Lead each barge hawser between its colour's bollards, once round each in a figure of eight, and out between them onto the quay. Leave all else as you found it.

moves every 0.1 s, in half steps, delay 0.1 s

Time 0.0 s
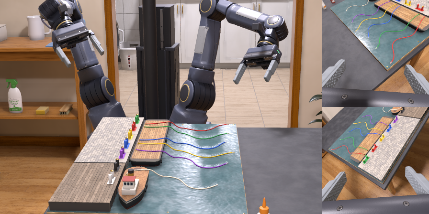C516 R440583672552563443418520447110e410556783 L569602661453561435432523570110e551554762

hold
R499496501 L499496501
R499486501e500488500 L499486501e500488500
R501474501e500474500 L500474500e500474500
R501464501e500462500 L501462501e500462500
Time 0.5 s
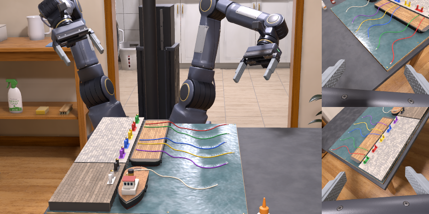C516 R440580672552563443418520447110e410553783 L569599661453561435432523570110e551551762

R499456501e500460500 L500454503e500460500
R499448501e499458499 L499448501e499458501
R500450500e499458499 L500450500e500458500
R500456500e500458500 L500456500e500458500
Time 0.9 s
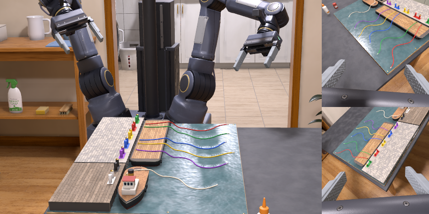C516 R440568672552563443418520447110e410544782 L569587661453561435432522570110e551542762

R499458501e501458501 L500458500e500458500
R500458503e501458501 L499458501e500458500
R500458503e500460500 L500458503e500460500
R500460500e500460500 L501460501e500460500
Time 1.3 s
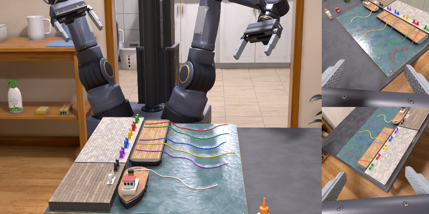C516 R440559672552563443418520447110e410535782 L569578661453561435432522570110e551533762

R500462500e500460500 L500462500e500460500
R499458501e500460500 L499458501e500460500
R500458503e500460500 L499458501e500460500
R500462503e500460500 L500462503e500460500
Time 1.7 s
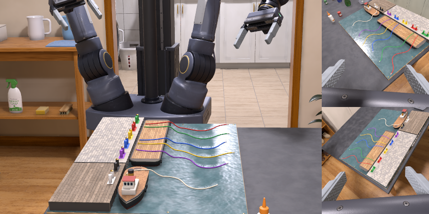C516 R440551672552563443418520447110e410526782 L569569661453561435432522570110e551524762

R500462500e500460500 L500462500e500460500
R500458500e500458500 L500456500e500458500
R499462501e500460500 L499460501e500460500
R499468501e500460503 L500468503e500460500
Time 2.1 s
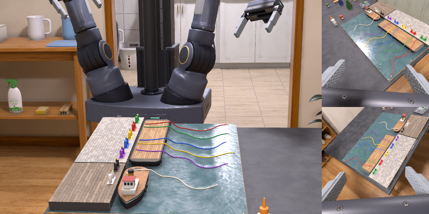C516 R440543672552563443418520447110e410517782 L569562661453561436432522570110e551515762

R499480501e500470503 L501480501e501470499
R501490501
hold
hold
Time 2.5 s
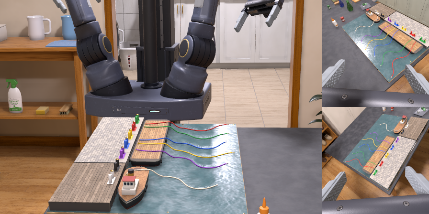C516 R440541672552563443418520447110e410513783 L569559661453561435432522570110e551511761

R499498501
L499498501
L496504499500500500460
L489526489504500499460
L479550479510502499460
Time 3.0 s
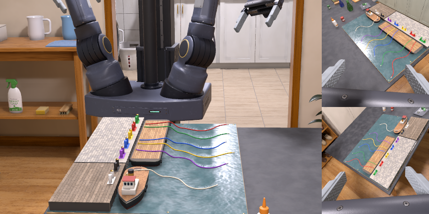C516 R440541672552563443418520447110e410513783 L569560661454561436432522570110e551511761

L472570469511502500460
L469578463510500499460
L466578463511500497460
L465582465511502497462
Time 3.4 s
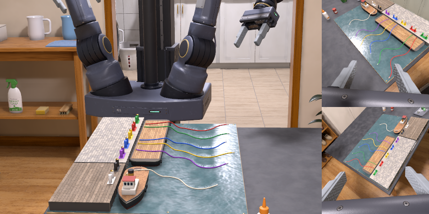C516 R440541672552563443418520447110e410513783 L562576653453566441433517572053e556511752

L468582465510502499500
L468580465510500499500
L466580463510500499500
L466580463511500500500
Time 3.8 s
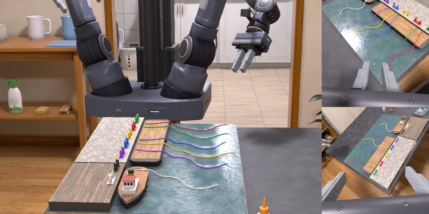C516 R440541672552563443418520447110e410513783 L555594645454572448434511574022e561513737

L468580465511500497500
L468580465511502497500
L468578465510502499500
L469574466510500499500
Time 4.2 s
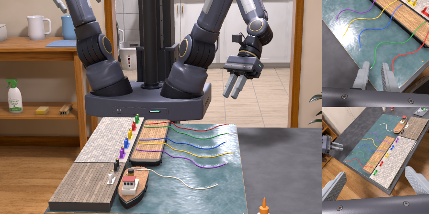C516 R440541671552563443418520447110e410513783 L547615636454577456435505576022e565518720

L473560473510500499500
L482542482510500499500
L492520492
hold
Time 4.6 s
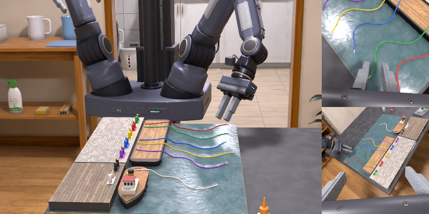C516 R440541671552563443418520447110e410513783 L543625631454580461435500576022e566522709

hold
hold
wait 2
L500496503
hold
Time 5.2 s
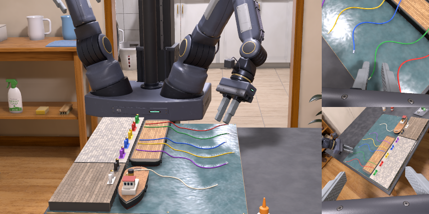C516 R440541671552563443418520447110e410513783 L543625631454580461435500576022e566522709

hold
L499502501
L487520493
L477536483
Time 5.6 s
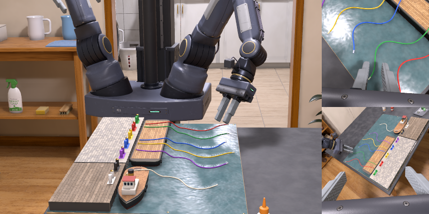C516 R440541672552563443418520447110e410513783 L542626630454580461435500576022e566523708

L479538484
L487528490
L493520496
L497512500
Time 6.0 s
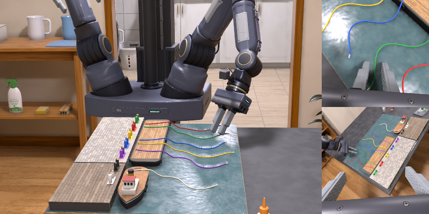C516 R440541671552563443418520447110e410513783 L539634627454580461435500576022e567527701

hold
L500502503
L500502503500500500484
hold
hold
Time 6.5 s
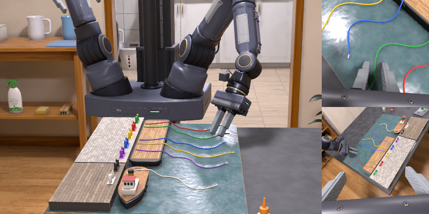C516 R439541671552563443418520447110e410513783 L538634628454580461435500576015e567527701

hold
hold
hold
L500500500
L493478504500506500500
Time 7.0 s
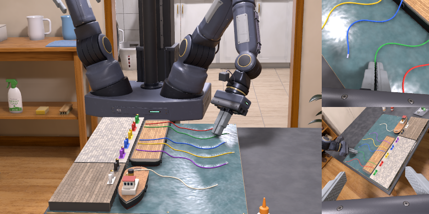C516 R439541671552563443418520447110e410513783 L538634628454580461435500576003e567527701

L486452511500512500500
L476426521500514500500
L467412532500514500500
L460410537500514500500
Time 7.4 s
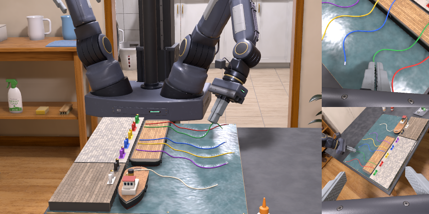C516 R440540671552563443418520447110e410513783 L534620632450580465443500582003e563521710

L458410540500514500500
L456414541500514500500
L453414544499516501500
L449416545500516503500
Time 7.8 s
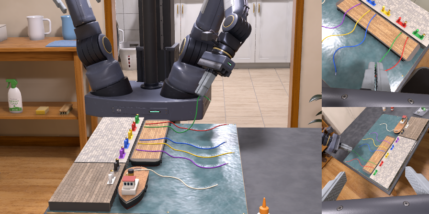C516 R440541671552563443418520447110e410513783 L524601640447579470452501588003e561515725

L446420545501514501500
L443422545500514500500
L439424547500514500500
L433430547501514501500
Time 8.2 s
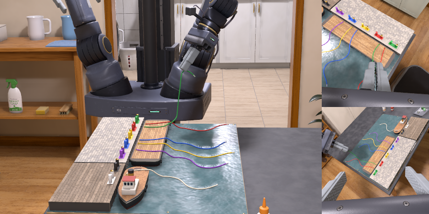C516 R439541671552563443418520447110e410513783 L512584650444579476461500592003e561513736

L428438547500514503500
L421452545499514501500
L414468544500514500500
L408490538501514501500
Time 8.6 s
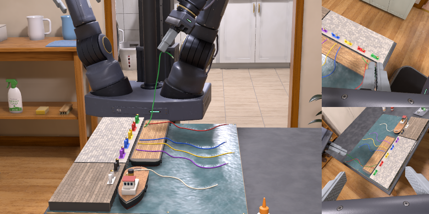C516 R439541672552563443418520447110e410513783 L492573660441579483472500596003e562513739

L405510535500516503500
L407530534500516503500
L412540531499514501500
L412542523499514501500
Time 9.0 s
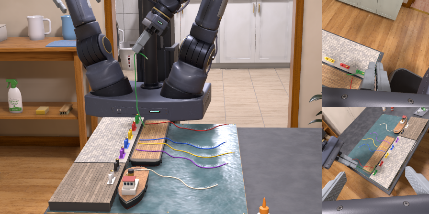C516 R439541671552563443418520447110e410513783 L474579666439579489482500598003e558513730

L412538511499514501500
L418540506501514501500
L431544507501514501500
L450558518499514501500e473514445
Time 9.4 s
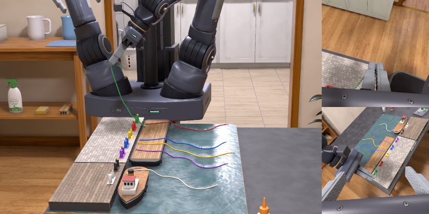C516 R439541671552563443418520447110e410513783 L454590668438578497494499600003e550514716

L467570532499514501500
L484564535499512501500
L493550533499512501500
L499528518
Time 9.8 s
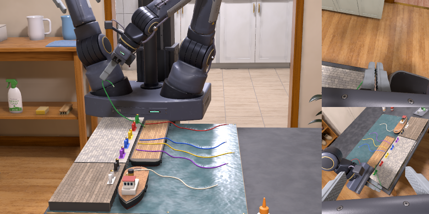C516 R439541672552563443418520447110e410513783 L451603675437578502504500600003e546517708

hold
L501498501500502500500
hold
hold
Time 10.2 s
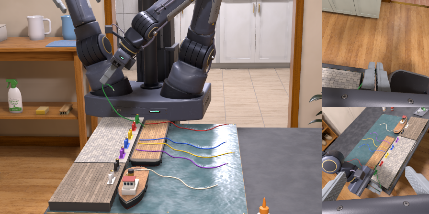C516 R439541671552563443418520447110e410513783 L451603675437578503504500600003e546517707

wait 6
L527494524
L555488544
L578480544
L589476533
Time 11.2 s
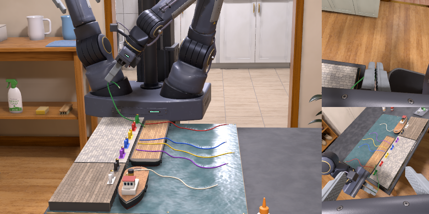C516 R439540672552563443418520447110e410513783 L459601681437578502504500600003e554515717

L599474514
L606474496
L603484482
L602498472
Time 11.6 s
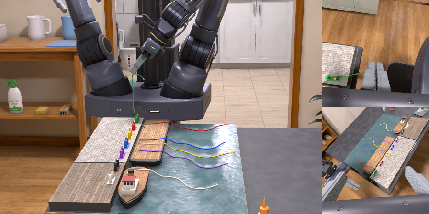C516 R439541672552563443418520447110e410513783 L480596682437578502504501600003e561513735

L596510461
L591520449
L584528436
L575532428
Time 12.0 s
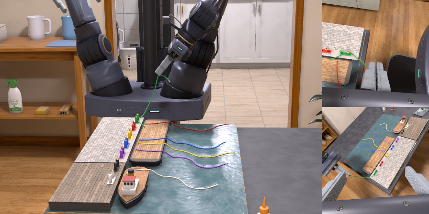C516 R439540672552563443418520447110e410513783 L503600671437578503504500600003e562513733

L558530417
L540524410
L516516402
L489506404
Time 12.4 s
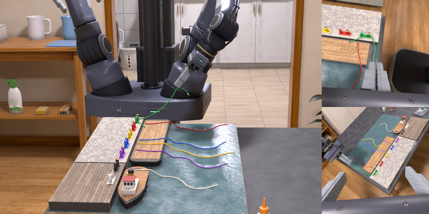C516 R440541671552563443418520447110e410513783 L512605654437578503505500600003e562518715

L462496408
L441486415
L425480431
L411480442
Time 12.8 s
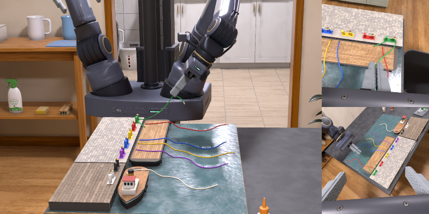C516 R440541671552563443418520447110e410513783 L503604634438578503505500600003e557525699

L402482462
L397484479
L395488497e459508476
L395492514e462504484
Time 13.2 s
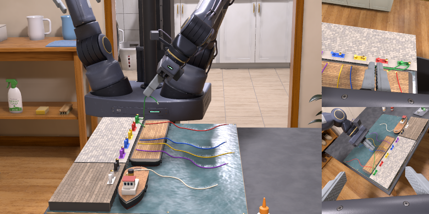C516 R439541671552563443418520447110e410513783 L479601626438578503505500600003e548528691

L400494532
L408496552
L424496571
L439498581
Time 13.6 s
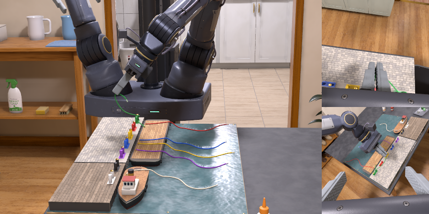C516 R439541671552563443418520447110e410513783 L459600636438578503504500600003e540525692

L453508569
L462524547
L469548514
L479566484
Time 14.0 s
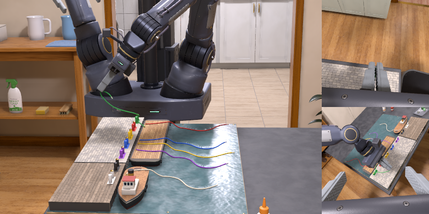C516 R439541672552563443418520447110e410513783 L450604647438578503504500600003e536525693

L497570458
L513564445
L531538438
L547506436
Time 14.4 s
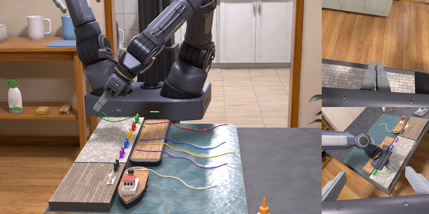C516 R439541671552563443418520447110e410513783 L450619637438578503505500600003e534534683

L564476445
L578456459
L588448480
L593452503
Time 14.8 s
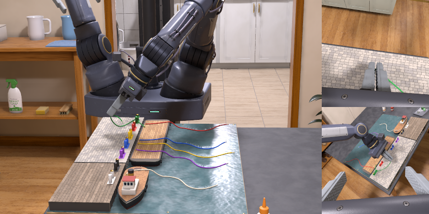C516 R439541671552563443418520447110e410513783 L468611626437578503504500600003e542532685

L596468520e561476538
L600488530
L602510534
L592526541
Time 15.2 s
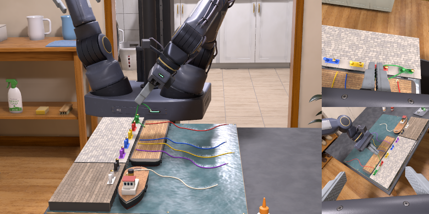C516 R439540672552563443418520447110e410513783 L489608631437578502504500600003e555528694

L582536554
L566540569
L545536585
L525530596
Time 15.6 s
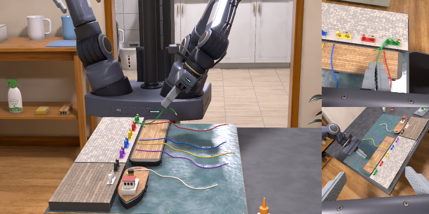C516 R440541671552563443418520447110e410513783 L504617645437578502504500600003e562524703

L497518602
L472504599
L446490585
L426478571
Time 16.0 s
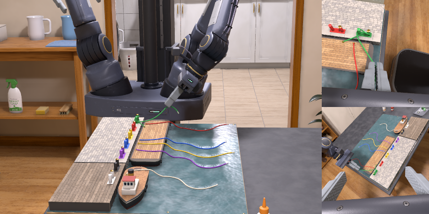C516 R440541672552563443418520447110e410513783 L498618666437578502504500600003e562518714

L412468545
L404466522
L401474500
L400484481
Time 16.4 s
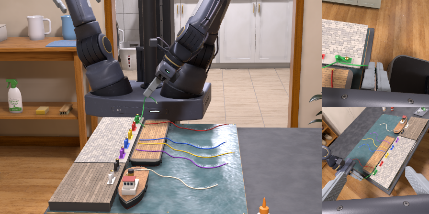C516 R439541671552563443418520447110e410513783 L478612671438578503504500600003e557517713

L404502463
L415518455
L435526455
L456522462
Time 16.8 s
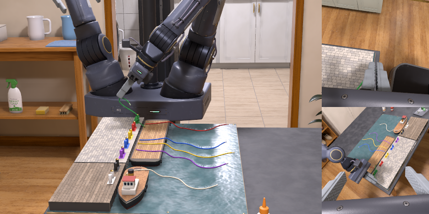C516 R439541671552563443418520447110e410513783 L461614664438578503505500600003e545522699

L479512479
hold
hold
hold
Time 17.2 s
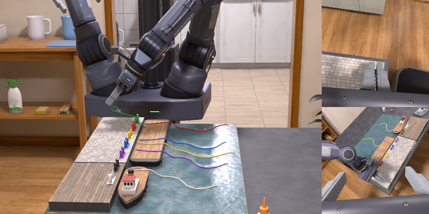C516 R439541672552563443418520447110e410513783 L456617660438578503504500600003e543523695

hold
hold
L503500500
hold
hold
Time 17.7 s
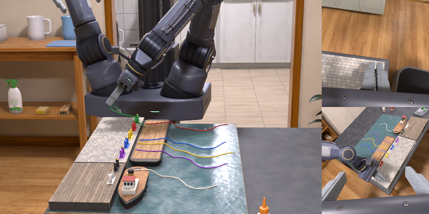C516 R439541671552563443418520447110e410513783 L457617659437578503504500600003e543523695

hold
L489512480500494500500
L479526456500488500500e479524465
L479538439500486500500
L487540434500486500500
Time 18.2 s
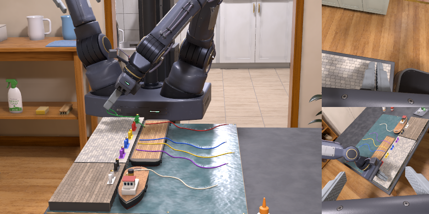C516 R439541671552563443418520447110e410513783 L453622651438578499497500600003e539528689

L496532442499486501500
L501524456499486501506
L504512479
hold
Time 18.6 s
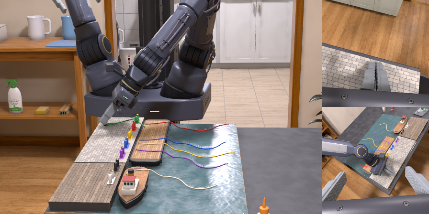C516 R439541671552563443418520447110e410513783 L453628641438578493489500599003e536533684

hold
hold
hold
L503496503500498500515
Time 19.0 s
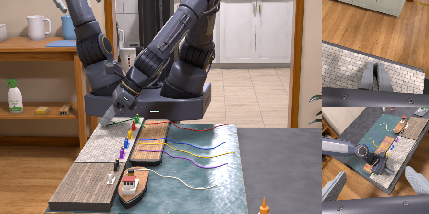C516 R439541672552563443418520447110e410513783 L453628641437578493489500599007e536533684

L514474503500494500500
L531452506499490499500
L555444510499488499500
L576450511501488499500
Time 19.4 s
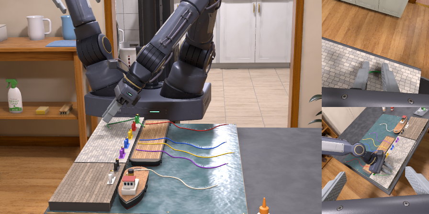C516 R439541671552563443418520447110e410513783 L458621642438578489483500599022e541526692

L590460511501488499500
L595470513500488500500
L596480514500488500500
L599488514501488499500
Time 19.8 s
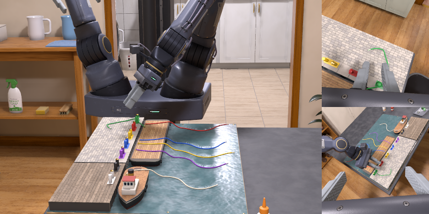C516 R439541671552563443418520447110e410513783 L477613644440578483474500596022e552520705

L600494513501488499500
L602500514501486499500
L599504514501486499500
L596510514500488497500
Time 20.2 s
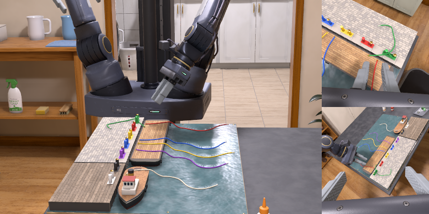C516 R439541671552563443418520447110e410513783 L499612647442579478464500593022e560517716

L598516513500488497500
L598520513501488499500
L598524513500488500500
L596528514500488500500
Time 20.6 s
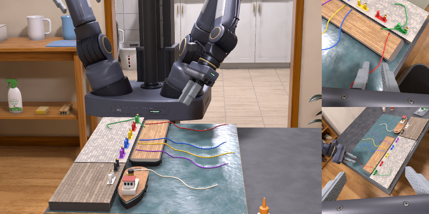C516 R439541671552563443418520447110e410513783 L521616650445579473455500589022e564516722

L592530513501488499500
L589532513500486497500
L575526510500486497500
L552518507501488499500
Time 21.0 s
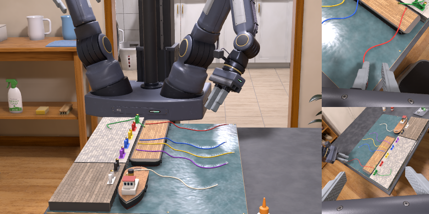C516 R440541671552563443418520447110e410513783 L542624652449580467446500584022e566517722

L527510504
L508504503
hold
hold
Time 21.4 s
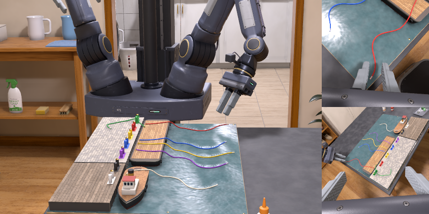C516 R440541671552563443418520447110e410513783 L546625653450580466443500582022e567518722

hold
hold
L499498501
L497498503
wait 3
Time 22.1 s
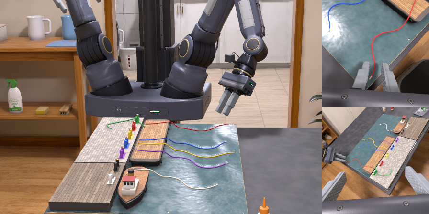C516 R440541671552563443418520447110e410513783 L546625653450580466443500582022e567518722

L500498500500500500478
hold
hold
hold
hold
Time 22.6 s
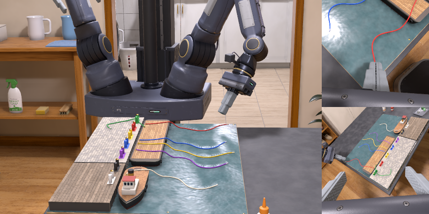C516 R440541671552563443418520447110e410513783 L546625653450580466443500582000e567518722

hold
L492510497499500499522
L480528489
L476536484
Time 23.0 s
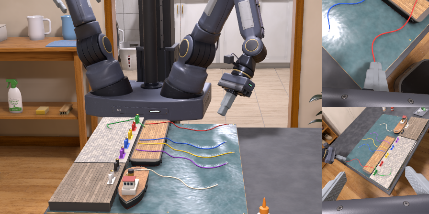C516 R440540672552563443418520447110e410513783 L544628651451580466443500582000e568519719

L480532489e516520470
L487524493
L496516499
L499506501
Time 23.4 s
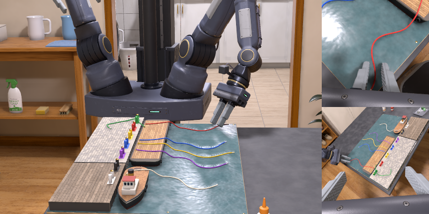C516 R440541671552563443418520447110e410513783 L541634649451580466443500582022e570522714

L500504503
hold
L500504503500500500484
hold
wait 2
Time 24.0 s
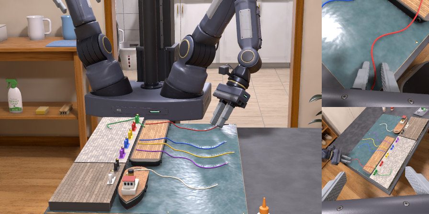C516 R439541672552563443418520447110e410513783 L541634649450580466444500583022e570522714

hold
hold
L500500497
L494478494500504500500
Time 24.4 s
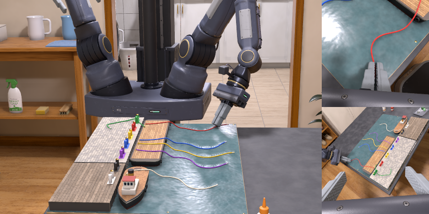C516 R439541672552563443418520447110e410513783 L540634650450580466444500583003e570522714

L484452490500510500500
L470426484499514501500
L460414477499514501500
L456410470500514500500
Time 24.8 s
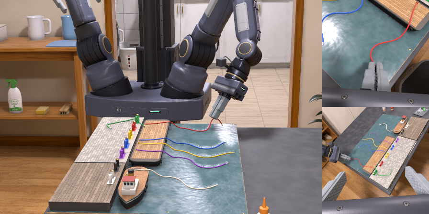C516 R440541671552563443418520447110e410513783 L536622646447579470450500587003e566518719

L452412469500514500500
L449414466499514501500
L445416465500516503500
L441418463500516503500
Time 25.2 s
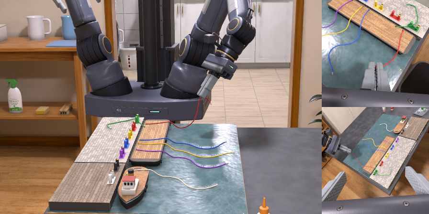C516 R440541671552563443418520447110e410513783 L525603639444579476460500592003e562517720

L441422463499514501500
L436422465499514501500
L432428466500514500500
L428430465499514501500
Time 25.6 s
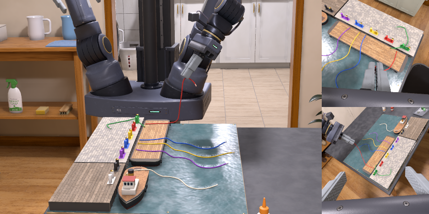C516 R440541671552563443418520447110e410513783 L510584629441579483472500596003e559518713

L422438467500514503500
L415450472500514503500
L408466476499514501500
L401488483499514501500
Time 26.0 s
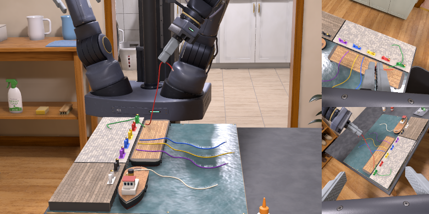C516 R439541671552563443418520447110e410513783 L494574623439578489481499598003e552521702

L397508490499514501500
L398526491499514501500
L404538494499514501500
L409542503499514501500
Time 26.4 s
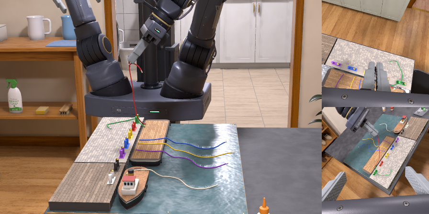C516 R439541671552563443418520447110e410513783 L472577620438578495492499600003e541526692

L412538511499514501500e462528465
L418538517500514503500
L431542515500512503500
L448556499499512501500
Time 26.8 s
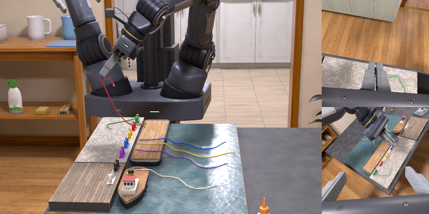C516 R439541671552563443418520447110e410513783 L452588622437578503504499600003e533532684

L460572480499514501500
L475568472499514501500
L486550477499514501500
L494526489
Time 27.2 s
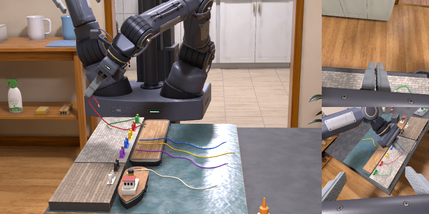C516 R439541671552563443418520447110e410513783 L445602617437577509515500599003e526543675

hold
hold
hold
hold
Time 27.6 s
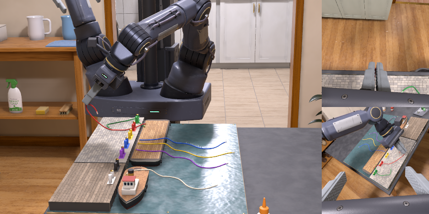C516 R439541671552563443418520447110e410513783 L445603616437577510515500599003e525544675

hold
L503498500
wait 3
L523492475
L545486449
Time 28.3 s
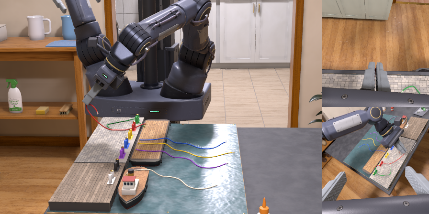C516 R439541672552563443418520447110e410513783 L447602614437577509515500599003e526545674

L568480444
L584474453
L596472472
L603474487
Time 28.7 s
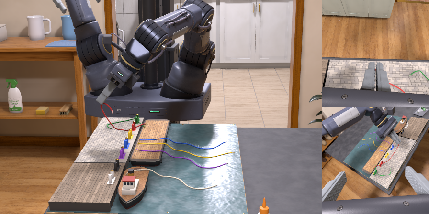C516 R439541671552563443418520447110e410513783 L464598604437577509515500599003e531549671

L603484502
L603498510
L605510520
L600520533
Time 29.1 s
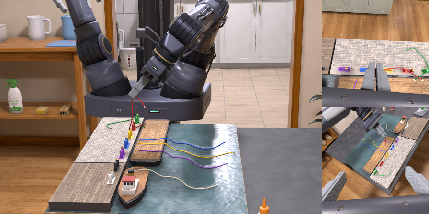C516 R439541671552563443418520447110e410513783 L484596605437577509515500599003e545544675

L592526547
L583528558
L573528574
L558524584e551462559
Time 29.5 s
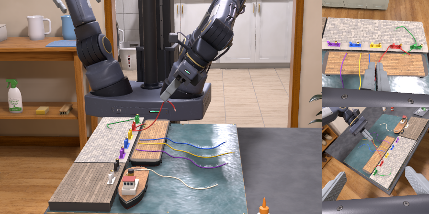C516 R440541671552563443418520447110e410513783 L504602615437577509515501599003e558536686

L535514595
L510502600
L483494605
L462488600
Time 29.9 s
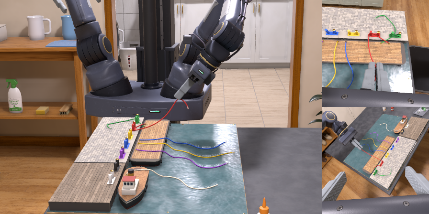C516 R440541671552563443418520447110e410513783 L508605639437577509515501599003e564526702

L442482589
L429480576
L416482561
L405486547
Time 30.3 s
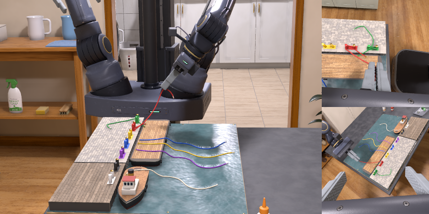C516 R440541671552563443418520447110e410513783 L493601655437577509515501599003e561519712

L397490530
L395494514
L397496490
L401496472
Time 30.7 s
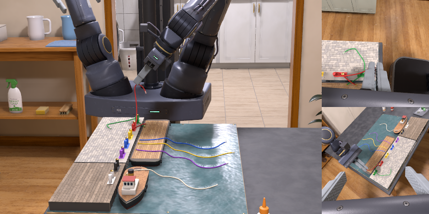C516 R439541671552563443418520447110e410513783 L473600659437577510515500599003e554520705

L411496450
L422498436e448536431
L439510445
L455526466
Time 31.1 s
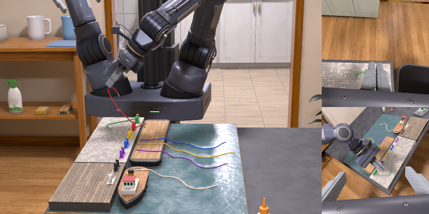C516 R439541671552563443418520447110e410513783 L454600647437577510516500599003e543527691

L467548496
L483566523
L506572545
L528562557
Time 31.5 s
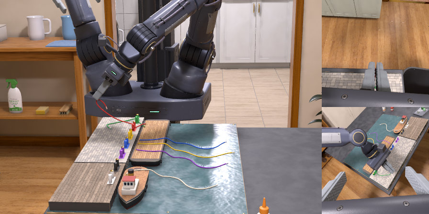C516 R439541671552563443418520447110e410513783 L449614650437577510515500599003e540530686

L548536559
L561506555
L575476541
L586456527
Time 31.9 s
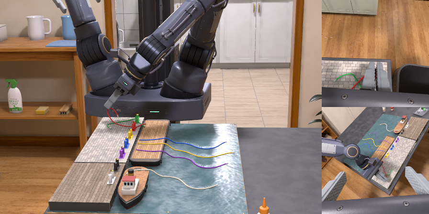C516 R439541672552563443418520447110e410513783 L461617661437577509515501599003e550526694

L591448503
L593452480
L593468461
L592488453
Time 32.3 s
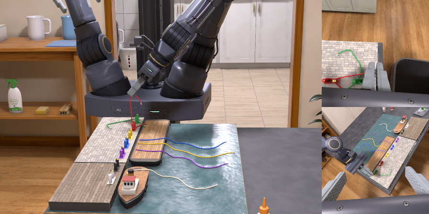C516 R439541672552563443418520447110e410513783 L479608659437577509515501599003e559521705

L589508448e528518489
L585526444
L571538432
L551540421
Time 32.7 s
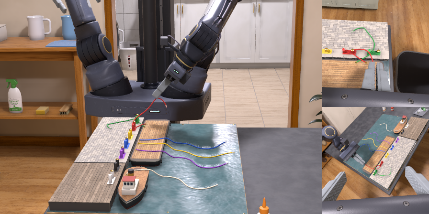C516 R439541671552563443418520447110e410513783 L498611647437577509515500599003e565527700

L526536410
L504530402
L475518407
L449502415
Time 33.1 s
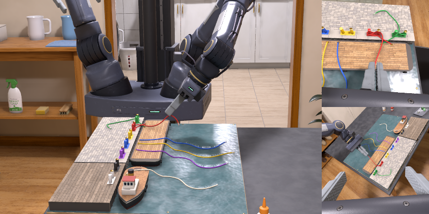C516 R440541671552563443418520447110e410513783 L502619627437577510516500599003e561539685

L425488431
L412476452
L401466477
L398462503
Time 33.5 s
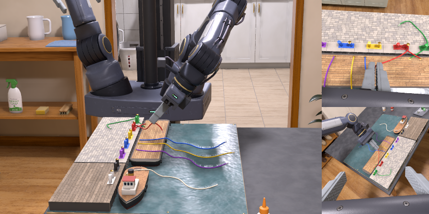C516 R440541671552563443418520447110e410513783 L486616613437577510516500599003e549545675

L401472525e460490500
L405486544
L415504559
L425516569
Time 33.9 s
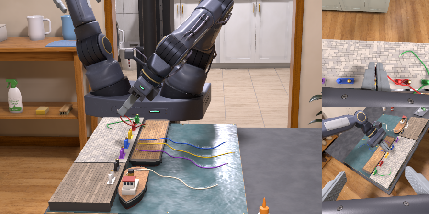C516 R439541671552563443418520447110e410513783 L465612619437577510515500599003e541541677

L446522562
L463520548
L483512525
L496504510
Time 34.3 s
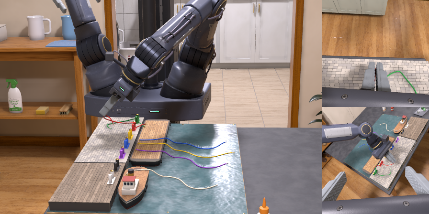C516 R439541672552563443418520447110e410513783 L454616630437577509515500599003e538539678

hold
hold
hold
hold
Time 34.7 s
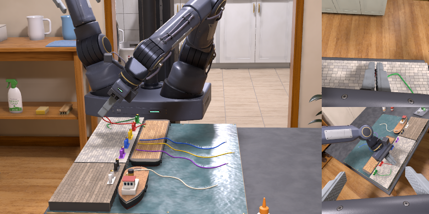C516 R439541671552563443418520447110e410513783 L453617631437577509515500599003e538539678

hold
hold
L496508518500516500500
L491518537500532500500
L491526551500538500500
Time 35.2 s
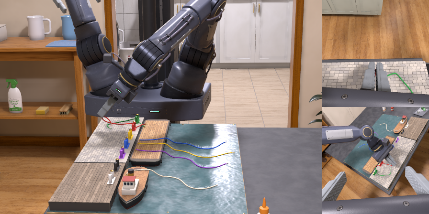C516 R439541671552563443418520447110e410513783 L452620636439577519530500595003e537541677

L496528558500538500500
L503530559500538500500
L510530555500538500500
L511522542500538500500
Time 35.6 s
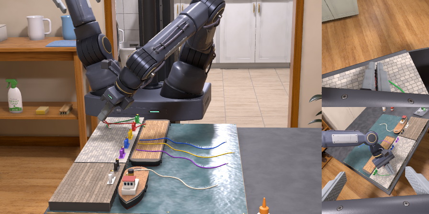C516 R439541671552563443418520447110e410513783 L453626647446577534553500585003e536545674

L510514530500534500506
L506508517500522500500
L503502508
hold
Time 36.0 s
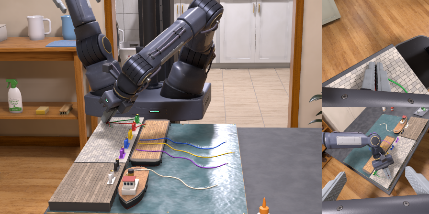C516 R439541671552563443418520447110e410513783 L454628651452577542567500574006e534547672

hold
hold
L503496500500498500515
L513476493500488500500
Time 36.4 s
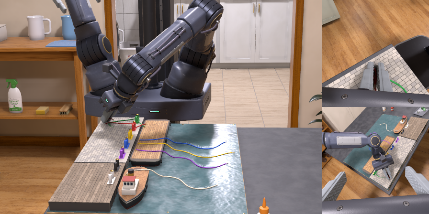C516 R439541671552563443418520447110e410513783 L454627650452577542566500575022e535547672

L527452482500476500500
L550444468500470500500
L567450456500468500500e557470528
L578462451500470500500
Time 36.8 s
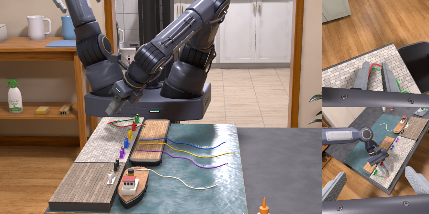C516 R439540672552563443418520447110e410513783 L466616642444577530547500588022e544540678

L579472449501470501500
L582480446501470501500
L582484446500470500500
L584490445499470499500
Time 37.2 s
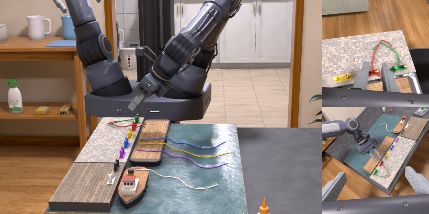C516 R439541671552563443418520447110e410513783 L482613632439577518528500596022e554536684

L584494445500470500500
L582500446500470500500
L582504446500470500500
L582508446500470500500
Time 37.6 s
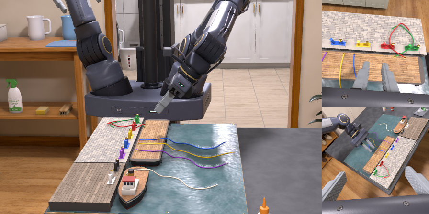C516 R439541671552563443418520447110e410513783 L500612620436577504506500600022e560537686

L584512448500470500500
L584516448499470499500
L582520446497470500500e528522494
L582524446499470501500
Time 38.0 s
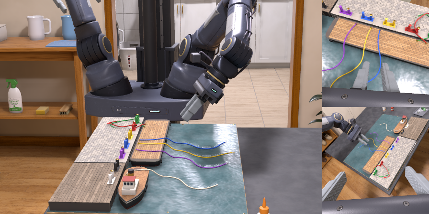C516 R439541671552563443418520447110e410513783 L518616608437577489483500599022e566540686

L581526448500470500500
L581528448500468500500
L575530453500470500500
L561524462499470499500
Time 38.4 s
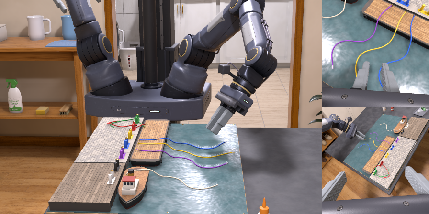C516 R440541671552563443418520447110e410513783 L538624595441577474458499591022e570546683

L544518470499472499500
L523506486500482500500
hold
hold
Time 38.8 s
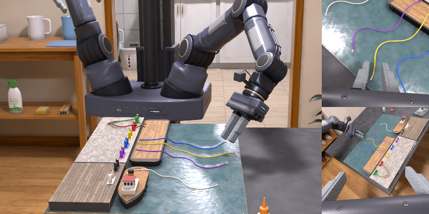C516 R440541671552563443418520447110e410513783 L542625592445577467448500586022e571547683

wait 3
L497498503
hold
L497498503
hold
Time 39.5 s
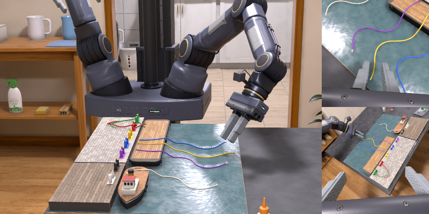C516 R440541671552563443418520447110e410513783 L542625592445577467449500586022e570547683

L499498501
hold
L492508497
L479526487
L472536483
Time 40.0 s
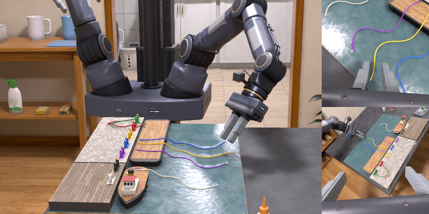C516 R440540672552563443418520447110e410513783 L540628591445577467449500586022e570549681

L477532486
L489522494
L494514500
L499506501
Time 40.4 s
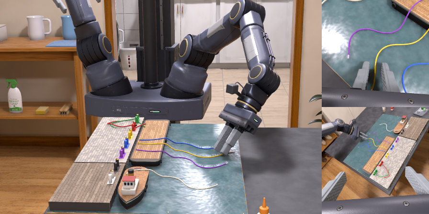C516 R440541671552563443418520447110e410513783 L537634589445577467449500586022e568553678

L499502501
hold
L499502501500500500484
hold
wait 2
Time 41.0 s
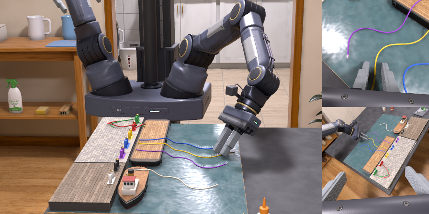C516 R440541671552563443418520447110e410513783 L537634589445577467449500586021e568553678

hold
hold
L499498501
L493478507500504500500
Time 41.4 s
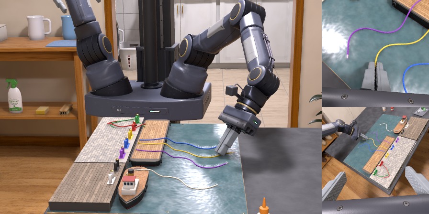C516 R440541671552563443418520447110e410513783 L536634589445577467449500586002e568553678

L484450513500508500500
L473424524499508499500
L465412535500508500500
L460408542499508501500
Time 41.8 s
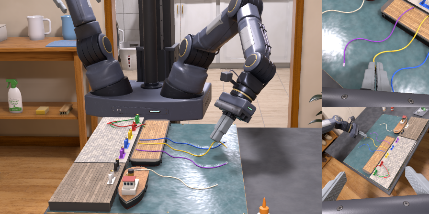C516 R440540671552563443418520447110e410513783 L531619593443577470453500589002e566543683

L458412542499510501500
L453414544500510500500e490454541
L452416545500510500500
L449418548501508501500
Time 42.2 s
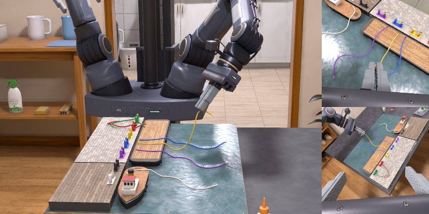C516 R440541671552563443418520447110e410513783 L520598604441576474460501592002e564532692

L446420548501508501500
L443424548500510500500
L439426549500510500500
L433432549500510500500
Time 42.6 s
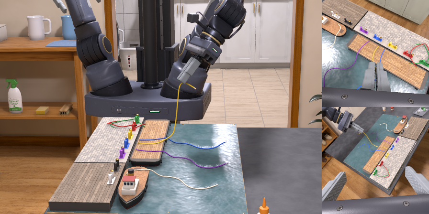C516 R440541671552563443418520447110e410513783 L509584613439576478466500594002e560524701

L426438551500510500500
L419450549501508501500
L415464545501508501500
L408486541500510500500
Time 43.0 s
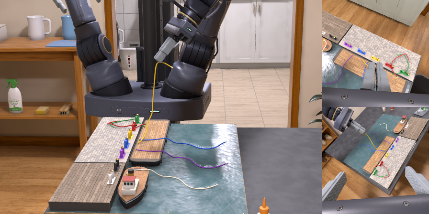C516 R439541671552563443418520447110e410513783 L489573624438576483473500596002e556520706

L404508537499510501500
L405528535499508501500
L409538531500508500500
L411540521501508501500
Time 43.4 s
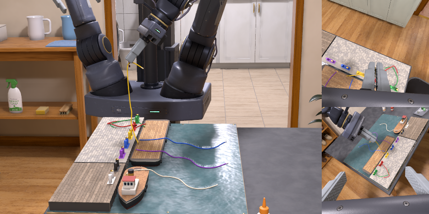C516 R439541671552563443418520447110e410513783 L470579630437576486479500598002e550520703

L412540514500508503500e466520458
L418540508499508501500
L429542506499508501500
L448556518499508501500
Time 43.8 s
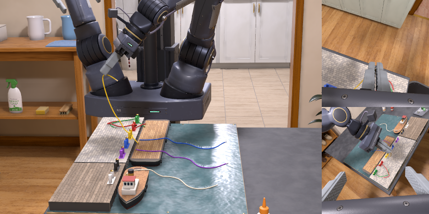C516 R439541671552563443418520447110e410513783 L451590632435575491486500599002e541524694

L465572532499508501500
L482564535499510501500
L493548530500508500500
L499526518500504500500
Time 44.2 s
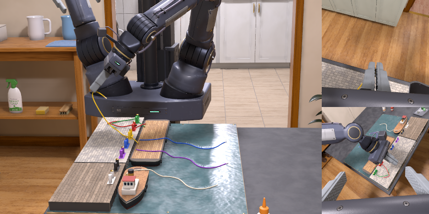C516 R439541671552563443418520447110e410513783 L447603639435575495492500600002e539527690

hold
hold
L501498501
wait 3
L504500501
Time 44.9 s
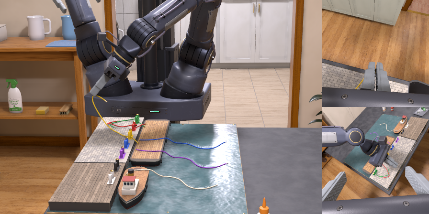C516 R439541671552563443418520447110e410513783 L447603639434575495492500600002e539528690

hold
hold
hold
L525492523
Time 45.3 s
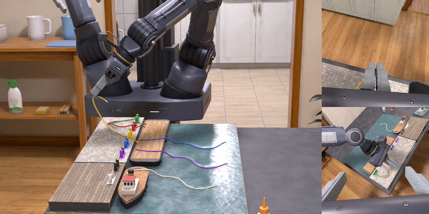C516 R439541671552563443418520447110e410513783 L447603639434575495492500600002e540528690

L554486545500502500500
L578478547
L590474534500502497500
L598472513
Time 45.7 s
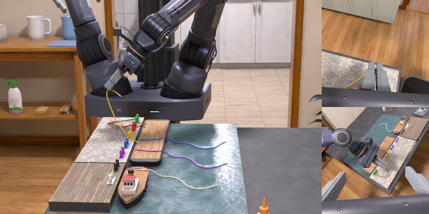C516 R439541672552563443418520447110e410513783 L463599647435576495493501600002e551522701

L602476494
L606486482e545498528
L605496472
L598510462
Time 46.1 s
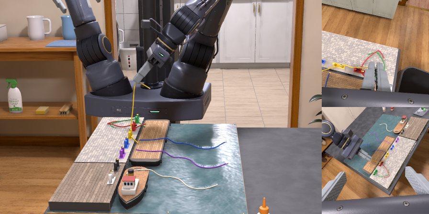C516 R439540671552563443418520447110e410513783 L485596644435576495493501600002e560520708

L591520452
L582528438
L571528429
L557528418
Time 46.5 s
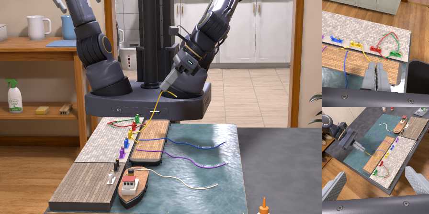C516 R439541671552563443418520447110e410513783 L505602628435576496493500600002e564526701

L540524410499498501500
L514516407
L490506402500498503500
L462494408
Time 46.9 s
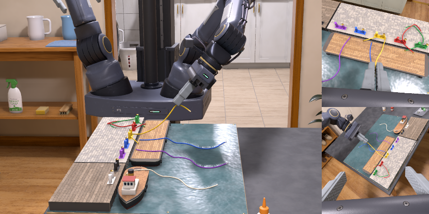C516 R440541671552563443418520447110e410513783 L506605607434575495492499600002e562538686

L442486416499498501500
L424480429
L412480443499496501500
L402482462
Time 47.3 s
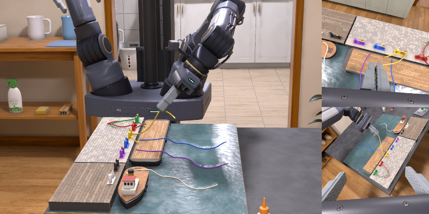C516 R439541671552563443418520447110e410513783 L490602592433574494491500600002e548549673

L397484479
L393488497
L391492513
L398494534e465486507
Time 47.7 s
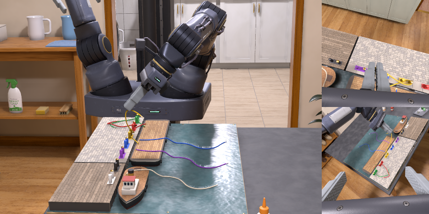C516 R439541671552563443418520447110e410513783 L469600591433574494491500600002e534553669

L408496552
L425494569
L439498581
L452508571
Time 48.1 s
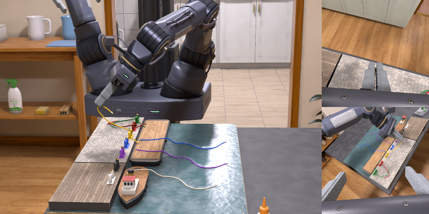C516 R439541672552563443418520447110e410513783 L452600605433574493490500600002e532543675

L463524548
L469546514
L477564483
L493572459
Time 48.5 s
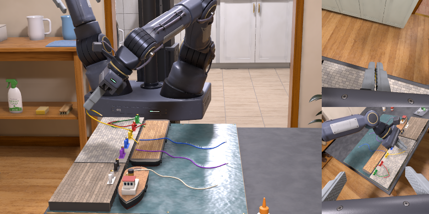C516 R439541671552563443418520447110e410513783 L444610609433574494491500600002e528545673

L513564445
L533538436
L547508436
L565476444499498501500
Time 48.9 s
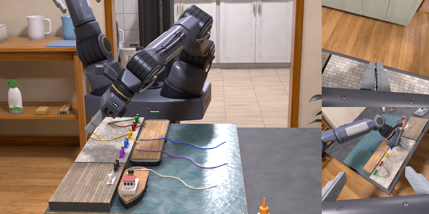C516 R439541671552563443418520447110e410513783 L450618595433574494491500600002e526558667

L579456458
L589448482
L592454504
L598466519
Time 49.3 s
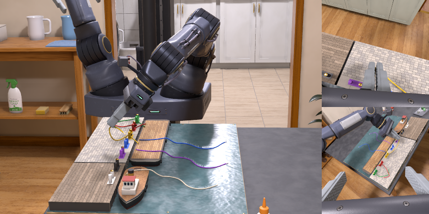C516 R439541672552563443418520447110e410513783 L472608591433574493490501599002e535555668

L599486528501502499500
L599508534
L595526541500502497500
L583538555e571476534
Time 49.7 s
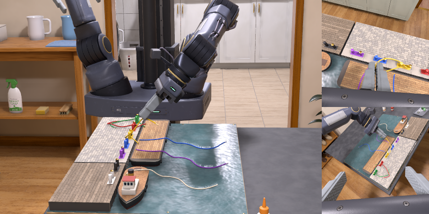C516 R439541671552563443418520447110e410513783 L490610597434574493491500600002e551547674

L566540569
L547536586501502499500
L527528598501504499500
L497518602
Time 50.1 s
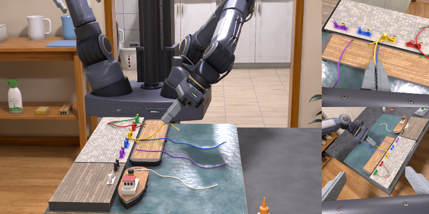C516 R440540671552563443418520447110e410513783 L501618615434575494492500600002e563540685

L470504598500502497500
L445488589
L428476569
L412470545
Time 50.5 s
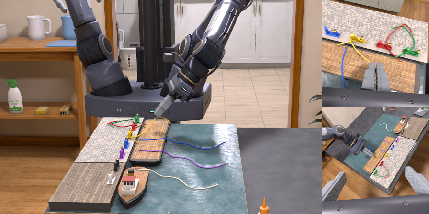C516 R440541671552563443418520447110e410513783 L490617633435576495493501600002e562530694

L405466521
L398472500e453502476
L400486481501500501500
L405504465
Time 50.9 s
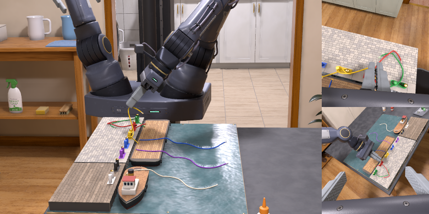C516 R439541671552563443418520447110e410513783 L466612632435575496493500600002e551530689

L415518455499498501500
L436524456
L455522463499498501500
L480512480
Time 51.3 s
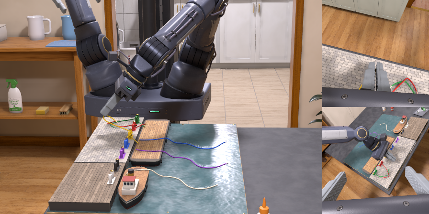C516 R439541671552563443418520447110e410513783 L453617624434575495492500600002e539538680

L494502494
hold
L503498500
hold
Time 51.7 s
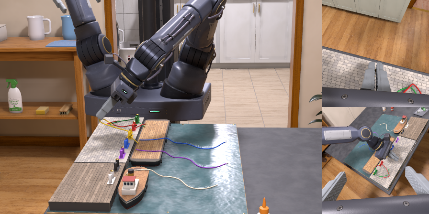C516 R439541672552563443418520447110e410513783 L453617623434575494492500600002e539538679

hold
hold
L489512480499484501500
L479526456500468500500
L479536439500462500500
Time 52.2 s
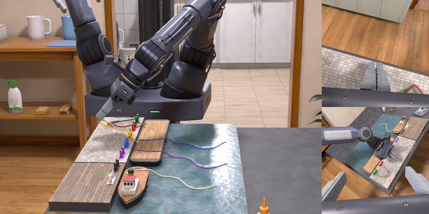C516 R439541672552563443418520447110e410513783 L451619620435575489484500599002e535539678

L486540432500460500500
L496534439499460501500
L503524455499464501506
L504510479500478500500
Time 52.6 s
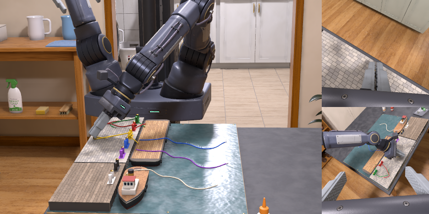C516 R439541671552563443418520447110e410513783 L449627605441575469453500588002e526543676

L503502494
hold
L504496501500500500515
L516474501500498500500
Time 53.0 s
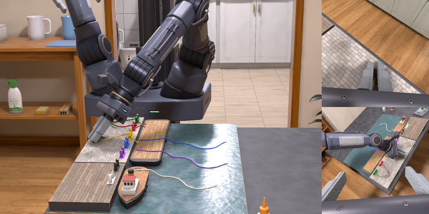C516 R439541671552563443418520447110e410513783 L449627604442575467450500587021e525542676

L531452503499496499500
L554444506500496497500
L576450506501496499500
L593460506501496499500
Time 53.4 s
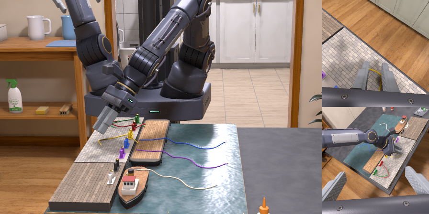C516 R439541672552563443418520447110e410513783 L461617605444576465447500585022e532534682

L595472507501496499500e566478524
L599480506501496499500e566482524
L598488507501496499500
L600492507501496499500
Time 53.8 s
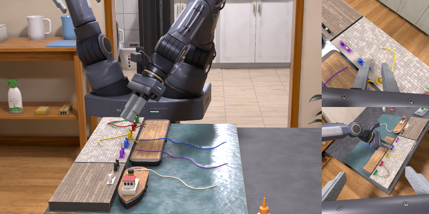C516 R439540671552563443418520447110e410513783 L479613606446576464445500584022e545530688

L600498507501496499500
L598504507501496499500
L599510506501496499500
L596514506501496499500
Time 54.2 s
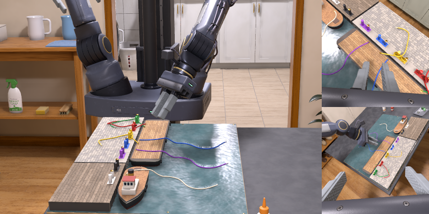C516 R439541671552563443418520447110e410513783 L501613608448577463442500582022e556528693

L596518506
L595524507501496499500
L598530507501494499500
L593530506e542518506
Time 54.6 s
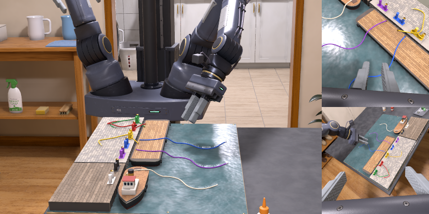C516 R440541671552563443418520447110e410513783 L524619609450578462440500580022e565530696

L589532507500496497500e541520504
L574528506500496497500
L552520504501496499500
L527510501
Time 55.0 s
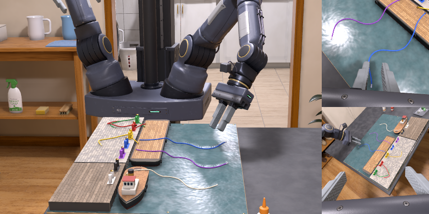C516 R440540671552563443418520447110e410513783 L539624610451578461438500578022e572534697

hold
hold
hold
hold
hold
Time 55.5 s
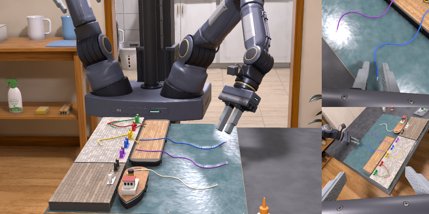C516 R440541671552563443418520447110e410513783 L542625610452579461437500578022e572534697

L497496503
hold
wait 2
L489518491
L476538482
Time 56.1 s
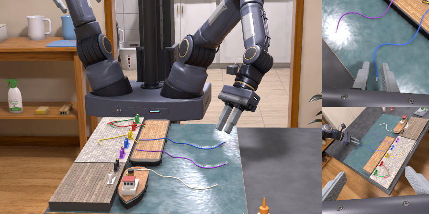C516 R440540671552563443418520447110e410513783 L541625610452579461437500578022e572535695

L476540482
L486528489
L493516496
L497510500
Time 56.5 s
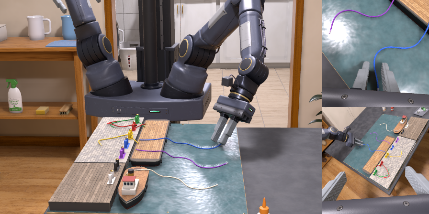C516 R440541671552563443418520447110e410513783 L537633606452579461437500578022e571539690

L499504501
L499504501
L499504501500500500484
hold
hold
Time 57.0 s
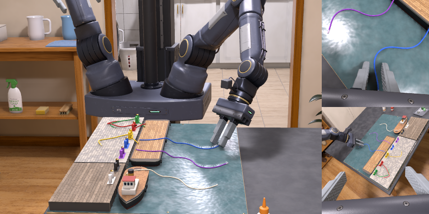C516 R440541671552563443418520447110e410513783 L537634606452578461437500578022e571539690

hold
hold
hold
L500500500
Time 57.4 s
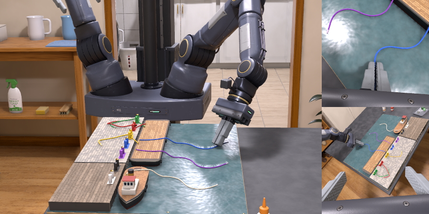C516 R439541672552563443418520447110e410513783 L537634606452579461437500578003e571539690

L494480497500504500500
L484452493500508500500
L472424489497508500500
L462412484499508501500
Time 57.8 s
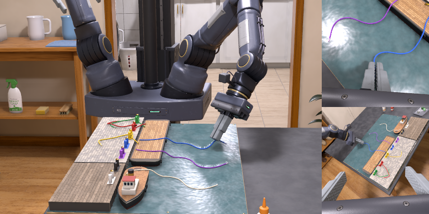C516 R440541671552563443418520447110e410513783 L532622604450578463441500581003e568536691

L455406480499508501500
L451412476499506501500
L446412474499506501500
L443412474499506501500
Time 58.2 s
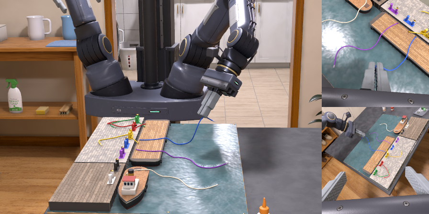C516 R440541671552563443418520447110e410513783 L523605599447578465445500583003e561532692

L443416474
L439418473499504501500
L436424473
L431426473500500503500
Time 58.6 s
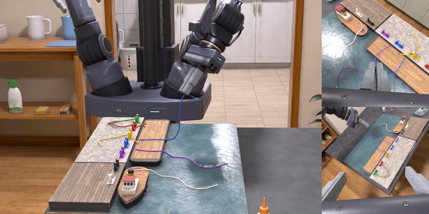C516 R440541671552563443418520447110e410513783 L510588592446577466447500585003e553531689

L428432476
L422438476497498503500
L412450477
L407466480497496503500
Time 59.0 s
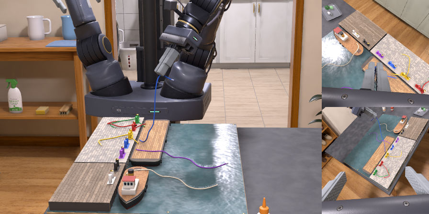C516 R439541671552563443418520447110e410513783 L492575587445576465446500584003e542534684

L402490487497494503500
L400510490497494503500
L405528490497492503500
L408540493497492503500e455520486
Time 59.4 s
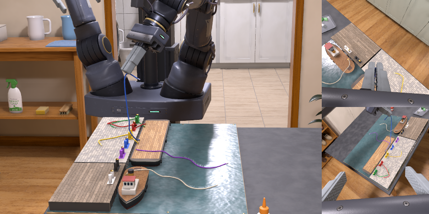C516 R439541671552563443418520447110e410513783 L470577583445575462442500582003e529537680

L412540503497492503500
L414538513497494503500
L421538517497494503500
L435542511497494503500
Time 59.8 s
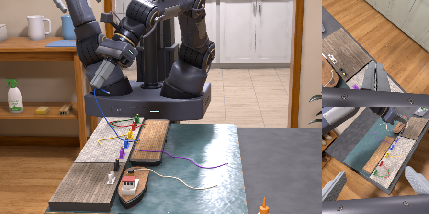C516 R439541672552563443418520447110e410513783 L450587585446573457438500578003e520539679

L449556494496490504500
L462570479496488504500
L476564473497488503500
L487548476497488503500
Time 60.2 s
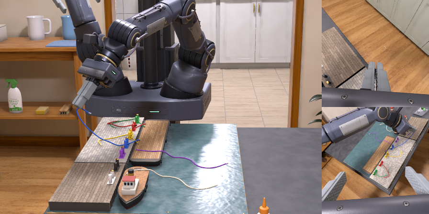C516 R439541671552563443418520447110e410513783 L442600581448571452432500573003e512546676

L496524487
hold
hold
hold
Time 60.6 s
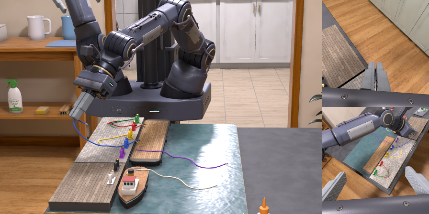C516 R439541671552563443418520447110e410513783 L442603579449570450430500571003e511548675

hold
hold
L504500501
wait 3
L521492476500494500500
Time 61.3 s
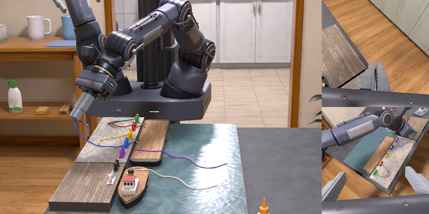C516 R439541671552563443418520447110e410513783 L442603579449570450430500571003e511548675

L545486449499490501500
L568480444499492501500
L585472452
L595468470500504500500
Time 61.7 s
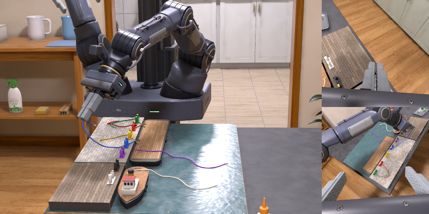C516 R439541671552563443418520447110e410513783 L453600569452570447426500568003e515553671

L599472489500510500500
L605484500501512499500
L606498510501514499500
L603510521501516499500
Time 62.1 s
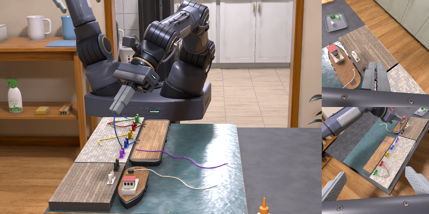C516 R439541672552563443418520447110e410513783 L475596567448570451431500573003e530550671

L598518533501520499500
L592526547503524497500
L582530560503526497500e582490520
L572528575503530497500
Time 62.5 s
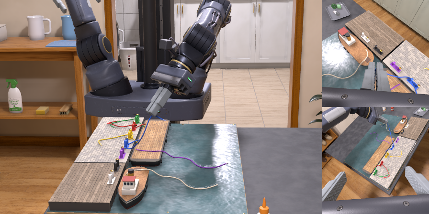C516 R439541671552563443418520447110e410513783 L496600574443572460443500583003e548546674

L561524586503532497500
L532514595501534496500
L508506602501536496500
L483496605501534496500
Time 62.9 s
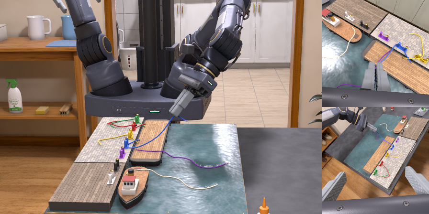C516 R440541671552563443418520447110e410513783 L506605594436573476465501594003e560540683

L462488600503530497500
L440482593503526497500
L428482578501520496500
L415484562501512496500
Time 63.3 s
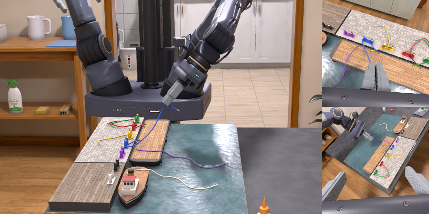C516 R440541671552563443418520447110e410513783 L497603614434575490486501599003e559532690

L404486548
L398490531501496501500
L395492514500490503500
L397496490500482503500e449504480
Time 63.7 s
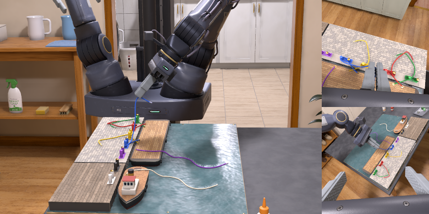C516 R439541671552563443418520447110e410513783 L476600622435575491487500599003e550529690

L402496470500474503500
L411496450499468504500
L421498438497466506500
L439508445497472503500
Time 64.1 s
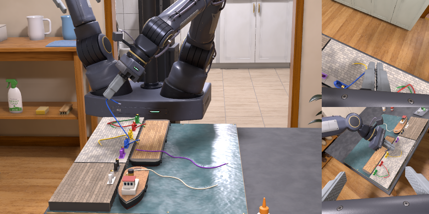C516 R439541671552563443418520447110e410513783 L455600614436574478467500594003e535532685

L458522463497480503500
L469544491
L484564521500502500500
L504570544499512499500
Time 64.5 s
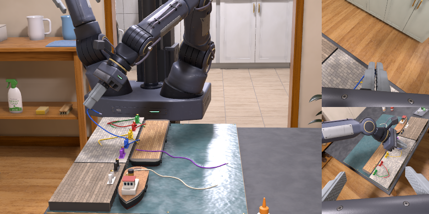C516 R439541671552563443418520447110e410513783 L445607609438573471457500590003e528535681

L525566557500520497500
L545538559500524497500
L558508555501526499500
L573478545501528499500e576492517
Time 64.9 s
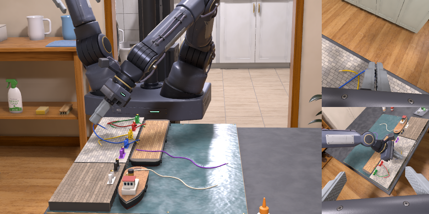C516 R439541671552563443418520447110e410513783 L452619620436574480471501596003e539536681

L585458531501526496500e575486527
L591448506500518497500
L593450483501510499500
L595466465
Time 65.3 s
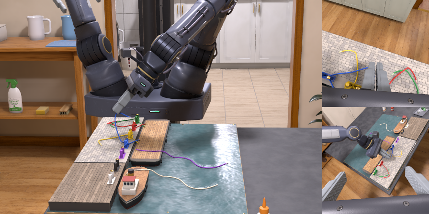C516 R439540672552563443418520447110e410513783 L472609624435575491487501599003e553533687

L592486453501498501500
L591508446501494501500
L584524445500490500500
L571536432499484501500
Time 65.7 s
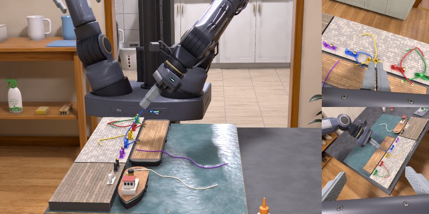C516 R439541671552563443418520447110e410513783 L492610612435575489483500598003e560537686

L551540421499478501500
L527538408500472503500
L504528402499466504500
L476516402497464503500e462542459
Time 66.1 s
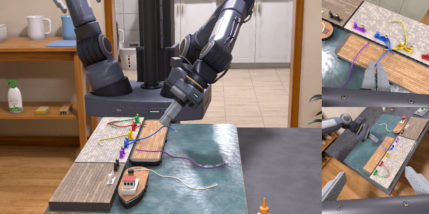C516 R440541671552563443418520447110e410513783 L499618596436574478467499594003e558547677

L452502412497464503500e445534462
L429486429497468503500
L412474449497474503500
L401464477496482501500
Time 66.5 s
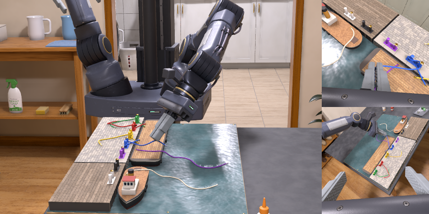C516 R440541671552563443418520447110e410513783 L488618578442572462445499583003e544552670

L401464503496488501500
L400470524
L404484542500500500500
L414502558501506499500
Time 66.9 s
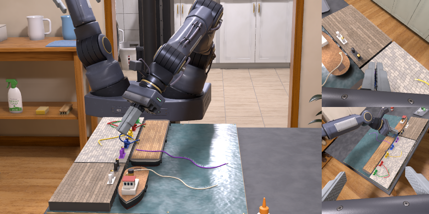C516 R439541671552563443418520447110e410513783 L466612579444571457439500580003e531547672

L426516568500510500500
L448522561500510500500
L466520548500508500500
L482512527
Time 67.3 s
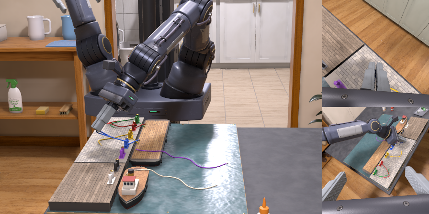C516 R439541672552563443418520447110e410513783 L452615592442572461444500583003e527544675

L491502511500502500500
hold
hold
hold
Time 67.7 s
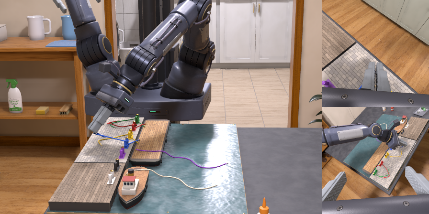C516 R439541671552563443418520447110e410513783 L451617594442572462445500584003e526543675

L500496497
L510488470499494501500
L526478443500486503500
L548474435500486503500
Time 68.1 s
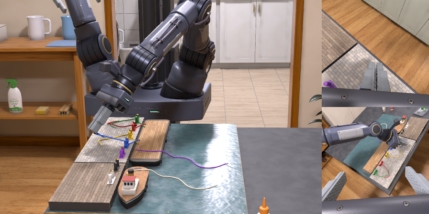C516 R439541672552563443418520447110e410513783 L452615589443571460443500582002e525545674

L568474441499490501500
L567474459
L545478483
L499484510500502500500e508496500
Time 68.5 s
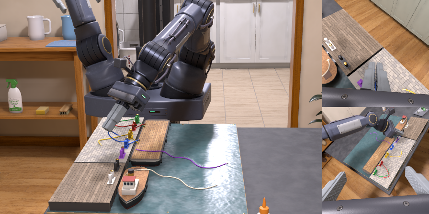C516 R439541671552563443418520447110e410513783 L465610578445571456438500578002e530547673

L459494532500504500500
L436510552499508499500
L432522562500508497500
L446530556501508499500
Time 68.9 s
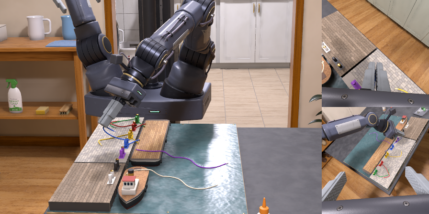C516 R439541671552563443418520447110e410513783 L456611586443571458441500581002e526544675

L465530544500508500500
L484518524
L497504508500502500500
hold
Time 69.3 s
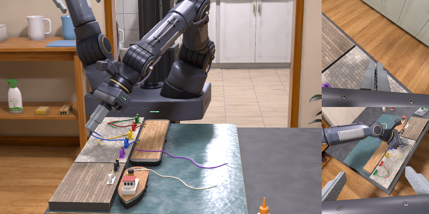C516 R439541671552563443418520447110e410513783 L449616593442571461444500583002e525543675

hold
hold
L496508521500516500500
L490518544500532500500
L491526557500538500500
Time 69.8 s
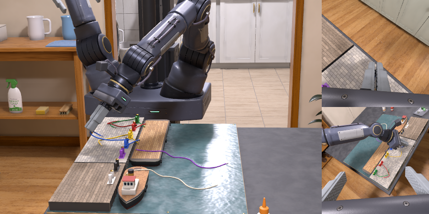C516 R439541672552563443418520447110e410513783 L448617596439572466452500588002e528545674

L494530565500538500500
L504532566501538501500
L514532565501538501500
L517524551500538500500
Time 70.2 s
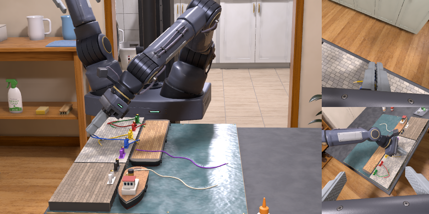C516 R439541671552563443418520447110e410513783 L448624610432572485479500598002e537549671

L514516537500536500506
L508508520500522500500
hold
hold
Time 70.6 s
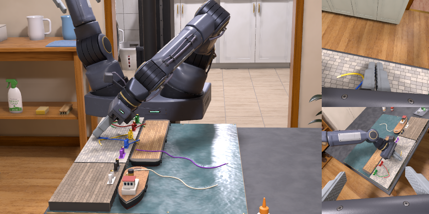C516 R439541671552563443418520447110e410513783 L450627616430572499499501600003e539552669

hold
hold
L503494500500500500515
L514474494500494500500
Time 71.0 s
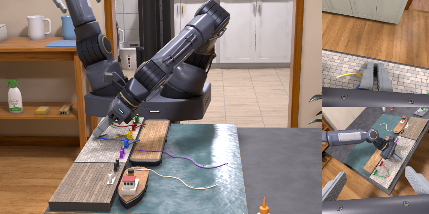C516 R439541671552563443418520447110e410513783 L450627616430572499499500600021e539552669

L528452486500488500500
L551444475500484500500e528472520
L569450465501484499500e537480517
L582460455501486499500
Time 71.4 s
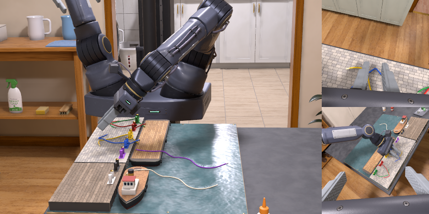C516 R439540672552563443418520447110e410513783 L460617611431572492488500599022e545546674

L586470453500486500500
L586482453500484500500
L591484452500484500500
L588492455500486500500
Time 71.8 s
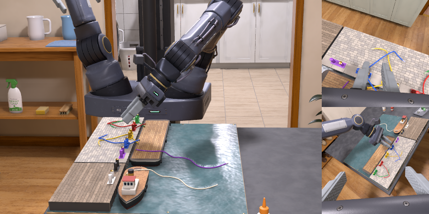C516 R439541671552563443418520447110e410513783 L477612601432572485478500598022e553545676

L588498452499484499500
L588504452499484499500
L588510455500486500500
L589516453500486500500
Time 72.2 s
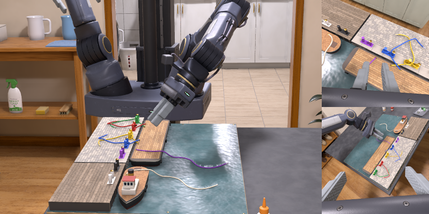C516 R439541671552563443418520447110e410513783 L499613590435572477466500594022e558549676

L586520453500484500500
L586524453499484499500
L584528456500484497500e518544484
L585532455501484499500
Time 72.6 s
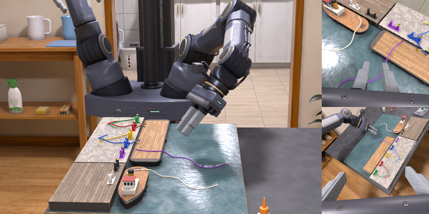C516 R439541671552563443418520447110e410513783 L516618580438573470457500590022e562556673

L579534458500484500500
L565528466499484499500
L547520476499486499500
L524508487499490499500
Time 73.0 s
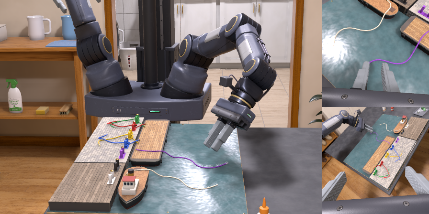C516 R440541671552563443418520447110e410513783 L532624572443573464446500584022e564565670

L508504497500496500500
hold
hold
hold
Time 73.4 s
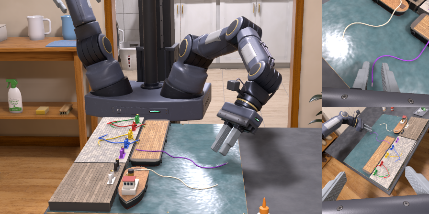C516 R440541671552563443418520447110e410513783 L534626571444573462444500583022e564566670

hold
L497496503
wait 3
L483516491
L467534482
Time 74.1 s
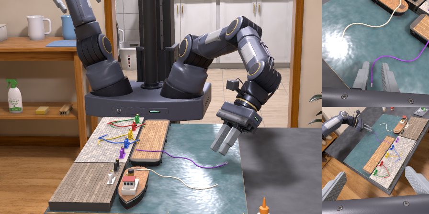C516 R440540671552563443418520447110e410513783 L533626571444573462444500583022e563567669

L469536483
L482526490
L493516496
L496510499
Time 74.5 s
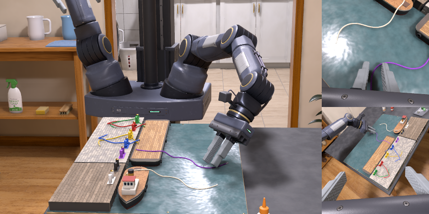C516 R440541671552563443418520447110e410513783 L528633567444573462444500583022e560573666

hold
hold
L497502503500500500484
hold
hold
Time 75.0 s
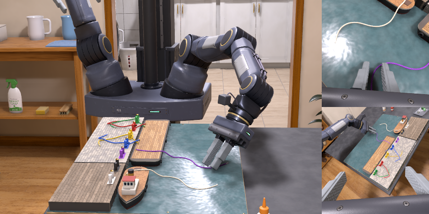C516 R440541671552563443418520447110e410513783 L528634567444573462444500583022e560573666

hold
hold
hold
L497498500
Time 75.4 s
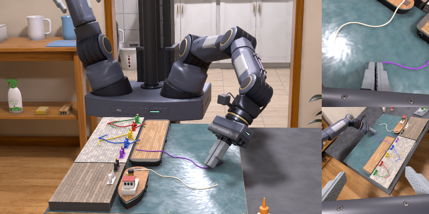C516 R439541671552563443418520447110e410513783 L527634567443573462444500583003e560573666

L494478500
L486450500
L475424503500498500500
L463410506500498500500
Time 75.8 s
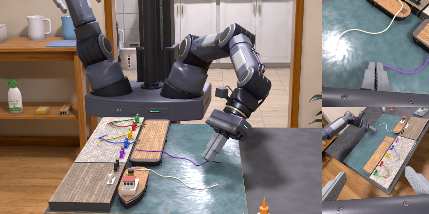C516 R440540671552563443418520447110e410513783 L523622567444573462443500582003e558568667

L458404506499496501500
L453406504
L448408504499496501500
L445410504499494501500
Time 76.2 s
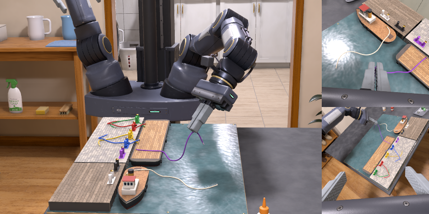C516 R440541671552563443418520447110e410513783 L513602567444572459441500581003e552557669

L442414504499492501500
L438416503497490503500
L432420503494490506500
L429426503493490507500
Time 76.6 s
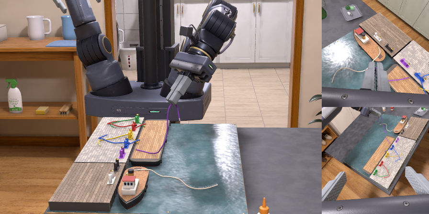C516 R439541671552563443418520447110e410513783 L500586567445570454436500577003e544549672

L419438501492488508500
L409450500492488508500
L402476498492488508500
L401500494492488508500
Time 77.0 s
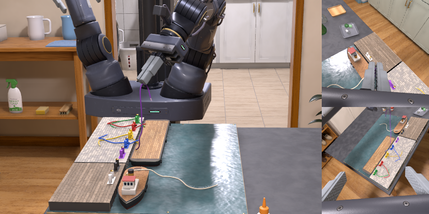C516 R439541671552563443418520447110e410513783 L481576567446564445429500571003e534544674

L404524494493490507500
L407536494493490507500
L412540500494492506500e455520491
L414538510496496504500
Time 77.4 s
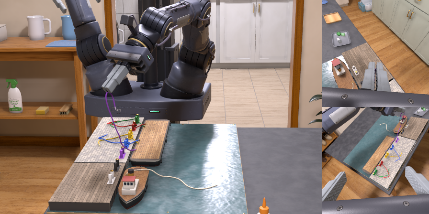C516 R439541671552563443418520447110e410513783 L460583565447559439424500565003e523547673

L422536518497498503500
L434536521
L450548504496496501500
L469560483493494504500
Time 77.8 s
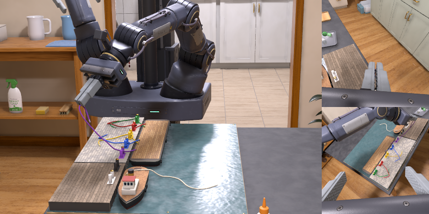C516 R439541672552563443418520447110e410513783 L445593568448557436423500564003e514550673

L483558475494492506500
L493546476494492506500
L497522489
L501508499
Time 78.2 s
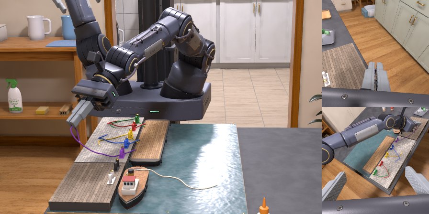C516 R439541671552563443418520447110e410513783 L442603563449553432420500560003e511558670

hold
hold
hold
hold
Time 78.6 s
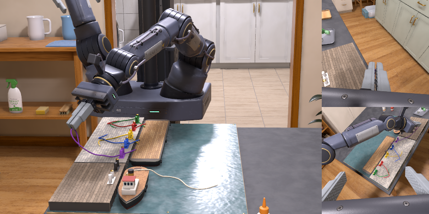C516 R439541671552563443418520447110e410513783 L443603563449552432420500560003e511558670

hold
L504498501
hold
hold
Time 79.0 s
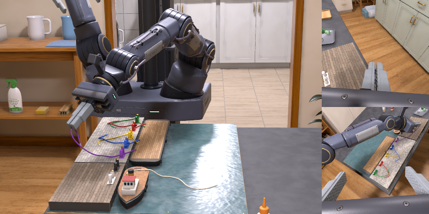C516 R439541671552563443418520447110e410513783 L443603563449552432420500560003e511558670

hold
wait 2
L525492483499498501500
L552484465496496501500
L574478461496496501500
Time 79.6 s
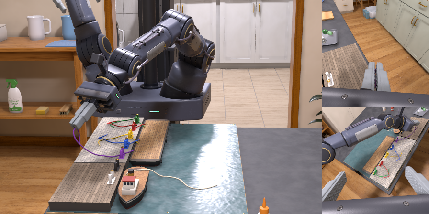C516 R439541671552563443418520447110e410513783 L450601558450551430419501559003e513559669

L583476465
L596476472500502500500
L596484486504506499500
L599496497507508496500
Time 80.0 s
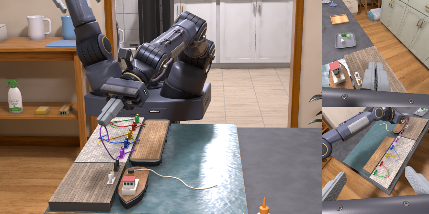C516 R439541671552563443418520447110e410513783 L468598553449552431420500560003e525560666

L599508506510512493500
L592520521513516490500
L592524533514520486500
L579528548516522484500
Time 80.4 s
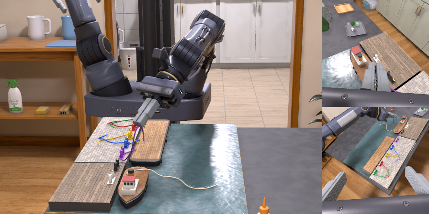C516 R439541671552563443418520447110e410513783 L488601556446561442427500569003e538559666

L575528558517526483500e552494510
L559524574514530483500e555482516
L541518583511532486500
L515506592507532490500
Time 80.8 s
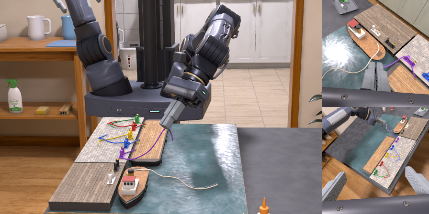C516 R440541671552563443418520447110e410513783 L502607573443573463446500584003e551554670

L491498596504530493500
L469490596503528494500
L450486589503524497500
L435484576501518499500
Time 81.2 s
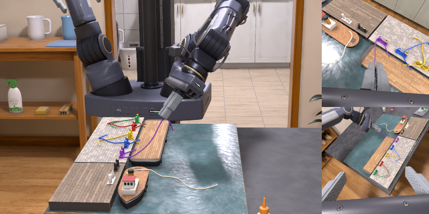C516 R440541672552563443418520447110e410513783 L496605591440576474461501592003e556544678

L421484565500514500500
L411486549
L405490532501498501500
L404492514501492501500e448496493
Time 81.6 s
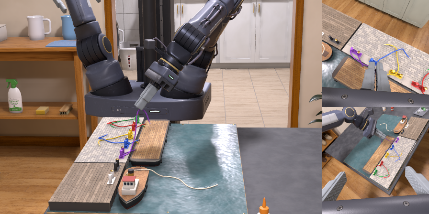C516 R439541671552563443418520447110e410513783 L477603601438575478466500594003e549538681

L405496496500486500500e439504487
L410496474499478501500
L415496457497474503500
L429500446496472504500
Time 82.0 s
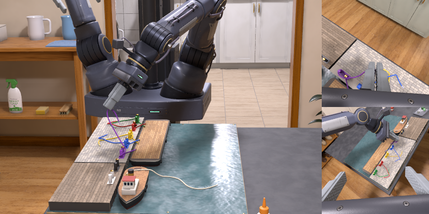C516 R439541671552563443418520447110e410513783 L457602596441575469453500588003e534540678

L439506445497474506500
L458518463499482504500
L473532487499492501500
L484540507497500500500
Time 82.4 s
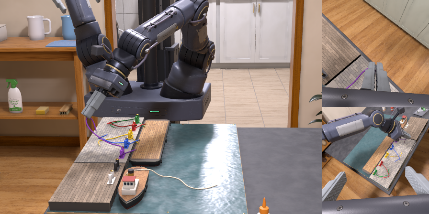C516 R439541671552563443418520447110e410513783 L446608588444573461442500581003e523545675

L493540518499504499500
L499524513
L500506506
hold
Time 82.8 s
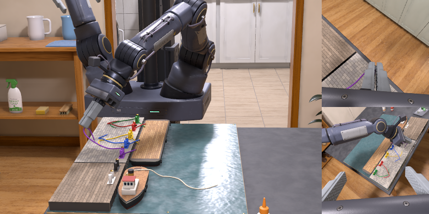C516 R439541671552563443418520447110e410513783 L445612590444573461443501582003e522546674

hold
hold
hold
hold
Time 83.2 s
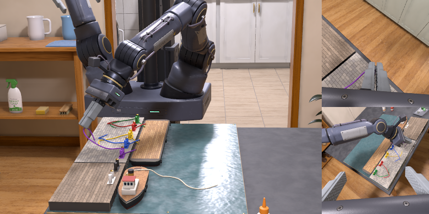C516 R439541671552563443418520447110e410513783 L445612591444573461443500582003e522546674

hold
hold
hold
hold
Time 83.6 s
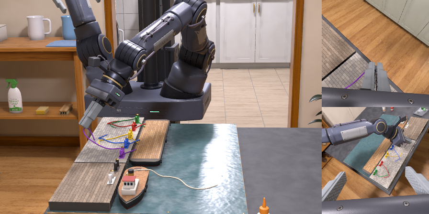C516 R439541671552563443418520447110e410513783 L445612591444573461443500582003e522546674

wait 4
L503522517500506500500
L506544531501512499500
L517546540503516497500
L528530542503518497500
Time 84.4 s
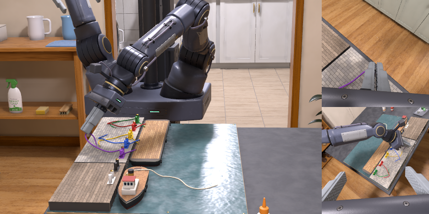C516 R439541671552563443418520447110e410513783 L447620596442574466450500586003e526547673

L545506545501520499500
L558488544501522499500e572488507
L557478534501518499500e564488510
L544476521501514499500e544490510
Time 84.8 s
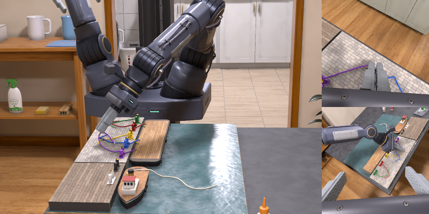C516 R439540672552563443418520447110e410513783 L458619604439575475463500593003e540544675

L523484511e523496506
L507494504500502500500
L501498501
hold
L504496501
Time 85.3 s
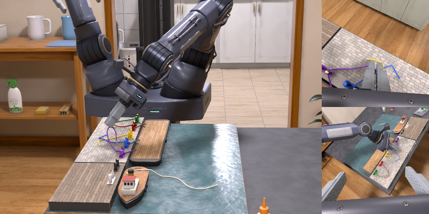C516 R439541671552563443418520447110e410513783 L461617606438576477466500594003e543543675

L527480496500502500500
L552464487
L574460477
L585468466500498500500
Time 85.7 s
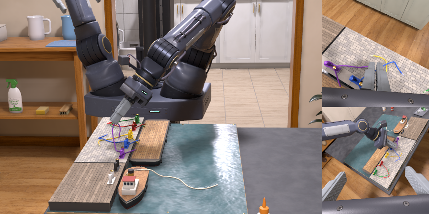C516 R439541672552563443418520447110e410513783 L471611603438576478466500594003e548542678

L588490458
L586510451500494500500
L575528442500490500500
L562536432500486500500
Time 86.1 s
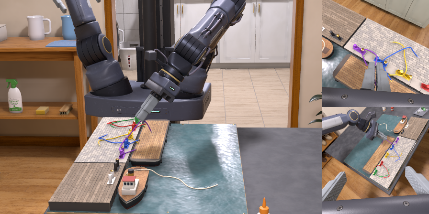C516 R439541671552563443418520447110e410513783 L487612593439576476463500593003e554547676

L540536421499478501500
L519532411496472504500
L490520405494468506500
L466506409494466508500
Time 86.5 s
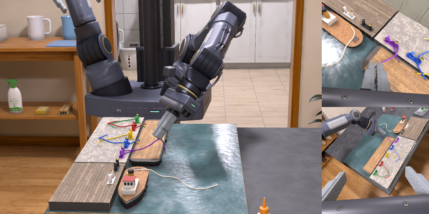C516 R440541671552563443418520447110e410513783 L495619575443574465448500585003e548559668

L441490424490468513500
L425478442484472516500
L412466472486478514500e452502494
L402462496490486510500
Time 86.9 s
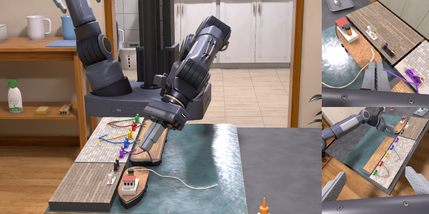C516 R439541671552563443418520447110e410513783 L482617560445566448431500572003e536564664

L401468520
L402482538
L418500554501504496500
L431518564506510492500
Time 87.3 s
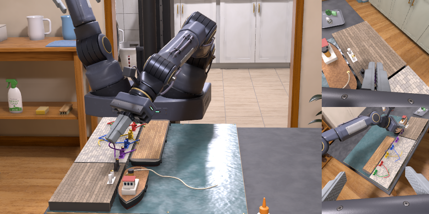C516 R439541671552563443418520447110e410513783 L459613566446564445429500570003e526558667

L449524559508512492500
L466520545507510493500
L484512527
hold
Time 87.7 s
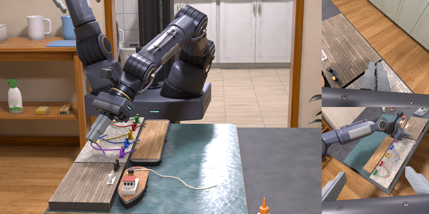C516 R439541671552563443418520447110e410513783 L451617576446569452434501575003e522555669

hold
hold
L500498503
L499500504500504500500
L494508514501518499500
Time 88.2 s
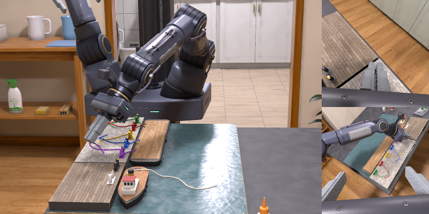C516 R439541671552563443418520447110e410513783 L450618576445569452435501576003e522555669

L490516527503530497500
L489524537501536496500
L491526542501536496500
L496528544503538494500
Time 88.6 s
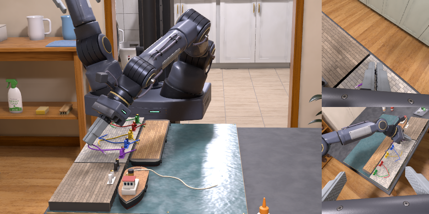C516 R439541671552563443418520447110e410513783 L448622582438571466453501588003e526560666

L501524538503538494500
L503520531503536494500
L501512524501532496519
L503504514501520499500
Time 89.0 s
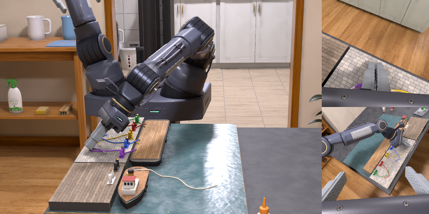C516 R439541671552563443418520447110e410513783 L448627589434574485479501598003e526567664

L503500506
hold
hold
hold
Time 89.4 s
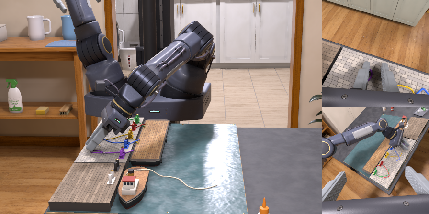C516 R439541671552563443418520447110e410513783 L448628590434574489484500599022e526568663

L501492501500500500518
L506468503500498500500e508488503
L516444507500496500500
L535428513500494500500
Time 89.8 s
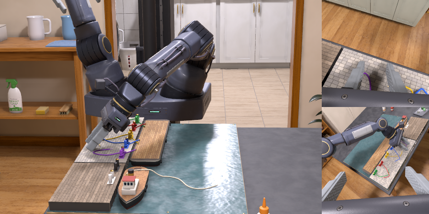C516 R439541671552563443418520447110e410513783 L450621591434574488483500598040e528564664

L551428520
L564430524500496497500
L569436527500496497500
L573438528501496499500
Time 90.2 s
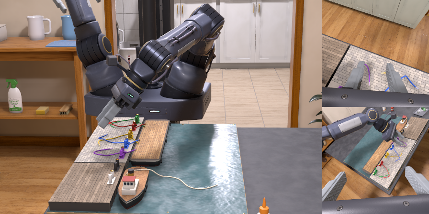C516 R439541671552563443418520447110e410513783 L462607595436575486479501598040e539550671

L575442527501496499500
L572446527500496500500
L569450527500496500500
L557460523501496499500
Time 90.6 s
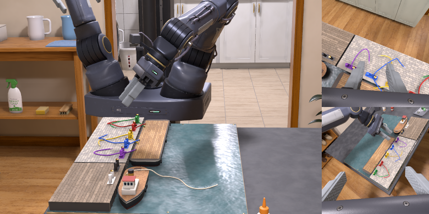C516 R439541671552563443418520447110e410513783 L477596600436575484476501597040e551539680

L538472516501496499500
L520486509
hold
hold
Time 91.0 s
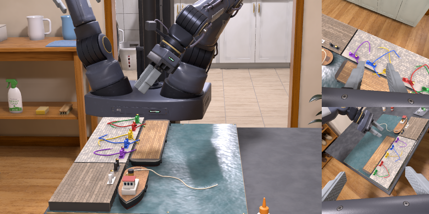C516 R439541671552563443418520447110e410513783 L484591603437576483473500596040e554536684

L499498501
hold
hold
hold
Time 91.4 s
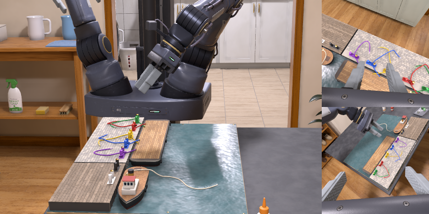C516 R439541671552563443418520447110e410513783 L484591603437576483474500596040e553536684

hold
hold
hold
hold
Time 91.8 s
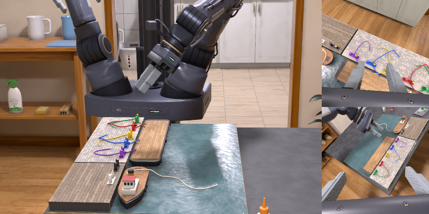C516 R439541671552563443418520447110e410513783 L484591603437576483474500596040e553536684

done
